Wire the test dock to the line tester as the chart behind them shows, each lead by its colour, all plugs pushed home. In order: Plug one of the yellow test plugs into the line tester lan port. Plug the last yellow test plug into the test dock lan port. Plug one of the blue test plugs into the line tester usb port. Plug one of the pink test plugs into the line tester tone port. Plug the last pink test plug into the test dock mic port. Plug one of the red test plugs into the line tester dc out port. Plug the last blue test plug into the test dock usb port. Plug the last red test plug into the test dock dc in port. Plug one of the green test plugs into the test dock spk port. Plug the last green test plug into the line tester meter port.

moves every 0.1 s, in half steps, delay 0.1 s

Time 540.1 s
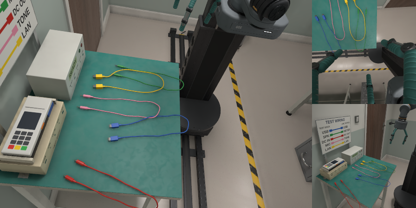C553 R542610431490600501440493579128e605522445

hold
B503500500
B510500500
B521500500
B532500500
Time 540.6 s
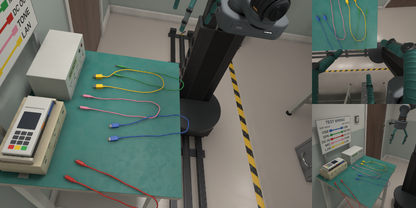C553 R542610429490600501440493580128e605522443

B542500500
B550500500
B557501501
B562501501
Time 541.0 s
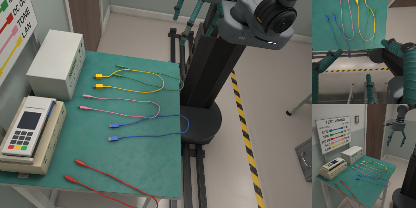C553 R541610410490600501440493580128e604522427

B565500500
B568500500
B568500500
B567500500
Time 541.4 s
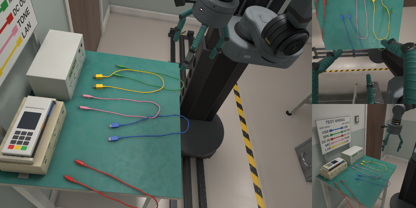C553 R540611381490600501440493579128e603522399

B564500500
B559500501
B553500501
B544500500
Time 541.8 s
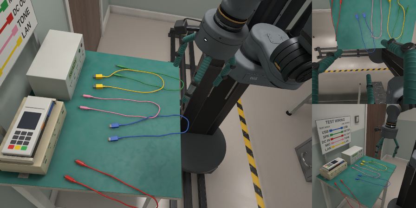C553 R539611354490599501439493579128e602522371

B535500500
B526500500
B516500500
hold
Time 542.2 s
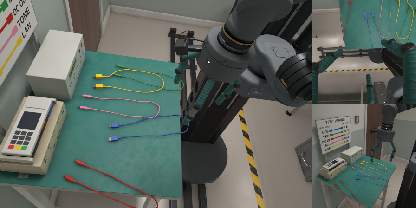C553 R539611340490599501439493579128e601522355

hold
hold
hold
hold
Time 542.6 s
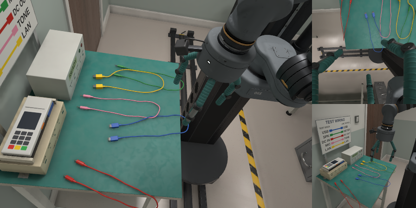C553 R539610340490599501439493579128e601522354

hold
hold
hold
R495502503
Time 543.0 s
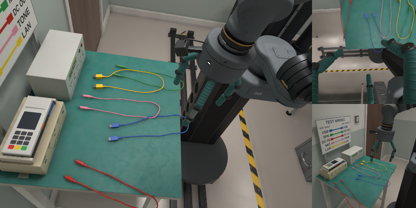C553 R539610340490599501440493579128e601522354

R481504516503498503500
R461508538510498509500
R437514560515496512500
R417518582521492516500
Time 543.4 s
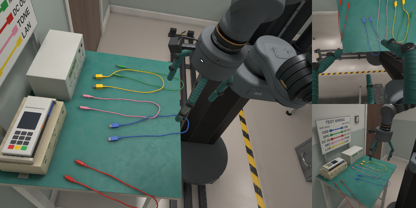C553 R533612345486599506439487578128e599523354

R400518602524488520500
R389516618528484521500e443502514
R385516626531480522500e432502522
R381516627531474522500e429504527
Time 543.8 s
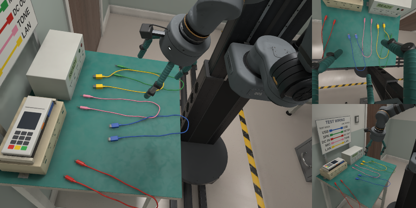C553 R511616367472594521435465567128e588524355

R384516621528468520500e430508534
R397518612527464517500e428510539
R407524596523460514500e430510546
R421532577515458512500e435510554
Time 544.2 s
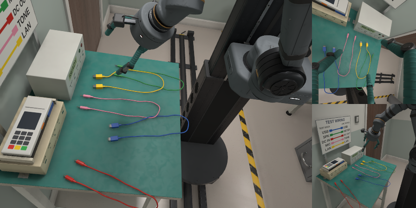C553 R487620392454584530427445542128e571525362

R435536560510458509500e440512559
R452538543504458507500
R467538525499460504500
R480534513495462503500
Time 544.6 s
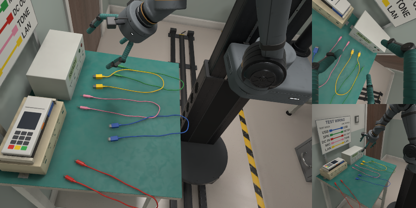C553 R474628404442579519422439515128e558528374

R491532504493468502500
R498526500493474502500
R503520495493480502500
R503512495494488500500
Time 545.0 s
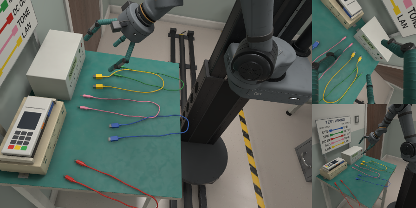C553 R472635404439579503421439500128e551530385

R502506499496494501500
hold
R500500500500500500500
hold
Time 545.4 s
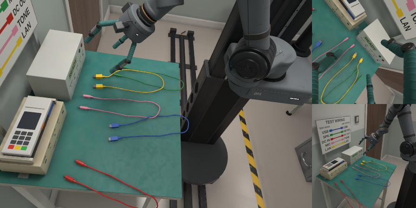C553 R472636404438579498421438498128e549530388

hold
R506516510500500502460
R510530519499498504460
R512540524501496504460
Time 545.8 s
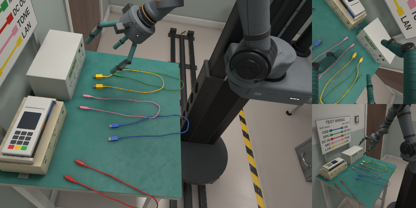C553 R473638405438578498422438498127e549531389

R514544526500496506460
R515548529500496508460
R515548529500496508460
R515548529500496508460
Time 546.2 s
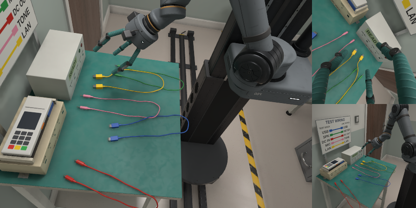C553 R476648411434575495425434495096e546538397

R515548529500496508460
R517548529500496508460
R515546529500496508460e504550549
R515548529500496508463e507552547
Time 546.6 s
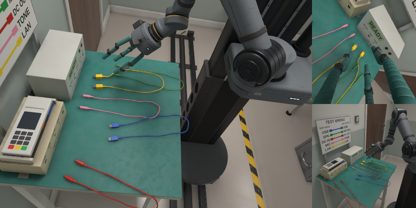C553 R479658417430571493430429493059e544548408

R516546527500496506500
R514542526499498504500
R511536523500498502500
R507522512
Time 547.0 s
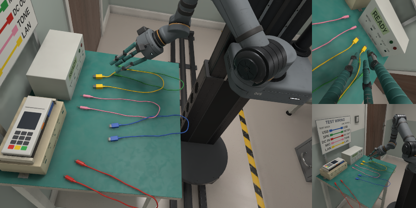C553 R482668423427567491433426491027e544559418

hold
R502500499500502500500
hold
hold
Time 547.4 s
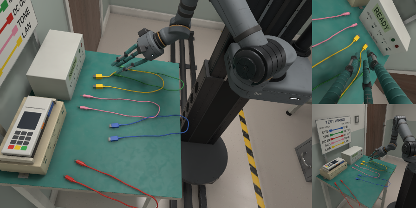C553 R482669424426567491433426491027e544562421

hold
hold
R485506500500498500504
R469514498
R458520495500498500500
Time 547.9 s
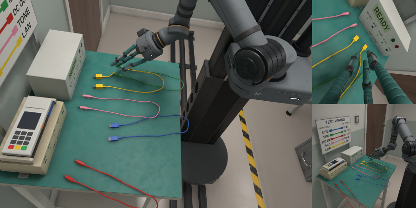C553 R481670424427567490434426491028e544562421

R453524496500498500500
R453526496500496500500
R458528495
R468528498
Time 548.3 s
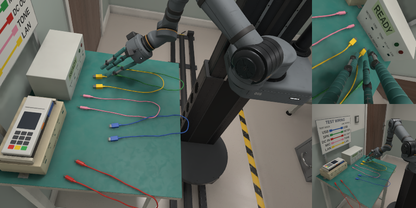C553 R471676423427567488434426490031e536568420

R480528497
R490524499
R494518500
R498510500
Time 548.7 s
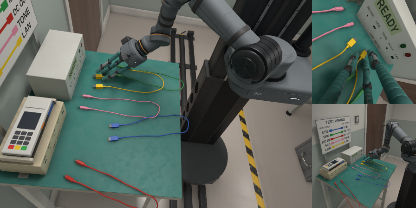C553 R467681422427567488434426490031e532574420

hold
hold
R500502498
hold
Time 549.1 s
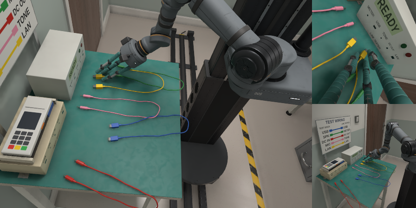C553 R467681422427567488434426489031e532575420

R501502496
R500504498500500500469
R500506498
hold
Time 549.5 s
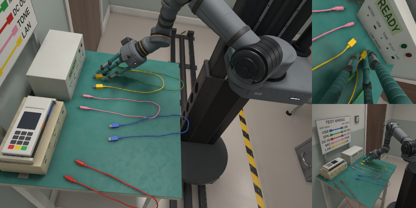C553 R467681422427567488434426489026e532575420

R498504501
hold
hold
hold
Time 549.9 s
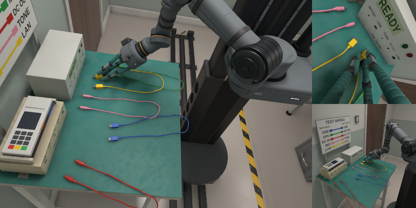C553 R467682421427567488434426490020e532575420

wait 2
R497486503
R496468507
R496446507500504500500
R498432510500508500500
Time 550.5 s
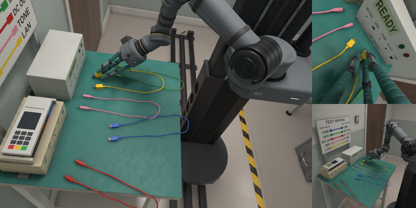C553 R466679422427567489434426490020e532572419

R494432515500510500500
R491438520500510500500
R490452531500510500500
R488466538500510500500
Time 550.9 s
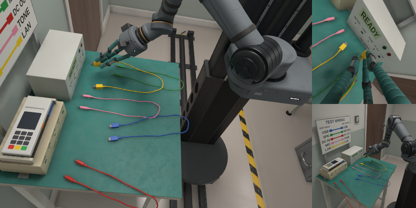C553 R465665425426567494433426494020e535560415

R486482546500510502500
R485496550500510500500
R484510546500508500500
R483522541500508500500
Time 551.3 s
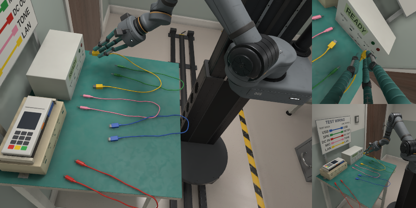C553 R462660434426567499433426499020e535557417

R484536529500508502500
R483544518500508500500
R485544511
R488538505502502500500e490538499
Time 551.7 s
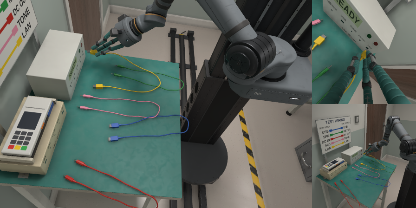C553 R459667441426567502433426503020e532564421

R495522503e499524498
R500506500e500512498
hold
hold
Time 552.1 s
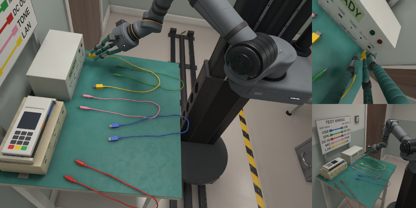C553 R457672442426567504433426503020e530570421

R500500500
hold
R496500501
R487500501498500500500
R482500499
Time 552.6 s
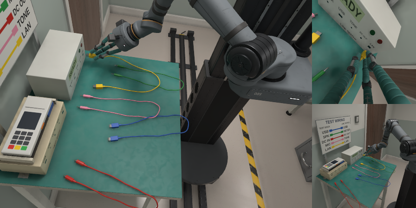C553 R457672442426567504433426503020e530570421

R482498499
R485498500
R487500501
R491500502
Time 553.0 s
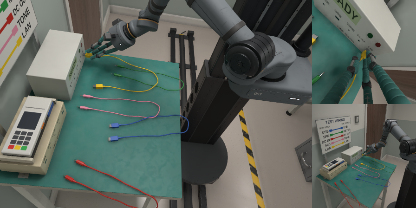C553 R453672442426567503433426504020e528570421

R494500500
hold
hold
R492500500
R490500499
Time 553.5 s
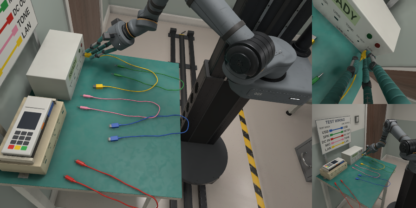C553 R453672442426567503433426504020e527570421

R485500500
R485500500
R484498500
R481498501
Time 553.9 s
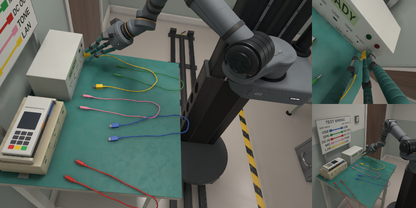C553 R452672442427568503432427504020e527570421

R479498501
R479496501
hold
hold
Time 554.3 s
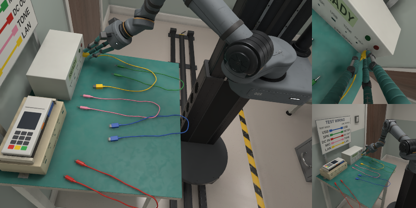C553 R450672442427568503432427504020e526570421

R492496500
R496498499
R500500498
R504500499
hold
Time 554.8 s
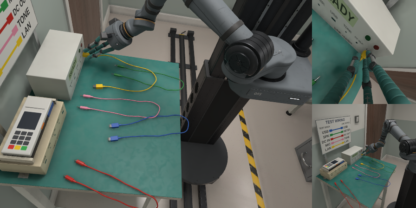C553 R450672442426567503433426504020e526571421

hold
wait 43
R502500499500500498510
R502498499500500498507
R511486499
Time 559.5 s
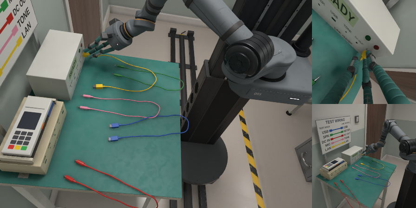C553 R450672442426567503433426504020e526571421

R519472497
R527468492500498500500
R531472485500496500500
R533480475500494500500
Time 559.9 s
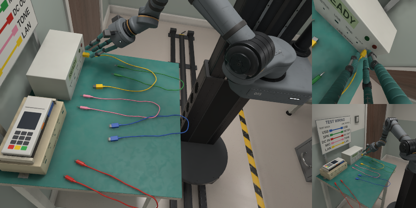C553 R454668441426567503433426503027e529566420

R536490464500492500500
R543498451500488500500
R550502441500486500500
R559506432500482500500
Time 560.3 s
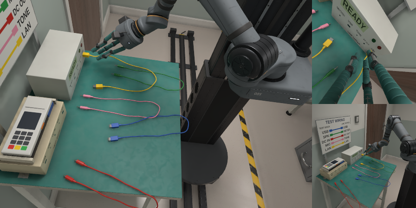C553 R462665434426567499433426499027e534561418

R564508426500480500500
R561510429498480500500e533498492
R556512436498484500500e526504494
R546514450500488500500e519508499
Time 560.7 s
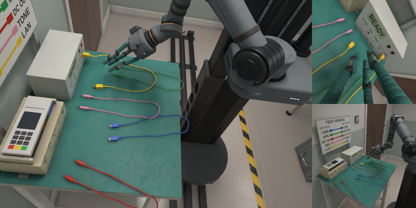C553 R476666419426567490434426490027e541560415

R536514464500492500500
R519510480
R506502493
hold
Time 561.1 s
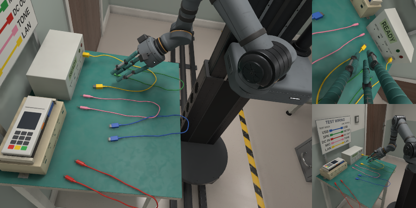C553 R483668411427567485435425486027e544561415

hold
R484510498
R467520494500502500500
R452530488498506500500
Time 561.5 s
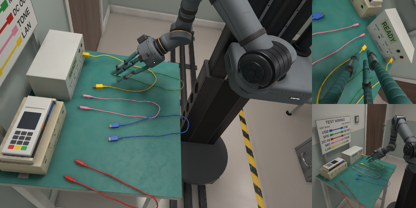C553 R482669411427567485435426486027e543561415

R447534489500508500500
R455536491
R465536493
R478532496500502500500
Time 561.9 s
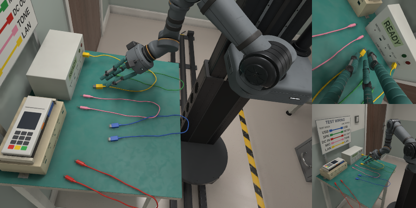C553 R472676408427567487434426489027e535569410

R490526499
R498516500
R500506500500500500473
R500506500
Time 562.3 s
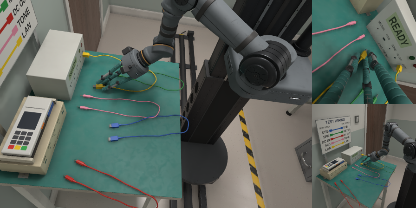C553 R469681408427567488434425489027e532574410

hold
hold
hold
R500504502
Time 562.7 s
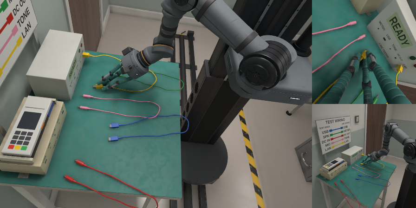C553 R469682408427567487434426489020e532574410

hold
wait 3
R498488500
R497470495500502498500
R497450489500502498500
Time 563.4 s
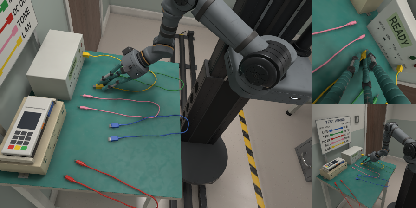C553 R469681408427567488434426490020e532574410

R495436486500504500500
R494436482500504500500
R491442477500504500500
R490452473500506500500
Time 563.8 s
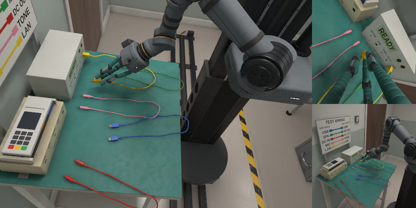C553 R468669405427567490433426491020e535562403

R488462466500506502500
R486472457500506502500
R484480449500506500500
R481490437500508500500
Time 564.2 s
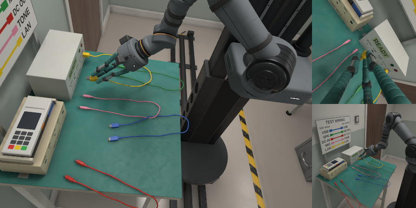C553 R466660398426567493433426494020e537555394

R477496428500508500500
R475500419500510500500
R474500415502510500500
R478502424502508500500
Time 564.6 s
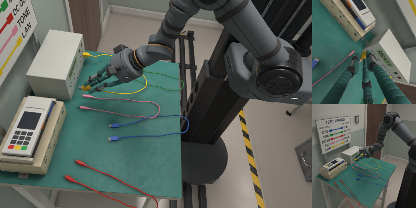C553 R462659383426567497433426499020e537554379

R482506440500506500500
R484516457500504500500
R483526469500504502500
R485538480
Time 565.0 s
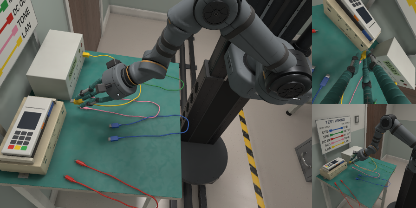C553 R458661369426567501433426501020e537557366

R485548486500502500500
R487546493
R490538498
R496520499
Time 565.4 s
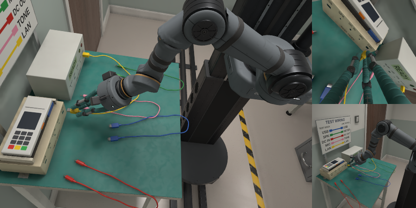C553 R454670366426567502433426503020e533566363

hold
hold
hold
hold
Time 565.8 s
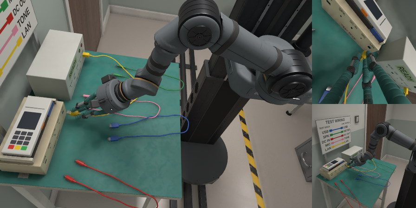C553 R454672366426567502433426503020e531568363

hold
R492500500
R484500500
R484500500501498502500
R485498500
R485498500500500500500
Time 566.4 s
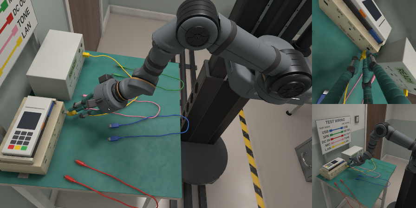C553 R451673366426567502433426502020e530569363

R488500499
R492500500
R494500500
hold
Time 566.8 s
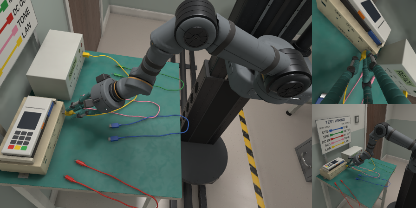C553 R450672366426567502433426502020e529569363

hold
R492500500
R489500501
R485500500
R485500500
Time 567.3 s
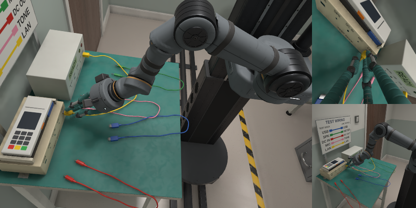C553 R449672366426567502433426502020e529569363

R483498502
R481498501
R479496501
R479494501
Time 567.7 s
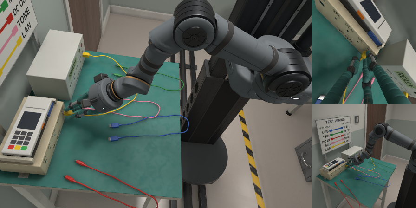C553 R448673366427568502432427502020e528570363

R477492500
R479492501
R487496501
R496498501
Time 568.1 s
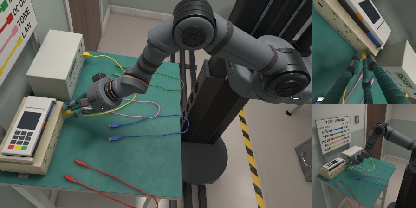C553 R447672366427568502432427502020e528569363

R500500500
R502500500
hold
hold
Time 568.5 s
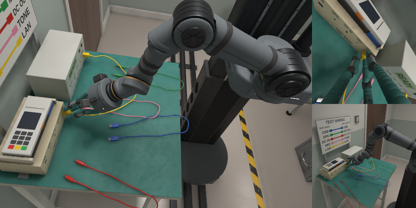C553 R447672366426567502433426502020e529570363

hold
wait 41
R502500500500500500510
R502500500500500500507
hold
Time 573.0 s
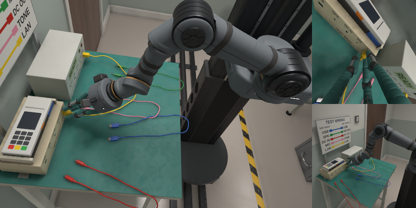C553 R448673366426567502433426502024e529570363

hold
hold
R504490499
R515476500
R525470498
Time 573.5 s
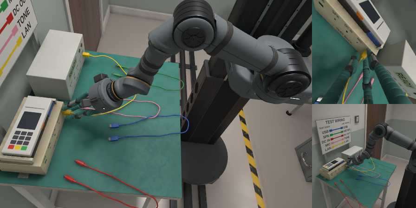C553 R448672366425567502433425502027e529569363

R532468498500498498500
R539476500501496496500
R546486499501494496500
R558496500499492496500
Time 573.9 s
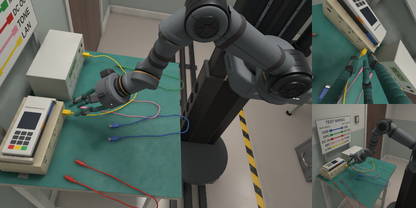C553 R455665365426568501432426501027e534562363

R571500497500490492500
R583502498501488490500
R589504498501486488500
R595506499501484488500
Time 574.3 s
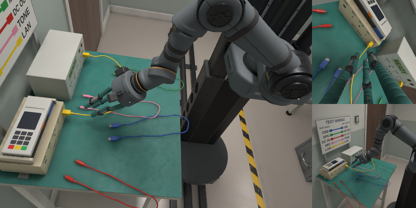C553 R470665365430571496429430496027e540556366

R596508498501484488500
R590512496501486488500
R579514497501488490500
R566514498500490492500
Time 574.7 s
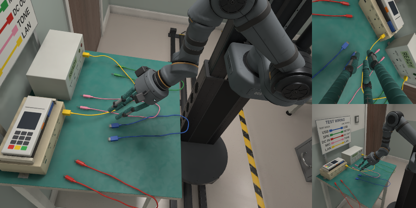C553 R489666366436576490425436487027e546551371

R552512499e521502514
R532508498500496498500e519504505
R515504500500498498500
hold
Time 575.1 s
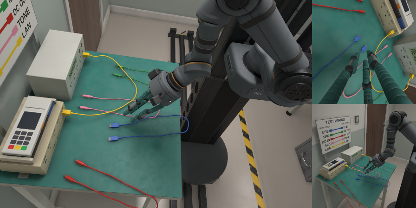C553 R501668365439578487424438483027e550551374

hold
R486510497499500506500
R475520494497500512500
R465532493497500520500
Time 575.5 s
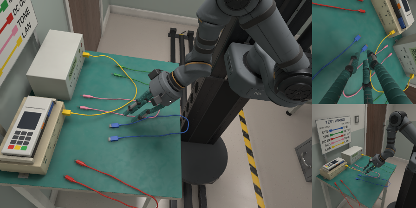C553 R500669365439578486424437483027e550553374

R460536494496498524500
R466538495496500517500
R476536496498500510500
R484530496
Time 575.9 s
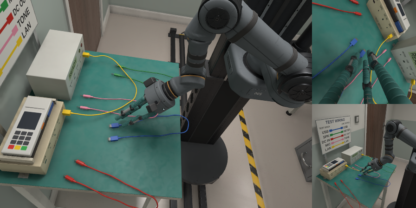C553 R492677364429568484433427485027e544567376

R492522498
R498512501
R500506500500500500472
R500506500
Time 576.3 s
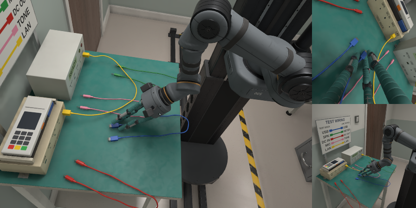C553 R490681363428567483435426485027e542573376

R500506502
hold
hold
hold
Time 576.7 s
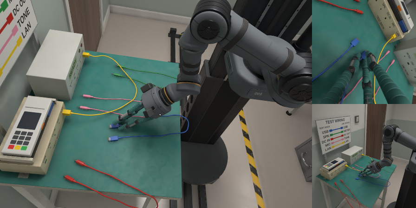C553 R491682363428567483435426485021e542573377

hold
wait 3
R496490507
R493472511
R491452510500502500500
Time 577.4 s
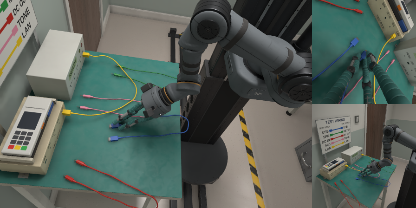C553 R490681363428567483435426485020e542573377

R491440512500504500500
R488436514500506500500
R485442517500506500500
R481450524500506500500
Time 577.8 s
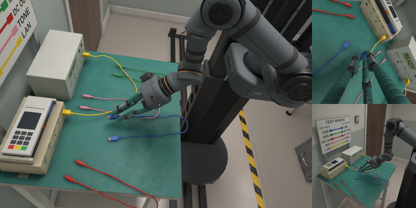C553 R488669366427567485434426487020e546561376

R478460531500506500500
R474470537500506500500
R469478542500506502500
R462488550500508502500
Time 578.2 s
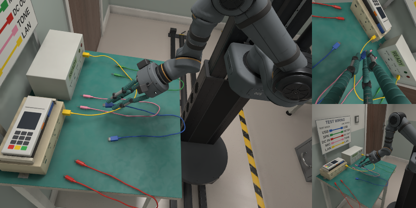C553 R484660372427567489433426490020e548553377

R458496559500510500500
R451498570500510500500
R445498577500512500500
R445500577500512500500
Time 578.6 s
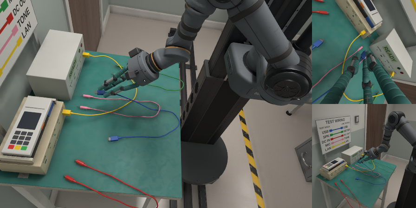C553 R474659385426567493433426494020e545553383

R448500573500510502500
R457502563500508502500
R464506553500508500500
R470514538
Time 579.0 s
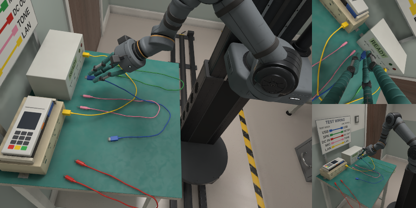C553 R463659400426567498433426500020e539555390

R475524527501504502500
R479538519501504502500
R482546512
R486544507
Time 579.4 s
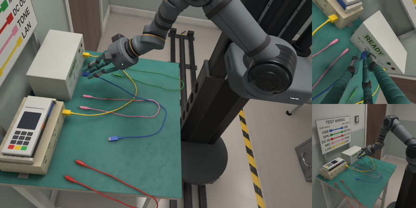C553 R457664406426567501433426502020e534561394

R488534505
R493518502
R498506500
hold
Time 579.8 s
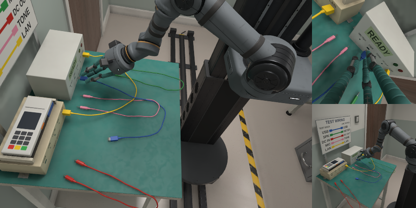C553 R454672408425567502433425502020e530568395

hold
hold
hold
R494500500
R485500500499498498500
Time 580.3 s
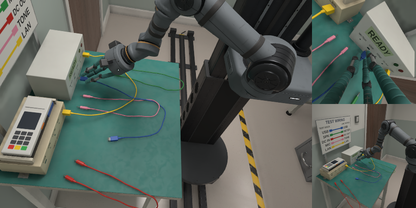C553 R454672407426567502433425502020e530568395

R482500499
R483498502
R487498501
R487498501
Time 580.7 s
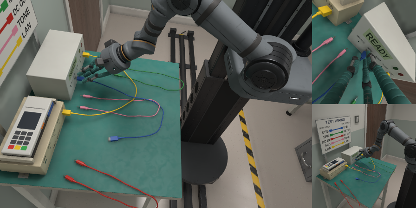C553 R451672407426568501432426502020e528568395

hold
hold
hold
R490498499
R487498501
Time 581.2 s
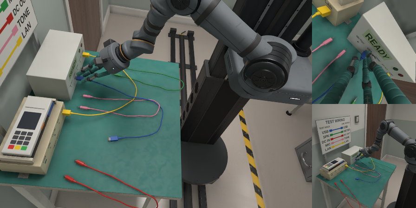C553 R450672407427568501432427502020e527568395

R484498500
R479498501
R479498501501498504500
R479496501
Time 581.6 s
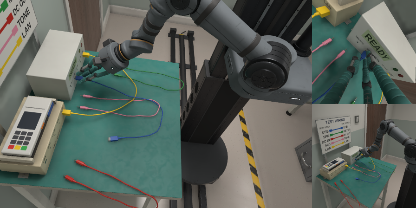C553 R450672408427569501431427502020e527568395

hold
R488494499
R492496500
R498498500
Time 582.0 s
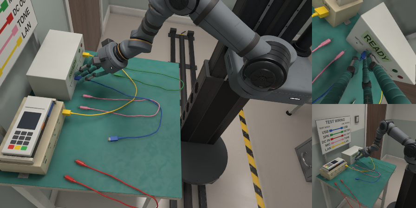C553 R449672408427568500432427502020e526569396

R500500498
R504500499
hold
hold
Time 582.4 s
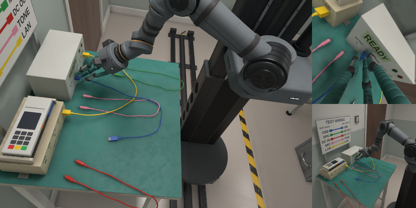C553 R449672408426567500433426501020e527569396

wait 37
R502500499500500500510
R504498499500500500507
R511488499
R517476498
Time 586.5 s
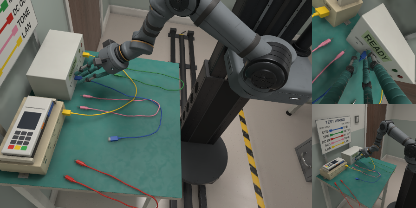C553 R449672407426567500433426501028e527569396

R524472496
R529474491500502500494
R534482482500502502500
R536492474501502504500
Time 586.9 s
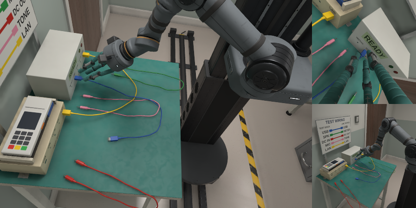C553 R454666407425567501433425502024e531563394

R542500465500502506500
R550506459500504506500
R556512459500504506500
R555514460502504507500
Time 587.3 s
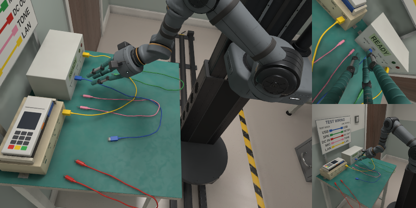C553 R463666400423564502437423503021e537563390

R548514467
R535512476501502502500
R518508488
R505504495
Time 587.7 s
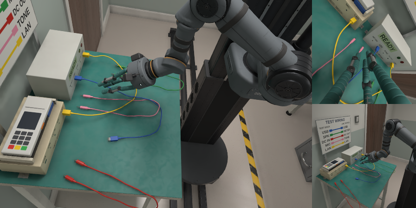C553 R474668393421560505440420503021e542565385

hold
hold
R487506501
R470514503
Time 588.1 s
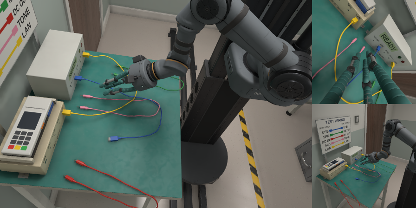C553 R474669392420560505440420503021e542566385

R458522504
R452526502
R451528504
R456528503498498500500
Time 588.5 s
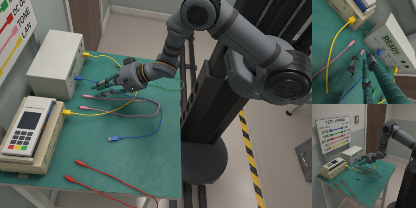C553 R465674393421561505439420503021e537570385

R466530504
R477530502500500502500
R487526501
R494520499
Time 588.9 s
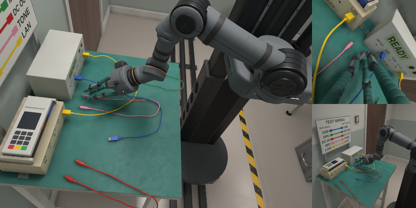C553 R458680393420560504440420504021e532578385

R498512501
R498506501500500500479
hold
R498508501
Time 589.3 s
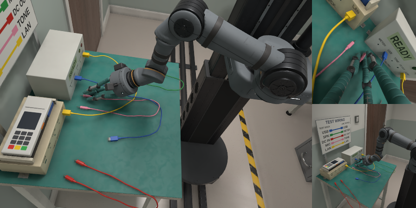C553 R458682393420560504440420503019e531580385

hold
hold
hold
hold
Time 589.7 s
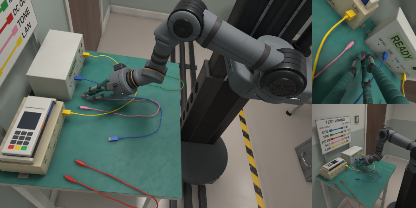C553 R457682393420560504440420503013e530581385

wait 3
R501488502
R500472506
R500450508
R499438512
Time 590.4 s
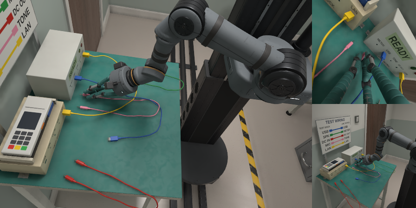C553 R457680394420560504440420503013e531578385

R498434516
R498440522
R501452529500498500500
R501462535
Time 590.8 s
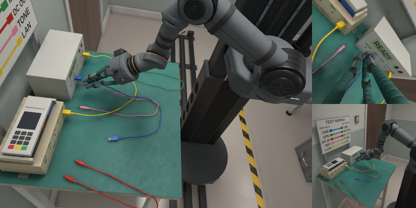C553 R457666397420560504440420503013e535566386

R502476542
R502486550
R502494556
R500502556
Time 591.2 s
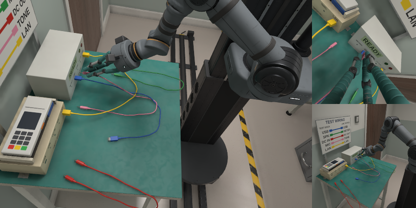C553 R458661406420560504440420503013e537561392

R498514549
R495524536
R492534523
R490542516
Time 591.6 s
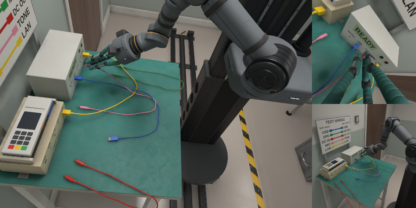C553 R457663416420560503440420503013e535564401

R489542510
R492536506500500500500
R497522503
hold
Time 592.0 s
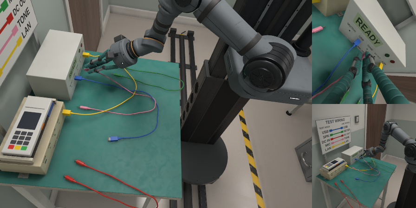C553 R455672419420560503440420503013e532572404

hold
hold
hold
hold
R492500498500498500500
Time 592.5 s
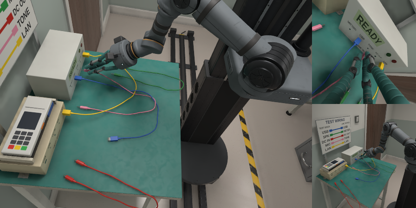C553 R455673419420560503440420503013e531573404

R486498498
R484498500
R485498502
R487500501
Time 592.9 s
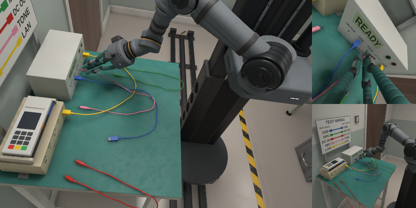C553 R452672419420560502440420502013e530573404

R489500501
R492500500
hold
R496500499500498502500
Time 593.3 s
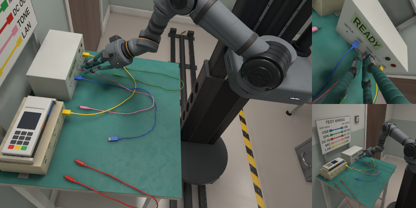C553 R451672419420561503440420503013e529573404

hold
hold
hold
R492500498
R488500499
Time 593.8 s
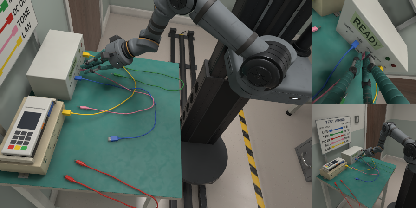C553 R451672419420560502440420503013e529574405

R486498498
R484498498
R484498498
R482498499
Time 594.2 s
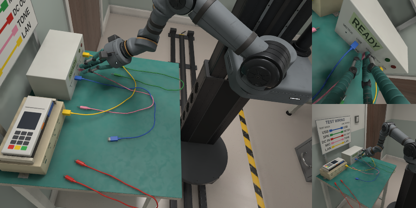C553 R449672419421561502439421503013e528574404

R480498499
R480496499
hold
hold
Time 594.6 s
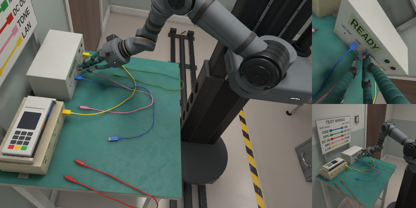C553 R448672419421561502439421503013e527574404

R492496498
R499498498
R502498499
R505500497
hold
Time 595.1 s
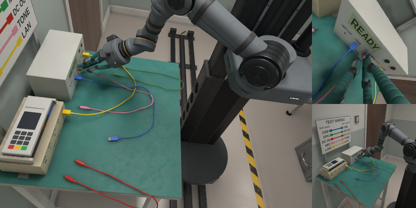C553 R448672419420560502440420502013e528574404

hold
hold
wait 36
R505500497500500500510
R502500499500500500509
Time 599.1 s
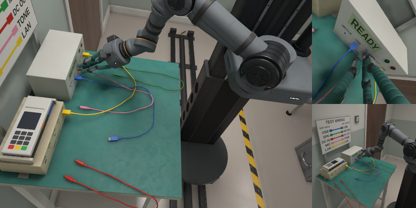C553 R448672419420560502440420502013e528574404

R502498499
R510486501
R521472497
R527466490
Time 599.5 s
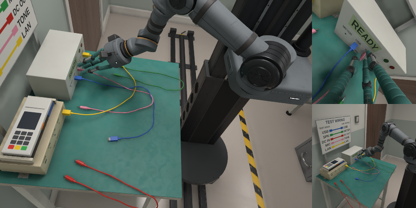C553 R450670419420560502440420502022e529573404

R526472478
R525484467
R526492453500502498500
R531498434
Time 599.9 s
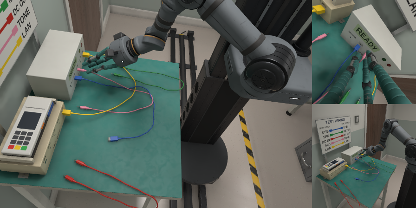C553 R456665414420560502440420503022e533567401

R537502419500502500500
R540504407500502500500
R543506404500504500500
R544510408
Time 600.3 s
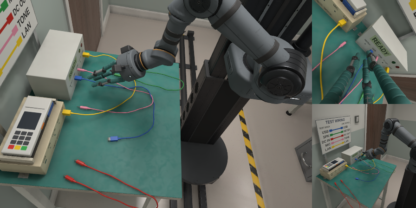C553 R464665396420560504440420503022e538564389

R541514420
R533514434500502498500
R525512451
R513508472
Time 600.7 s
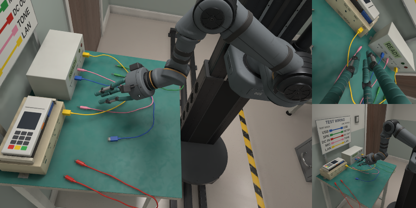C553 R473668380420560505440420504022e541565375

hold
R500500500500500500500
hold
hold
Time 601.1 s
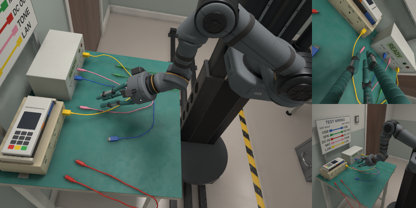C553 R474669378420560505440420504022e542566372

R485508500
R470516503
R458522504
R453524505
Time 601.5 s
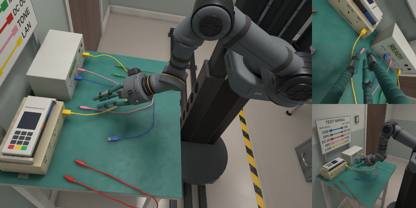C553 R470671378420560506440420504022e540567372

R453526505
R457528506500498500500
R466530504
R477532502
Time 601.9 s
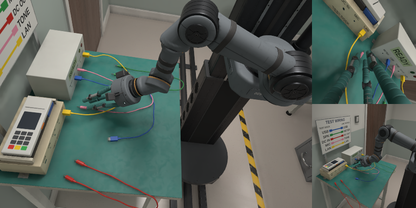C553 R460677379420560505440420504022e534574372

R487528501
R494520500
R498510500
R498504500500500500478
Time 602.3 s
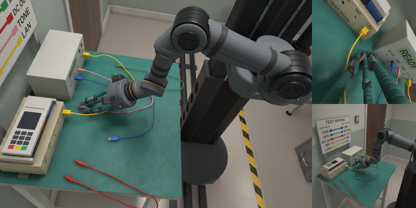C553 R458682379420560505440420504022e531580373

R498506500
hold
R500504502
hold
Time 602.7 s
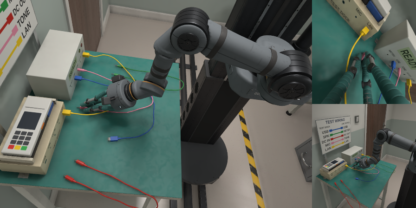C553 R457682379420560505440420504013e531580373

hold
hold
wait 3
R500488500
R499470496
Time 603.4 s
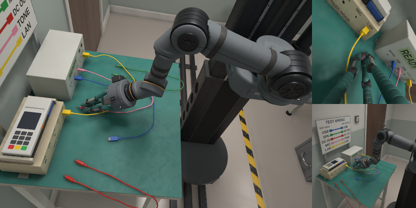C553 R457682379420560505440420504013e531581373

R498448491
R499438489
R498436485
R495442478500498500500
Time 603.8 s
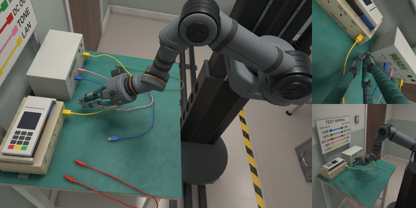C553 R457671377420560505440420504013e534572371

R495452470
R497462464500498502500
R496474458
R496484451500498500500
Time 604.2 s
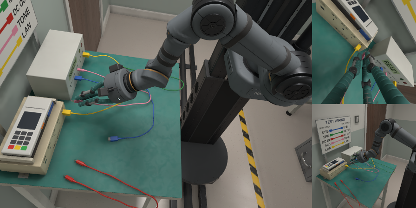C553 R457662370420560504440420503013e538563366

R493494445
R493504445
R493514453
R492522465
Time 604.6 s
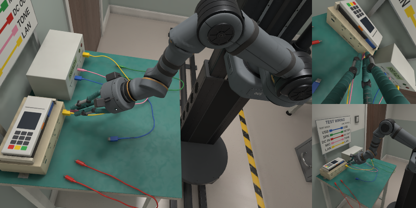C553 R456661359420560503440420503013e539562358

R489534477
R487544484500498500500
R488544491
R491536496
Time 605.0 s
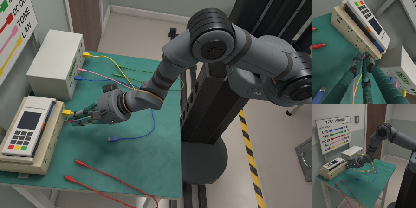C553 R453669354420560503440420502013e537569354

R494520499
hold
hold
hold
hold
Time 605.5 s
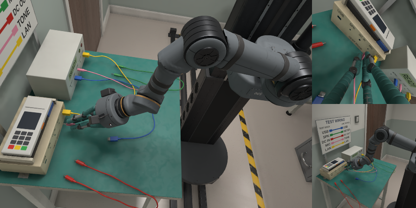C553 R452672354420560502440420502013e534573354

hold
R496500501
R489498501500498502500
R485500500
R485500500
R487500501
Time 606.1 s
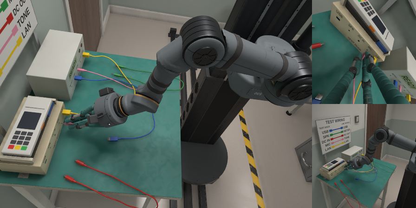C553 R450672354420560502440420502013e534574354

R487500501
hold
hold
hold
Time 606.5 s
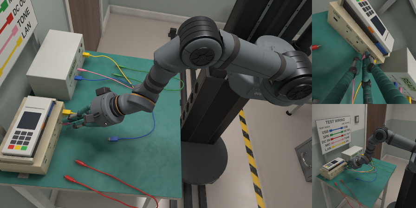C553 R448672354420560502440420502013e532575354

R494500500
R490500499
R487498501
R484498500
R484498500
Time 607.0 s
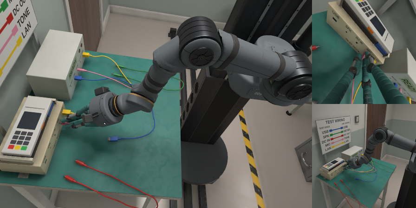C553 R447673354420560502440420502013e532575355

R484496500
R482496499
R481496501
R481494501
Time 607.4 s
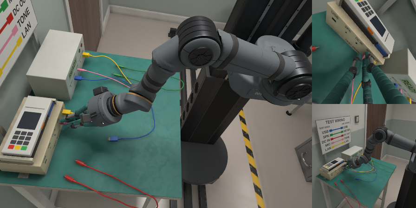C553 R447673354421561502439421502013e531575355

hold
R487496501
R492496500
R500500500
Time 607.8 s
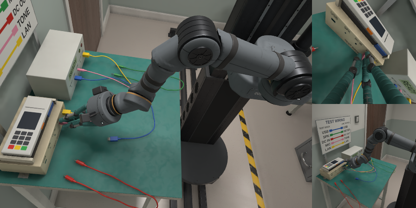C553 R446672354421561502439421502013e531575355

R502500500
hold
hold
R496500501
R489498501
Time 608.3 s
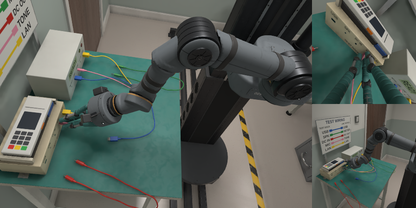C553 R446672354420560501440420502013e532575355

R485498500
R481498501
R482498499
R482496499
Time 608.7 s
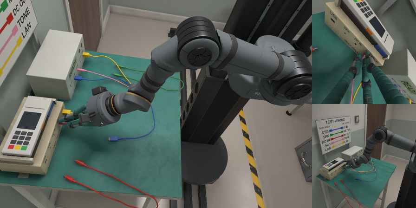C553 R446672354421561502439421502013e531575355

R482494499
R481492501
R481494501
R481496503
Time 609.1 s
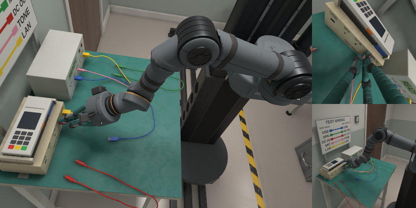C553 R446672354421562502438421502013e531575355

R481498501
hold
hold
R484496500
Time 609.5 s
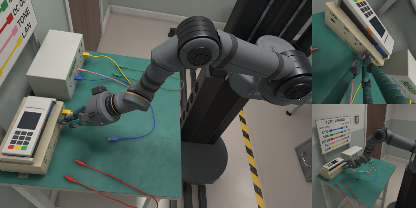C553 R446672354421561502439421502013e531575355

R489496501
R496498501
R502498500
R506498500
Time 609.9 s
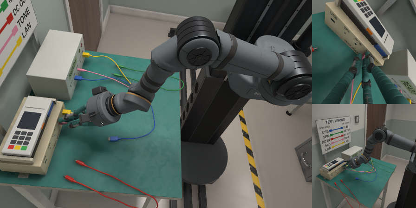C553 R446672354420560502440420502013e531575355

hold
R506500500
hold
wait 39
R504500499500500498510
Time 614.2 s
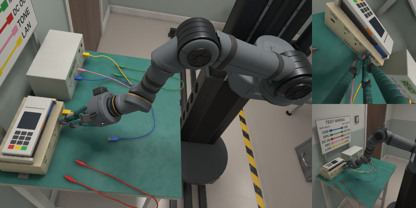C553 R446672354419559502441419502013e532575355

R504498499
R513486499
R521474497
R526470494500502500500
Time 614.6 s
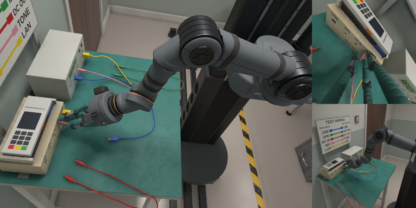C553 R447670354420560502440420501023e532574355

R526472488500504500500
R529480476500506500500
R531488469500508500500
R535494453500512500500
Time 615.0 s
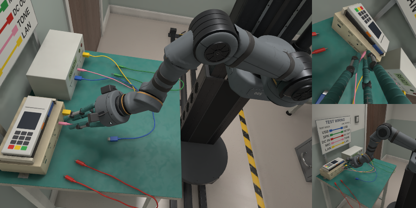C553 R454665351420560504440420504023e538568352

R540500442500516500500
R549504430502520500500
R555504423502524500500
R560506418502526500500
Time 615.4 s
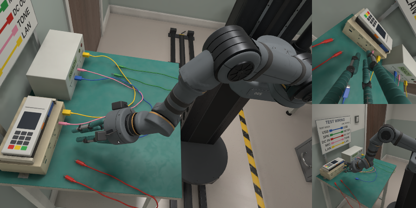C553 R463665338421560513441420511023e545567339

R560508420502526500500
R555512429502522500500
R549514438500518500500
R541514453500514500500
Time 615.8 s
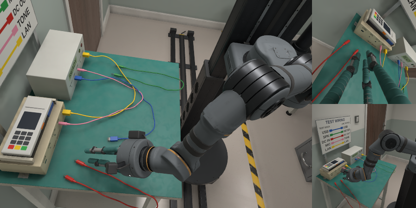C553 R475667323424559527444419520023e554570320

R530510462500508500500
R518506480502504500500
hold
R500500500500500500500
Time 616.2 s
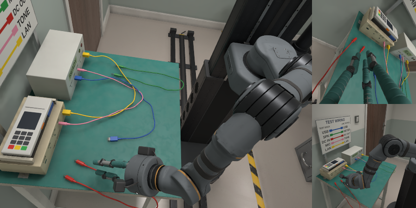C553 R481669316425559532446419523023e558574312

hold
R498502501
R486508507
R472514512
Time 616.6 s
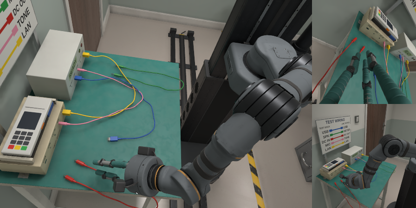C553 R481669316425559531446419523023e558574312

R461520517
R454524519500502500500
R453528521
R456528518
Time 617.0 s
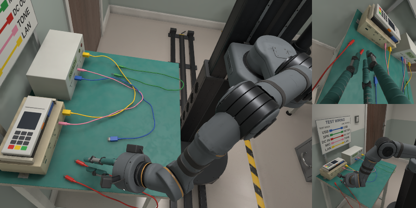C553 R472673320426559533446419523023e552579314

R465530514
R477530511
R488528505
R493522502
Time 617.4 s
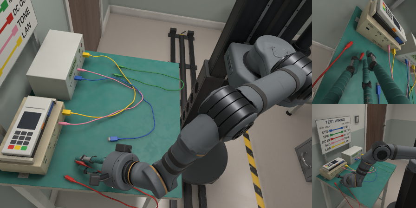C553 R465680323426559533446419523023e546586316

R498512500
R500506500498500500477
hold
R500506500
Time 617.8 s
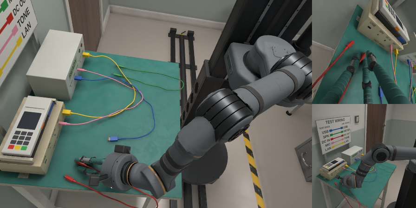C553 R465682323426559532446419524021e545588317

hold
hold
hold
hold
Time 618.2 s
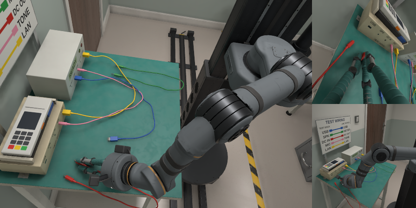C553 R465682323426559532446419524014e545589317

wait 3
R499486504
R500466508
R499442510500498500500
R498430514500496500500
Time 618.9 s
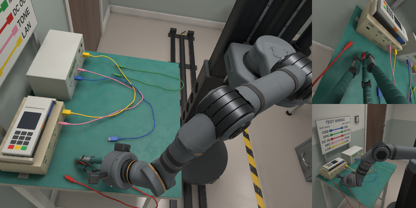C553 R465679324426559532446419524014e545585318

R499430520500496500500
R498436524
R498448532502498500500
R498460541502496500500
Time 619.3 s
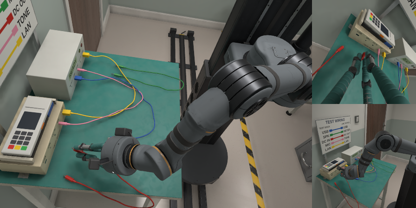C553 R464665327425559529445419522014e548571322

R497472551500494500500
R496482563500494500500
R494492579500494500500
R493498591500492500500
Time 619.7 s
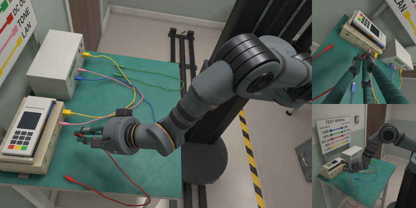C553 R464658338424559526445419520014e548564331

R495500602500490500500
R495500608500488500500
R495500608500488500500
R493502608500488500500
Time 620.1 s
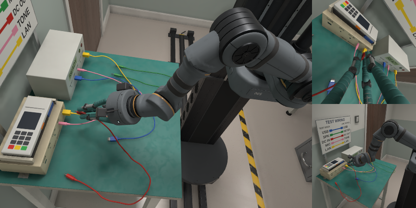C553 R462657359422559521444419516014e547562348

R493500608500488500500e482494595
R495500608500488500500
R493500608498488500500
R493500608498488500500
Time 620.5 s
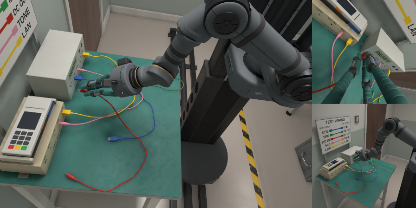C553 R460658382420559515442419511014e544560368

R493500610500488500500
R493500608500488500500
R492500603500488500500
R494500597500490500500
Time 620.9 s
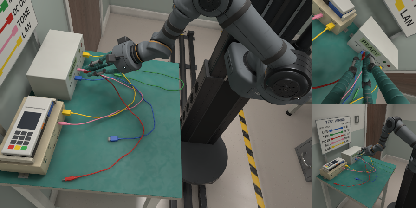C553 R459658406420559508441419507014e541561388

R495502583
R495508567500496500500
R493516550500496502500
R491528535500496502500
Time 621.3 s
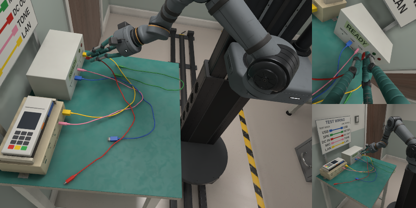C553 R457658424419559504441419504014e539563404

R488544522
R488554514
R490550508
R493540504
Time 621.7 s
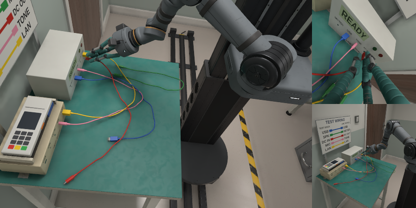C553 R455667430419559502442419503014e535571411

R497522503
hold
R500500498
hold
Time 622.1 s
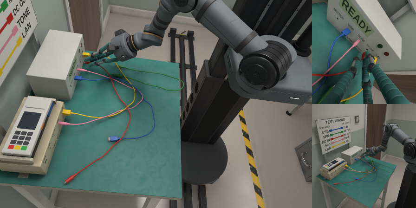C553 R454673430419558502442419503014e533576412

hold
hold
R496500501502496499500
R489498501502494499500
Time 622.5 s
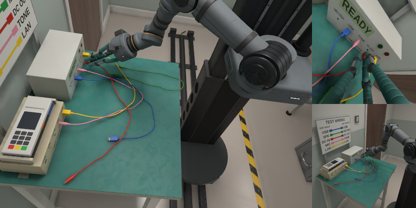C553 R454673430419559502442419503014e533576412

R485498502
R485500502
R485500500
R488500499
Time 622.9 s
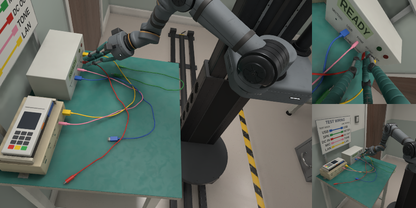C553 R451673431419559501441419501014e532576412

R490500499
hold
hold
R490498499
R486498498
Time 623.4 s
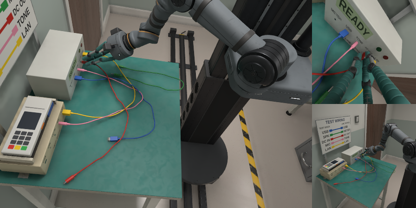C553 R450673431420559501441420501014e531577412

R484498500
R482498499
R480498499
R480496499
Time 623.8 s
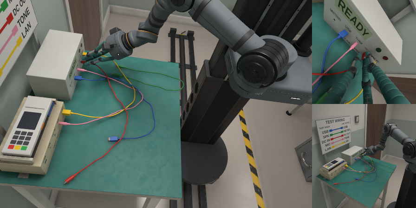C553 R450672431420560501440420501014e530576412

hold
R488496499
R492498500
R498498500
R500500498
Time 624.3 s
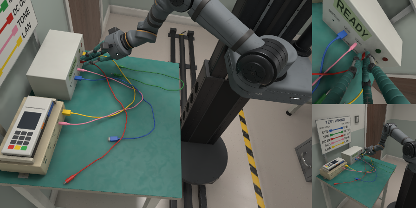C553 R449672431420560501440420501014e530576412

R504500499
hold
R504500499
hold
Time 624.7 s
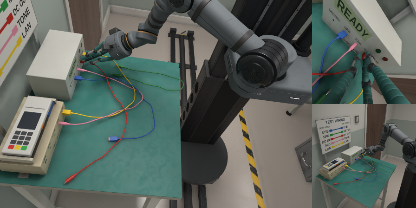C553 R449672431419559501441419501014e530577412

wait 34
R502500499500498498512
R502498499
R511484499498500500500
R521472497
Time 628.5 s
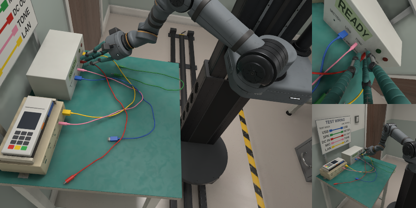C553 R449672430419559501441419500022e530577412

R529466491500500500500
R530472481500498498500
R529482466
R531492452501498496500
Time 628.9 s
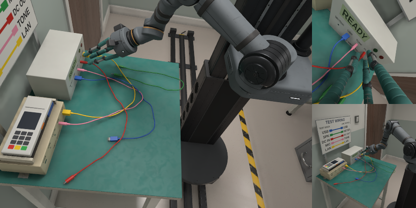C553 R454666428420559500441420500026e534570410

R537496435501496494500
R545500421500494492500
R549502411500494492500
R553502406501494490500e530478440
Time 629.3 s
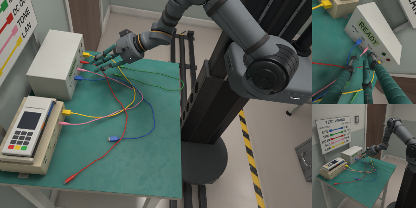C553 R463665415422562499438422498026e539564403

R553502404501494490500
R553500406501494488500
R553502404499492487500
R553504406499492487500
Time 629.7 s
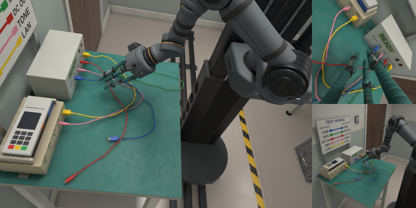C553 R475665395427568496432427495026e545559390

R553504406501492488500
R553502404501492488500
R553502404501494490500
R553504406501494490500
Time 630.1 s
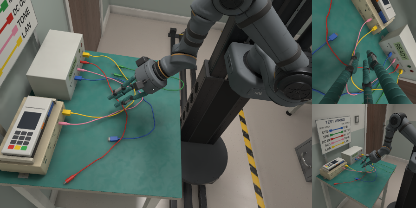C553 R487665376433574492427433491026e550553377

R551508412500494492500
R547512421500496494500
R539514438500496494500
R528512454
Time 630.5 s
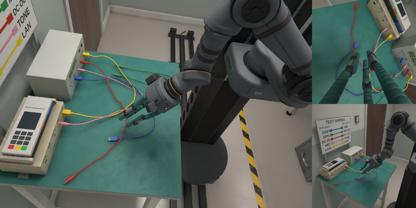C553 R498667357438578490423437488026e555551363

R515508475
R506502491
hold
hold
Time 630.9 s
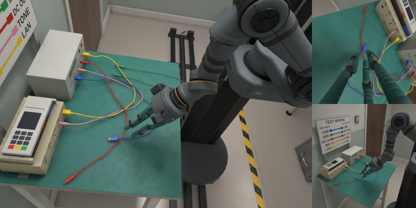C553 R502669351439579489422438487026e557552359

R482502497499500504500
R462504494499502512500
R448504493497502520500
R446504492496502524500
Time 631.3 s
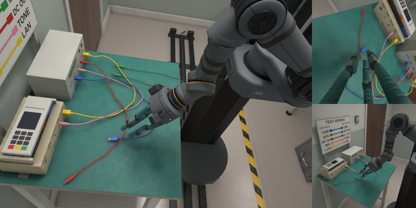C553 R499669350436576489425435488026e556554358

R450506495498502524500
R458512495498502522500
R470522496497502520500
R482530497497502518500
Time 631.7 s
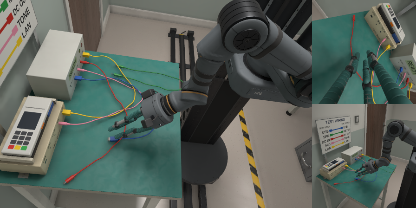C553 R488671348425565489436424490026e552564357

R492538500498500514500
R500542500499500510500
R504534501
R510524501
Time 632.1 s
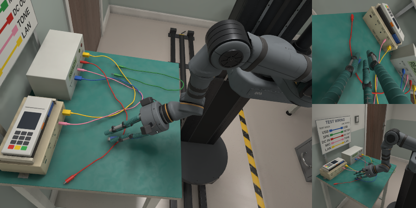C553 R486678348418556488444417492026e550578357

R518512503
R526504503
R526502503
R518504503
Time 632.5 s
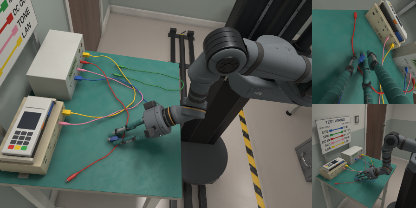C553 R489681349418556488445417492026e551581358

R508504502
hold
hold
R505502505
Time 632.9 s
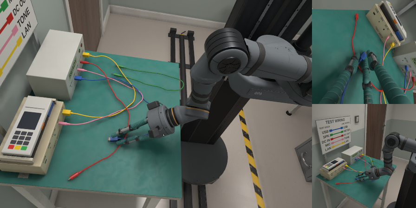C553 R491682349418555488445417492026e552582358

hold
R505502505
R503504503500500498474
hold
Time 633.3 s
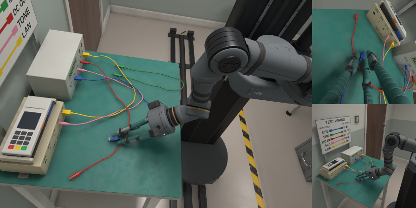C553 R492682349418555488445417492026e552581358

R501506502
hold
hold
hold
hold
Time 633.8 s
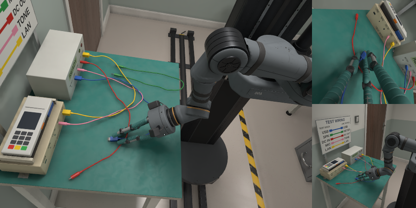C553 R492682349418556487445417492022e552582359

R499504504502502490500
R497504503502502484500
R497504503503502480500
R497504503503500480500
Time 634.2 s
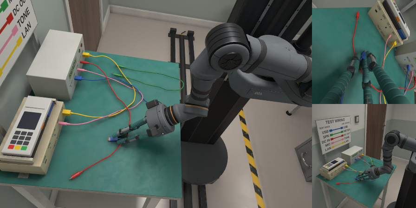C553 R491682349422561488439421491020e551578358

hold
hold
R501504502500502498500
hold
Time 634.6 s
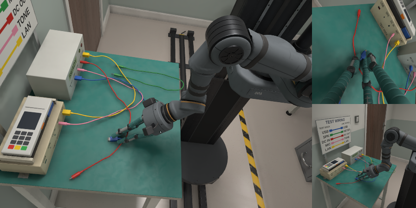C553 R491682349426566489435425490020e549574358

hold
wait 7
R500502502
R496490499
R492474498
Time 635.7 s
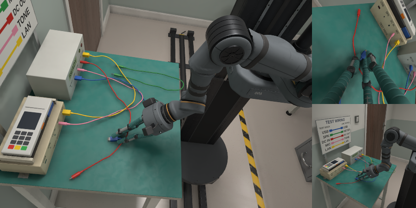C553 R491682349426567489434425490020e549573357

R487452493500502500500
R485440488
R481438485500504500500
R477442484500506500500
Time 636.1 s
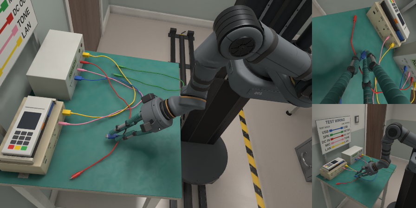C553 R489673348427567490433426491020e552565356

R472452480500506500500
R467460475500506502500
R462470470500506502500
R459480467502506500500
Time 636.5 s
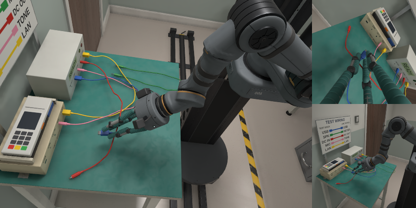C553 R483662343426567493433426494020e555556351

R448488460502506500500
R440494452500508502500
R435498446500508502500
R433500446500508502500
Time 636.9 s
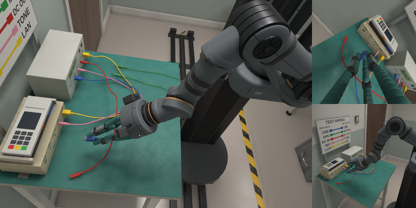C553 R473659335426567497433426497020e553557343

R436502451500508500500
R446504459500506500500
R456512468500504502500
R465522477
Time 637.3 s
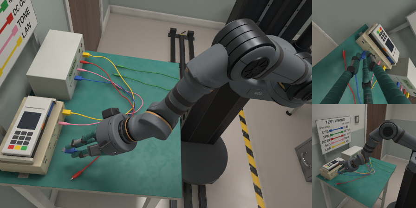C553 R460660324426567502433426501020e546562334

R471536484500502502500
R476544490
R481542493
R486532497
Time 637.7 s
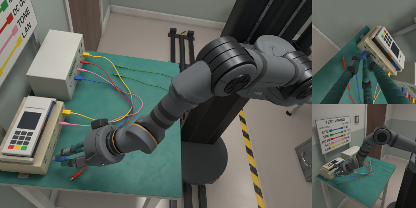C553 R453667320426567503433426503020e540570331

R492518498
hold
hold
hold
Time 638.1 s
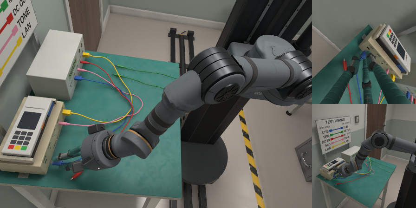C553 R451672319425566503434425502020e538575331

hold
R492500500
R485500500499500498500
R483500502
R483500502
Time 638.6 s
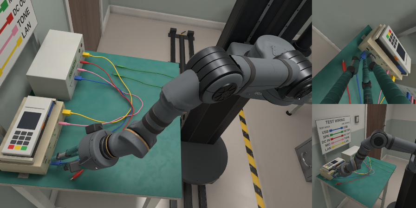C553 R449672320426567503433426503020e537575331

R485500500
R488500499
R490500499
hold
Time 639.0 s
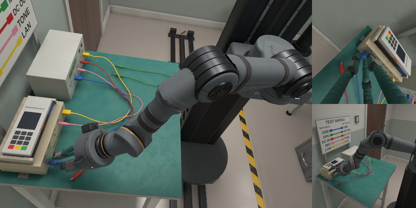C553 R447672320426568503432426503020e535575332

hold
R494500500
hold
R491498502
R487498501
R481498501
R479498501
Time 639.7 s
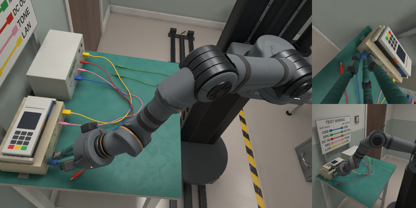C553 R447672320427568503432427503020e534575332

R479496501
R479496503
R479494503
hold
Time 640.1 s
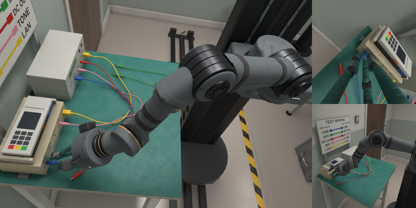C553 R446672320427568502432427503020e533575332

R492496500
R498498501
R500500500501500504500
R504500501
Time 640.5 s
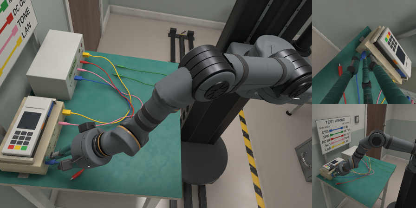C553 R446672320426568502432426503020e534575332

hold
hold
hold
hold
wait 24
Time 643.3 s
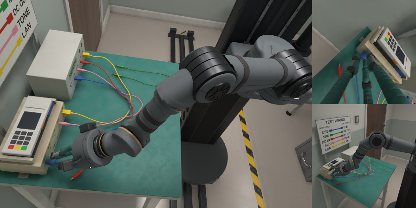C553 R446672320426567503433426502020e534576332

hold
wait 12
R504500501500500500510
R504500501500500500507
R502500499
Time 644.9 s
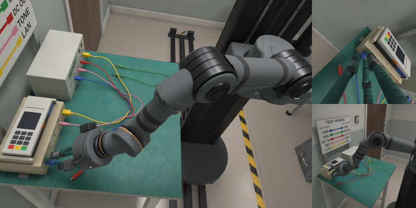C553 R446672320426567502433426502024e534576332

hold
hold
R506490501
R516476500
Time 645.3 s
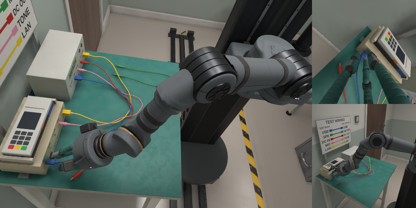C553 R446672320426567503433426502027e535576332

R525470500500494500500
R534472505500484502496
R537480509499474504500
R540488512499468504500
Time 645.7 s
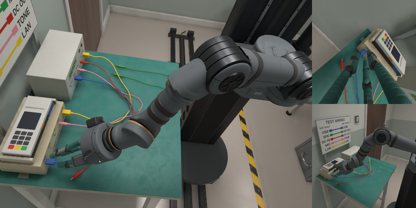C553 R452666320425566496434425497025e540570334

R538498514499466504500
R532504512497466503500
R531506510498466501500
R531506508498464501500
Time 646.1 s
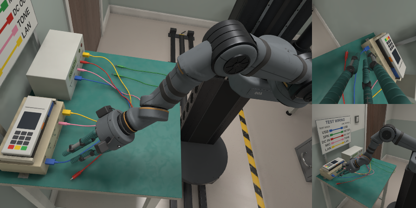C553 R460665323426564478439423483023e545568344

R531506508497464503500
R531506510497464503500
R531508510499464504500
R532508510499464504500
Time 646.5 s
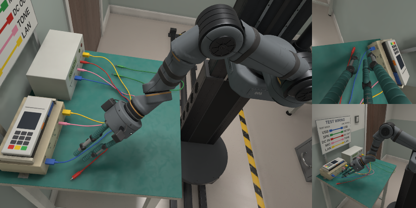C553 R467666326433562459447421469023e541567355

R537510509497466503500
R539510510497468503500
R529508507497476503500
R513504505
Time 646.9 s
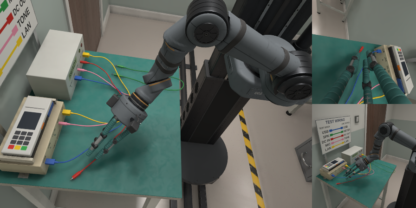C553 R475668328443559444458419459023e536568366

hold
hold
R498500500
hold
R497502497
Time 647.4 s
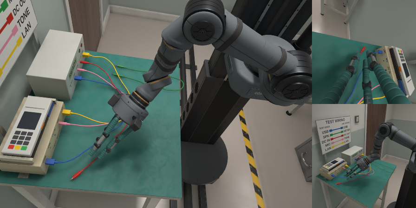C553 R476669328444559442459419458023e535569369

R488508489
R478514480
R468522471
R463524466
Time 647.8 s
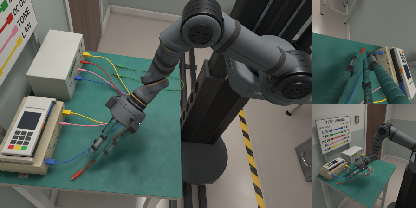C553 R473670326444559442459419458023e534571367

R463526466
R467526469502500500500
R475530477
R482532483
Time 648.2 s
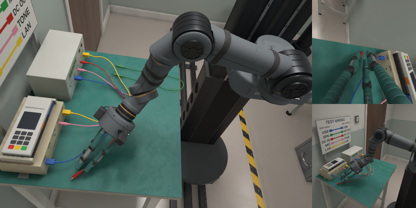C553 R466676319444559442459419458023e529578361

R490528491
R497520495
R498510500
R500504500500500500477
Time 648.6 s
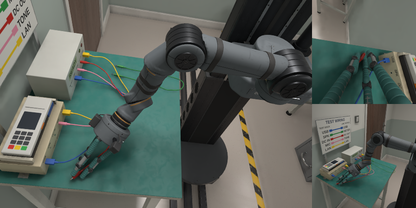C553 R463682316444559442459419457023e527583359

R500506500
hold
hold
hold
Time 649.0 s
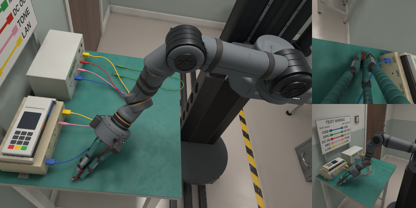C553 R463682316444559441459419457015e527584359

hold
R498502501
hold
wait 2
R497488503500502500500
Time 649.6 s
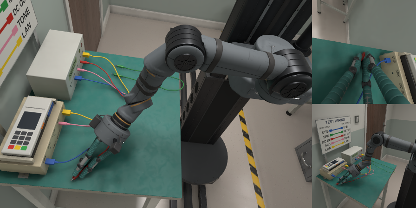C553 R463682316444559441459419457014e527584359

R496472507500504500500
R496452509500512500500
R496440509500520500500
R495438511500528500500
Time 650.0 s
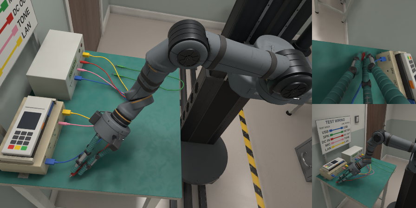C553 R462677317442559444457419459014e529579359

R494444517500532500500
R490454524500532500500
R488462530502534500500
R487472536502534500500
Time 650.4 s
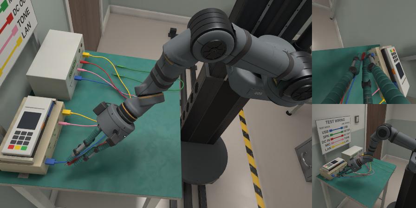C553 R461665321431559457450419470014e538568354

R488480540500534500500
R484488546500534500500
R484496547500534500500
R483500549502534500500
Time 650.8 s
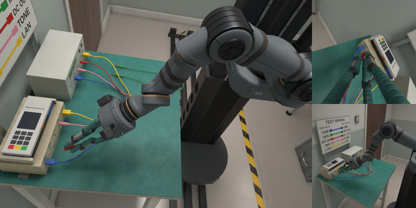C553 R458660329423559475443419483014e544565351

R484506547502532500500
R486516540502528500500
R484526531500524500500
R482536522502522500500
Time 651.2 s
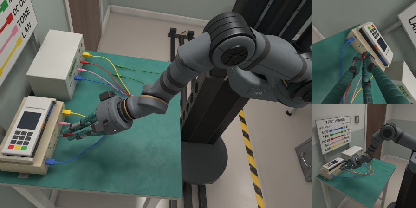C553 R455661339420559493441420496014e545567348

R482544514501518502500
R488542507500510502500
R491536504500504500500
R495520503
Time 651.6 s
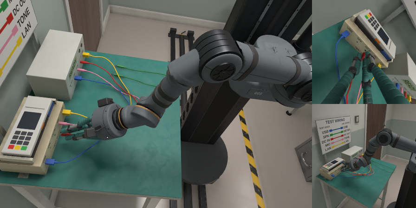C553 R451670342419559504441419503014e541576345

hold
hold
hold
hold
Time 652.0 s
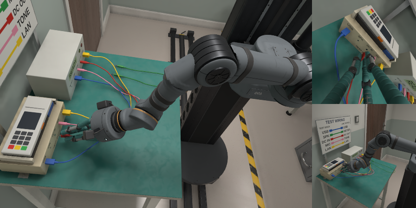C553 R450673343419559504441419503014e540578345

R494500500500498500500
R487500501500494500500
R485500500
R485500500
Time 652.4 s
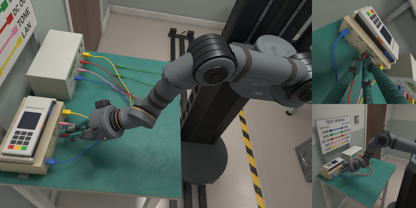C553 R449673343419559502441419502014e539578346

R486498498
R487500501
R490498499
hold
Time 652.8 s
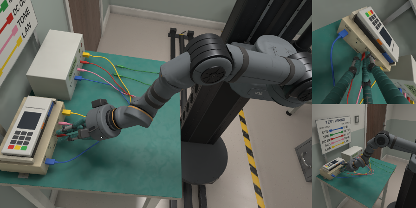C553 R447673343420560502440420502014e537579346

hold
R490498499
R487498501
R484498500
R481498501499500504500
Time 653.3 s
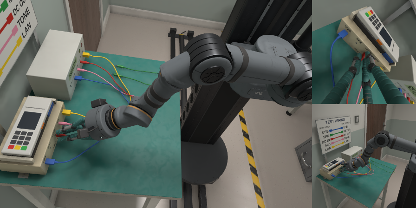C553 R446673343420560502440420502014e537579346

R481496501
R479494501500500506500
R479492501
hold
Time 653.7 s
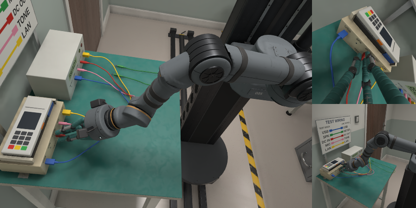C553 R446673343420560502440420502014e537579346

R485492502
R489494501
R494496500
R496496501
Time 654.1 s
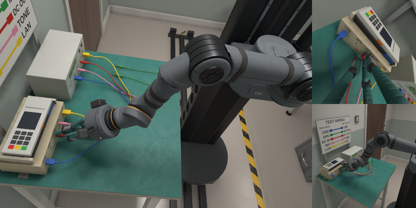C553 R446673343420559502441420502014e537579346

R498496501
hold
hold
R493496502
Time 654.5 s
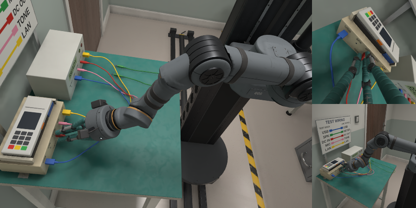C553 R446673343419558502442419502014e537580346

R487496501
R483496502
R479496501
R479496501
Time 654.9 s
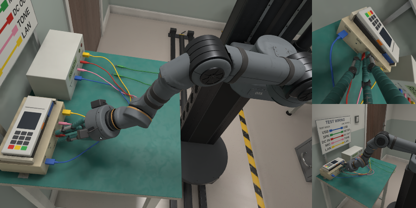C553 R446673343419559502441419502014e537580346

R482496499
R485494500
R485492502
R485494502
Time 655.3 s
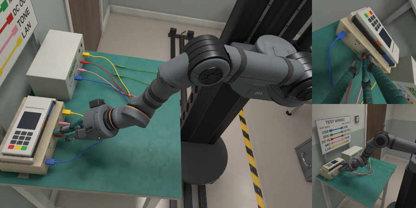C553 R445673343420559502441420502014e536580346

R486496505
R487498503
R485498502
hold
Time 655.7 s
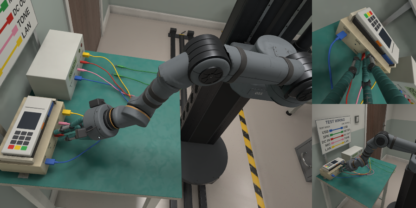C553 R445673343419559502441419502014e536580347

R487496501
R491498502
R496498501
R500498500
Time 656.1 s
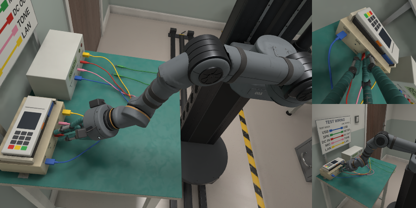C553 R445673343419559502441419502014e537580346

R504500501
hold
hold
hold
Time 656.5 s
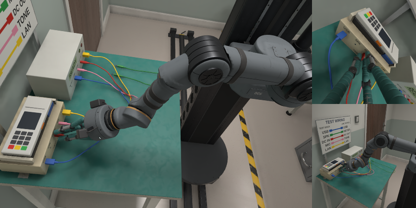C553 R445673343418558502442418502014e537580347

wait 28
R504500501500500500510
R504500501500500500508
R502500499
hold
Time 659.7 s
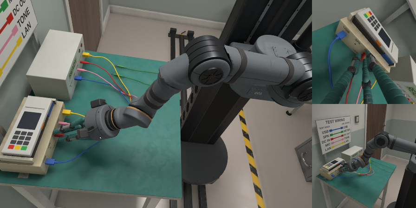C553 R445672343418558502442418502021e537580347

R500498498
R508486500
R518474503
R523468506
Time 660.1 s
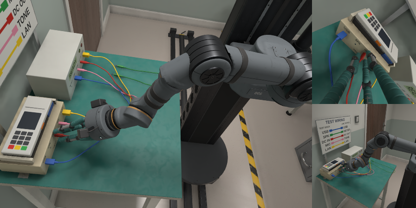C553 R446671343418558502442418502022e538579346

R526472513500500498500
R527480523500502498500
R528488536500502498500
R534494552499502496500
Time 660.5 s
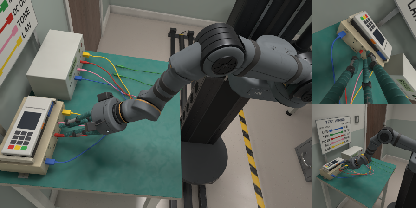C553 R451665346419558502442419502022e542572348

R539500564500504494500
R545502575500506494500
R548502580500506494500
R551502585500506494500
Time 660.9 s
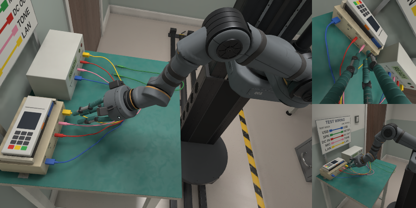C553 R460665359421561504439421504022e546567356

R552502588498506491500
R550502587498506491500
R550500587500506492500
R552502588501508490500
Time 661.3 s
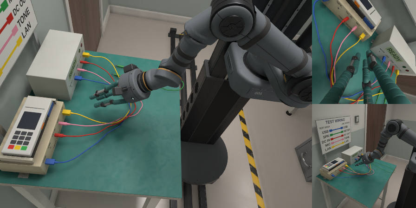C553 R470665377424565507435424507022e549562368

R551502585499508489500
R551502585498506491500
R552504588498506491500
R552504588500506492500
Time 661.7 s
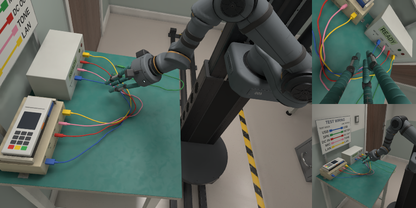C553 R481665396429570510431429511022e552558381

R551506583500506492500
R547510576500504494500e507494562
R542512569499504496500e501496562
R534512554e503500552
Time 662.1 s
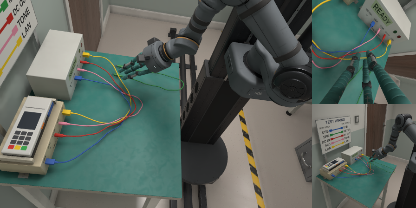C553 R492666414433574513428432514022e556556394

R528510542499502498500e503502544
R517506523e499500527
hold
hold
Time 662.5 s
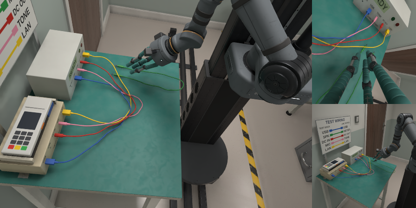C553 R498668423435575513427433515022e556556403

hold
R484502504501500504500
R469506509502498509500
R463510507503498511500
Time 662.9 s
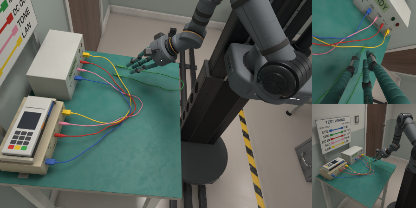C553 R496669423434574513428433515022e555557404

R467516508504498516500
R476524504504498516500
R486532505504498516500
R493538502502498515500e487562534
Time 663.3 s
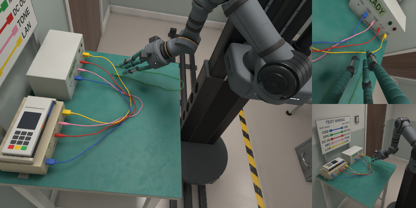C553 R490672425427567514434426512022e552565406

R500540500503498513500
R500534502
R496524501
R487512503
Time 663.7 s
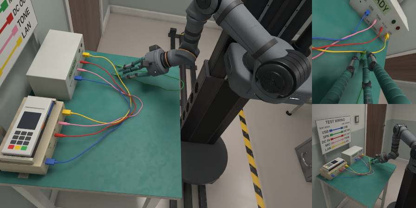C553 R489680425421560514441420510022e550577412

R479504503
R481502503
R489502503
R493502502
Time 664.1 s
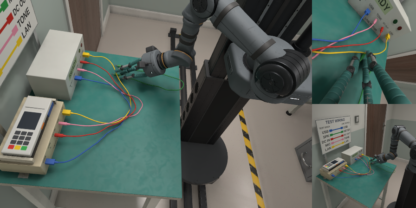C553 R485682426421560514441420510022e548578411

hold
hold
hold
R500502500
hold
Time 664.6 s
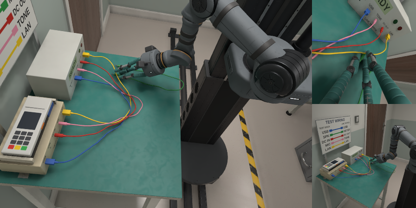C553 R485682426421560513441420510022e548578411

R502502500
R502504500500500500478
R502506500
R502506500
hold
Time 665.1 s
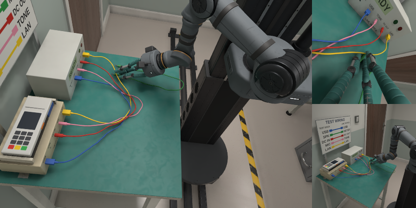C553 R485682425421560513441420510016e548579411

hold
hold
hold
hold
R506496508
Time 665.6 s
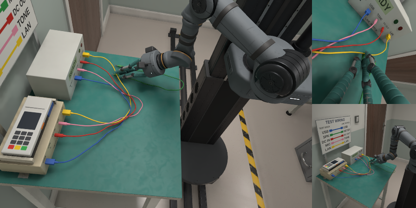C553 R485682425421560513441420510013e548579411

R511490513
R520488519
R525492525
R521486522
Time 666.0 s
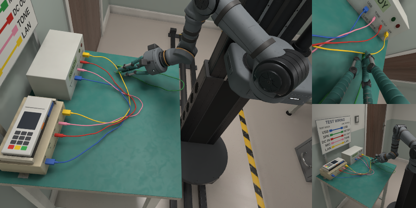C553 R488681429421560514441420510013e550577413

R513478514e508476517
R507462506e502460509
R500458502
R498476500
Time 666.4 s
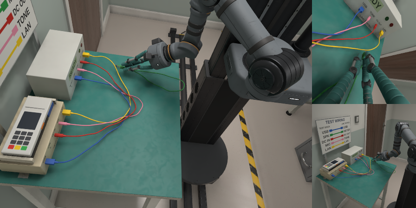C553 R490674432421560514441420510013e552572417

hold
R500500500
hold
R500500500
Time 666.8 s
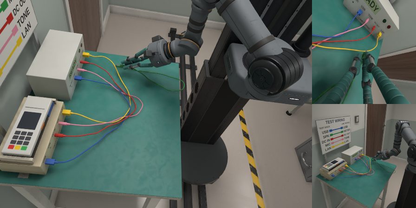C553 R490673431421560513441420510013e553569416

hold
hold
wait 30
R499484496
R497468489
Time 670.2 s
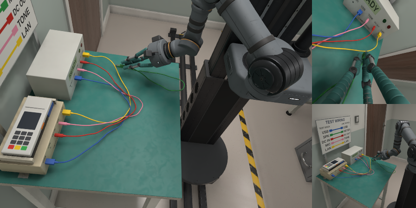C553 R490673431421560514441420510013e553570416

R493454480
R488448472500498500500
R484454465
R482464456
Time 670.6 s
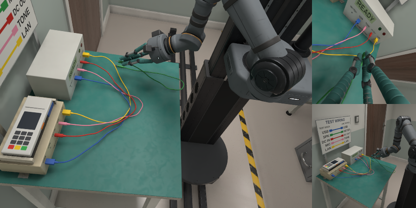C553 R489663427421560513441420510013e553561410

R479474445500498500500
R475484436
R470494422500498500500
R466496413500496502500
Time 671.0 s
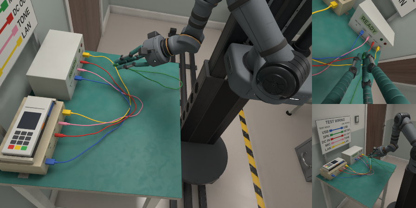C553 R484658414421561512440420509013e552555400

R465498404
R463500402500496500500
R462500399500496500500
R462500399500496500500
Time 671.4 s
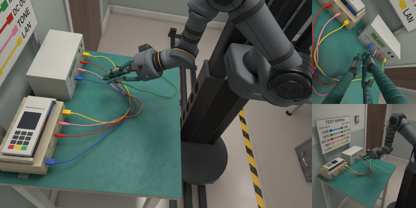C553 R477658394421560509440420507013e548555384

R464500400502496500500
R464500400502494500500
R464500400500494500500
R464498400
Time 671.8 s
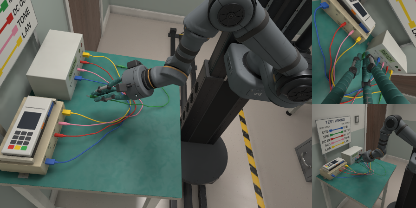C553 R469658372420560507440420505013e545557367

R462498399500496502500
R463500402500496502500
R467500405500496500500
R467498411500496500500
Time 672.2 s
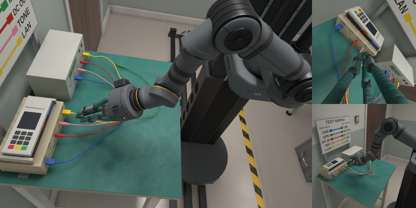C553 R461658351420560505440420504013e544559352

R472502425
R476508442
R480516456
R483528469500498500500
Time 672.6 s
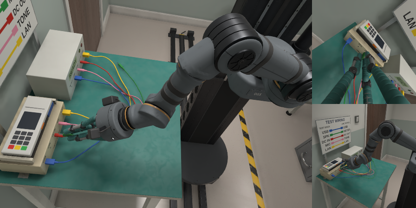C553 R456659335420560504440420503013e543563341

R482542481
R484552490
R487550493
R491540496
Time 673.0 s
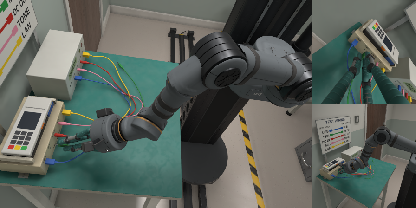C553 R452668331420560504440420502013e539571337

R496522499
hold
hold
hold
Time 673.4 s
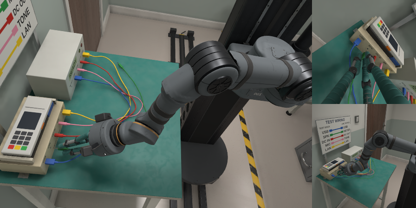C553 R451672331420560503440420502013e537576337

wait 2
R494500500500498500500
R489500501500496500500
R485500500500496500500
R485500500
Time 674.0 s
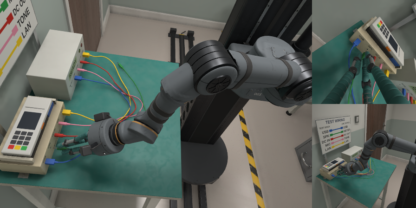C553 R450672331420560502440420501013e536576338

R485500500
R487500501
R492500500
hold
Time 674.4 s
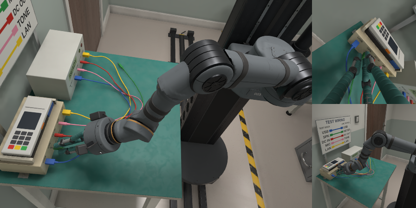C553 R448672331420560502440420501013e535577338

hold
R492500500
R490500499
R485500500
R484500500
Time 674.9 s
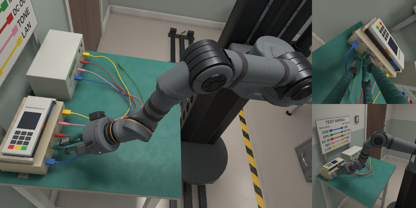C553 R447672331420560502440420501013e535577338

R484498500
R482498499
R479496501
hold
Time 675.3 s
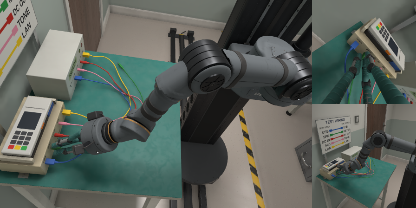C553 R446673331421561502439421501013e534577339

R479494503
hold
R485496502
R489498501
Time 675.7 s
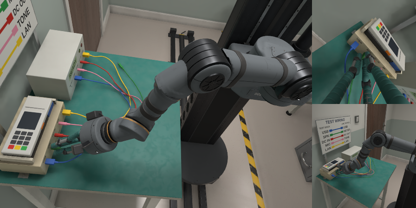C553 R446673331421562502438421501013e533577339

R493498502
R496498501499500504500
R498498501
hold
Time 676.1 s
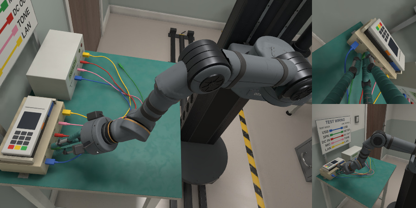C553 R446673331420561501439420501013e534577339

hold
R493498502
R489498501
R483498502
R481498501
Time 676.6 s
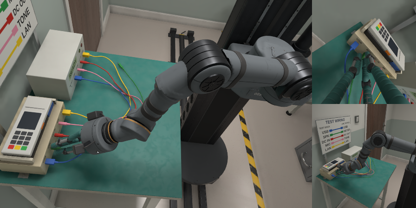C553 R446673331420561501439420501013e534577339

R479496501
R477496500
R485494500
R485494502
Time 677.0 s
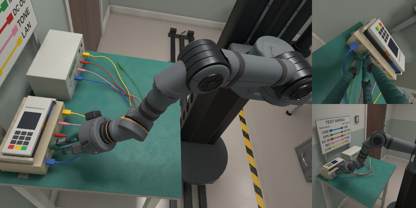C553 R445673331421561502439421501013e533577339

hold
R484496504
R485498502
hold
hold
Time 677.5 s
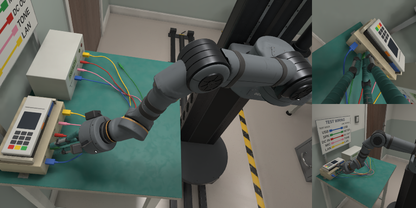C553 R445672331421561501439421501013e533577339

hold
R491498502
R496498501
R500500500
R504500501
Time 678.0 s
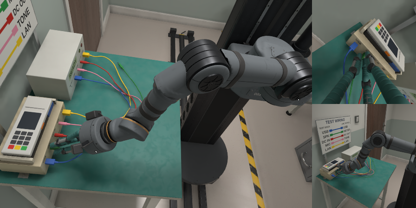C553 R445672331420560501440420501013e534577339

hold
hold
hold
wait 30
R502500500500500498510
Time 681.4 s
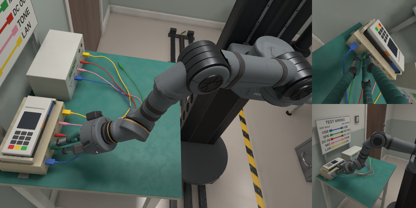C553 R445672331420560501440420501013e534578339

R504498501500500498509
R510486501500500500500
R518474501
R523468506500502500500
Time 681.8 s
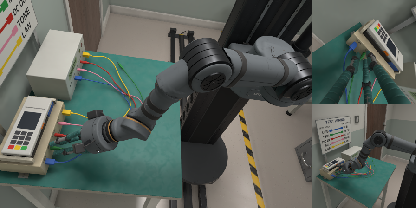C553 R447671331420560501440420501022e535576339

R525470515500504500500
R524480527500506498500
R525488539499508498500
R527496556499512498500
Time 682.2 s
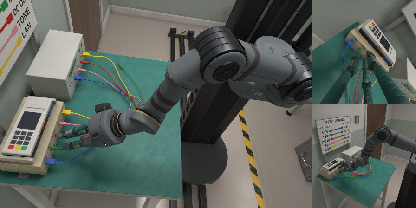C553 R452665336420560503440420503022e539570340

R532500570499516498500e500482525
R537502582499518496500e498480531
R539502590497522495500e508480535
R542502595497526495500
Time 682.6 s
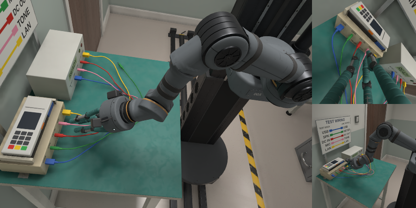C553 R459665351423562512439422511022e540565346

R545500592500528494500
R542502593498530493500
R540502595498532493500
R542502595498532493500
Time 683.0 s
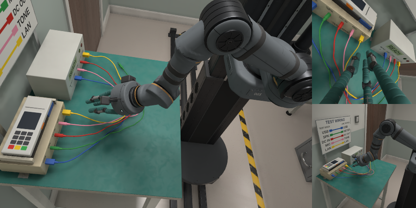C553 R468665371429566525439425526022e542562353

R544502596498532493500
R544502594498530493500
R542502593498530493500
R542500593499530496500
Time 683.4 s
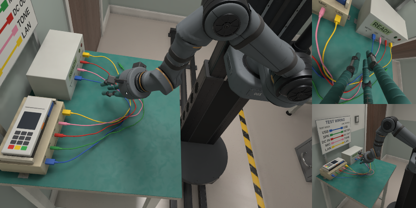C553 R477665392439570539443428540022e542559361

R544502594500528494500
R542504593498526493500
R540506593497524495500
R540510587499520496500
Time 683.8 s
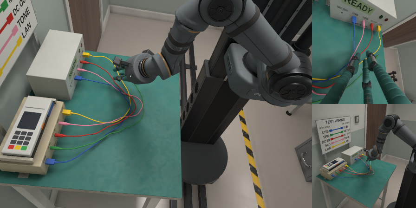C553 R485666412451573548450431552022e541557370

R538510576499516496500
R532512560499512498500
R524510545500508500500e494504533
R512506526e493504521
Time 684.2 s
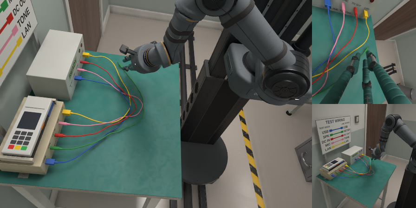C553 R492668427458574552454433558022e541557381

Re499504506
hold
hold
R491510510505500503500
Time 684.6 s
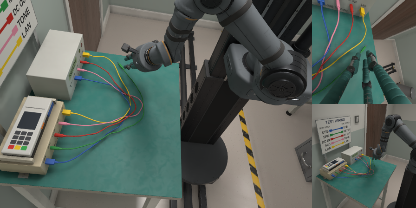C553 R493669429458574553455433558022e541558383

R482522522511500507500
R476532531517500513500
R475534535521500516500
R478538529515500512500
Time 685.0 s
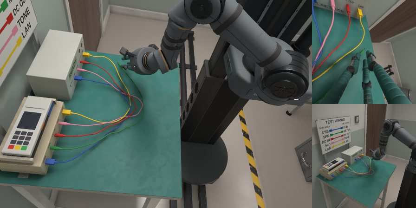C553 R489674434454566559459425552022e538565384

R482538522509500506500
R488534514
R494526507
R500514502
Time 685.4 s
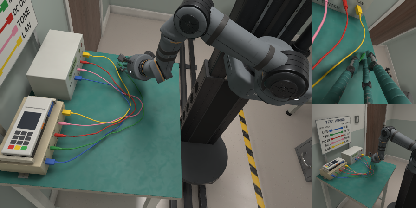C553 R486681438451561563463420548022e534578386

R500506500500500502478
hold
R500508502
R498506500
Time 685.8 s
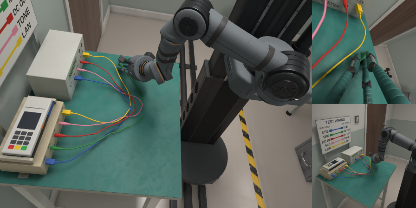C553 R486682439451560563464420548015e534580387

hold
hold
hold
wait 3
R500488500
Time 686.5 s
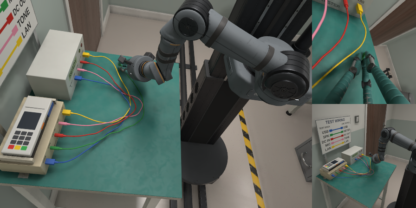C553 R486682438451560563464420548013e534580387

R500468500
R500446502
R500432500
R499432498500496498500
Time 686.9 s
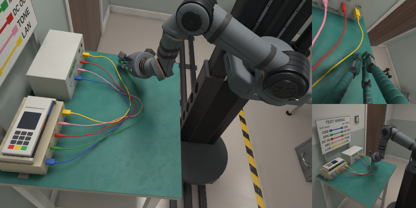C553 R486676439451560563463420548013e536574386

R497438495500490498500
R490450489500488500500
R487462480500486502500
R477476467502482500500
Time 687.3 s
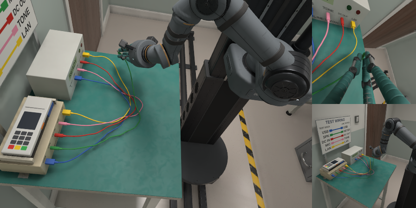C553 R485663437447561560460420546013e541562385

R470486457502478500500
R461494449500472500500
R459498444498466500500
R460500445500464502500
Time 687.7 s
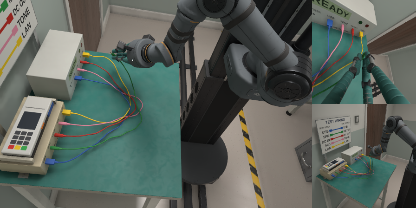C553 R479659428439560551453420538013e543559383

R460500445500464502500
R461500443500464502500
R459500442498464500500
R459500442498464500500e487500511
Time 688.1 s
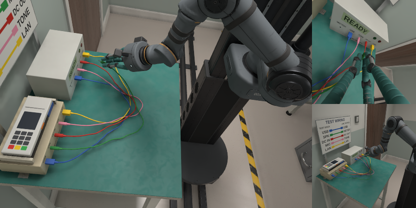C553 R471659416427560534446420525013e544560383

R457500442498464500500e481498512
R460502446500468502500
R463508449500472502500
R469514459500478500500
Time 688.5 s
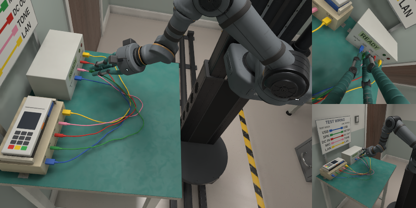C553 R462659404421560515441420511013e541560384

R472526470498484500500
R476540481498488500500
R480548489500490502500
R485546494
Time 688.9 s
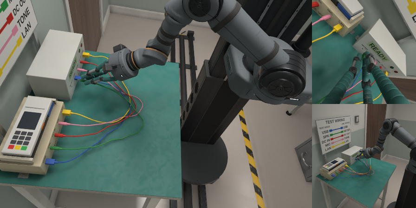C553 R456665397420560504440420504013e536565385

R491536496500498500500
R496520499
R498506500
hold
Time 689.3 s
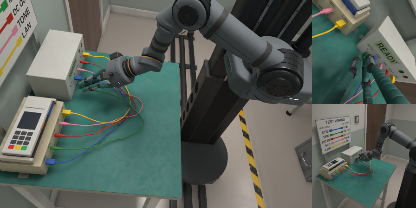C553 R454672396420560502440420502013e532573387

R500500500
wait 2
R498500501500498500500
R493500502500496500500
R487500501
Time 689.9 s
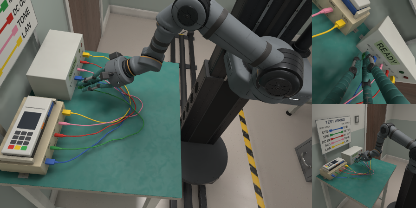C553 R453672396420560501440420501013e532573387

R485500500
R485500500
R487500501
R491500502
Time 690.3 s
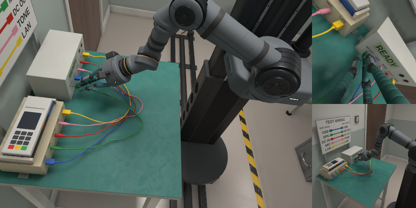C553 R450673396420560501440420501013e530573387

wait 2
R496500499
R494500499
R492500500
R490498499
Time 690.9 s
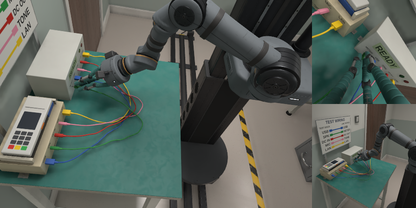C553 R450673396420560501440420501013e530574387

R485498500
R484498500
R484498500
R481498501
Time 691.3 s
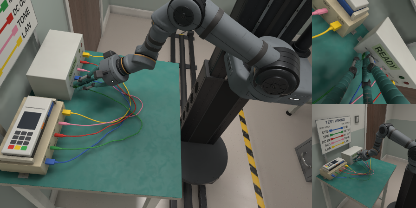C553 R448673396421561501439421501013e529574387

R481496501
R481496501
R481494501
R484494500
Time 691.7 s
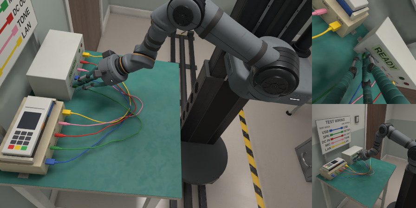C553 R448672396421561501439421501013e528573387

R494498499
R500498500
R504500499
R506500500
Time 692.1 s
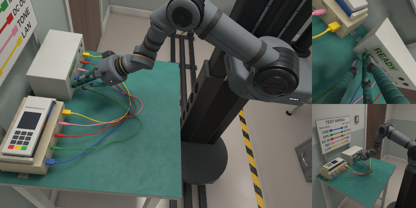C553 R447672396420560501440420501013e529574387

hold
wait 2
R502500500500500500510
R502498500500500500507
R511484499
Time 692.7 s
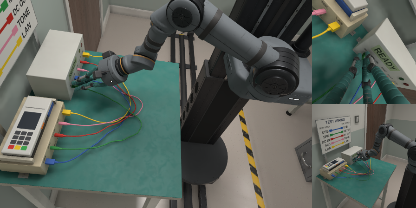C553 R447673396420559501441420501013e529574387

R519468499
R529450499499500496500
R535436499500500492540
R546426497500502484540
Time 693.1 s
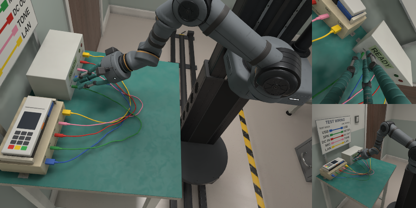C553 R451666396420560501440420501020e532568386

R555422495500502477540
R555424495498502475540
R550434496498502477533
R541450500498502483500
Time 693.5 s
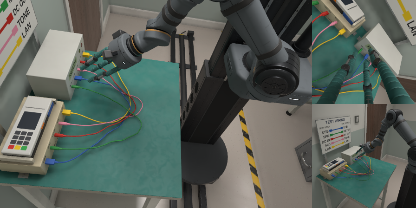C553 R462650395429571502430429502045e542547382

R531464500501502490500
R516480500500500494500
hold
hold
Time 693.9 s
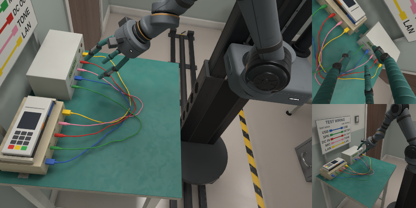C553 R469641395435576503424435503070e548537380

R500502500
hold
hold
hold
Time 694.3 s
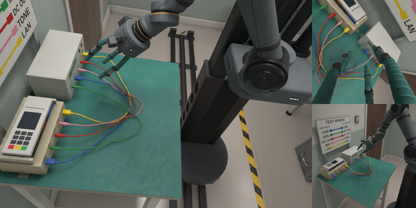C553 R469641395436577502423436503070e548536381

hold
hold
hold
hold
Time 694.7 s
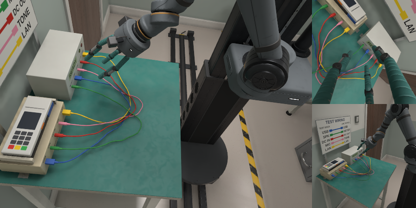C553 R469641395436577502423436503070e548536381

hold
hold
hold
hold
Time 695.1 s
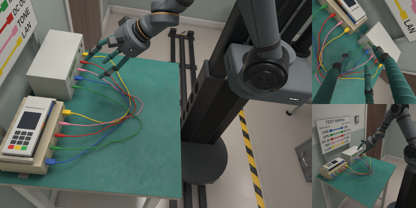C553 R469641395436577502423436503070e548536381

hold
hold
hold
hold
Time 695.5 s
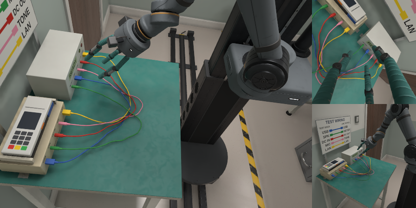C553 R469641395436577502423436503070e548536381

done
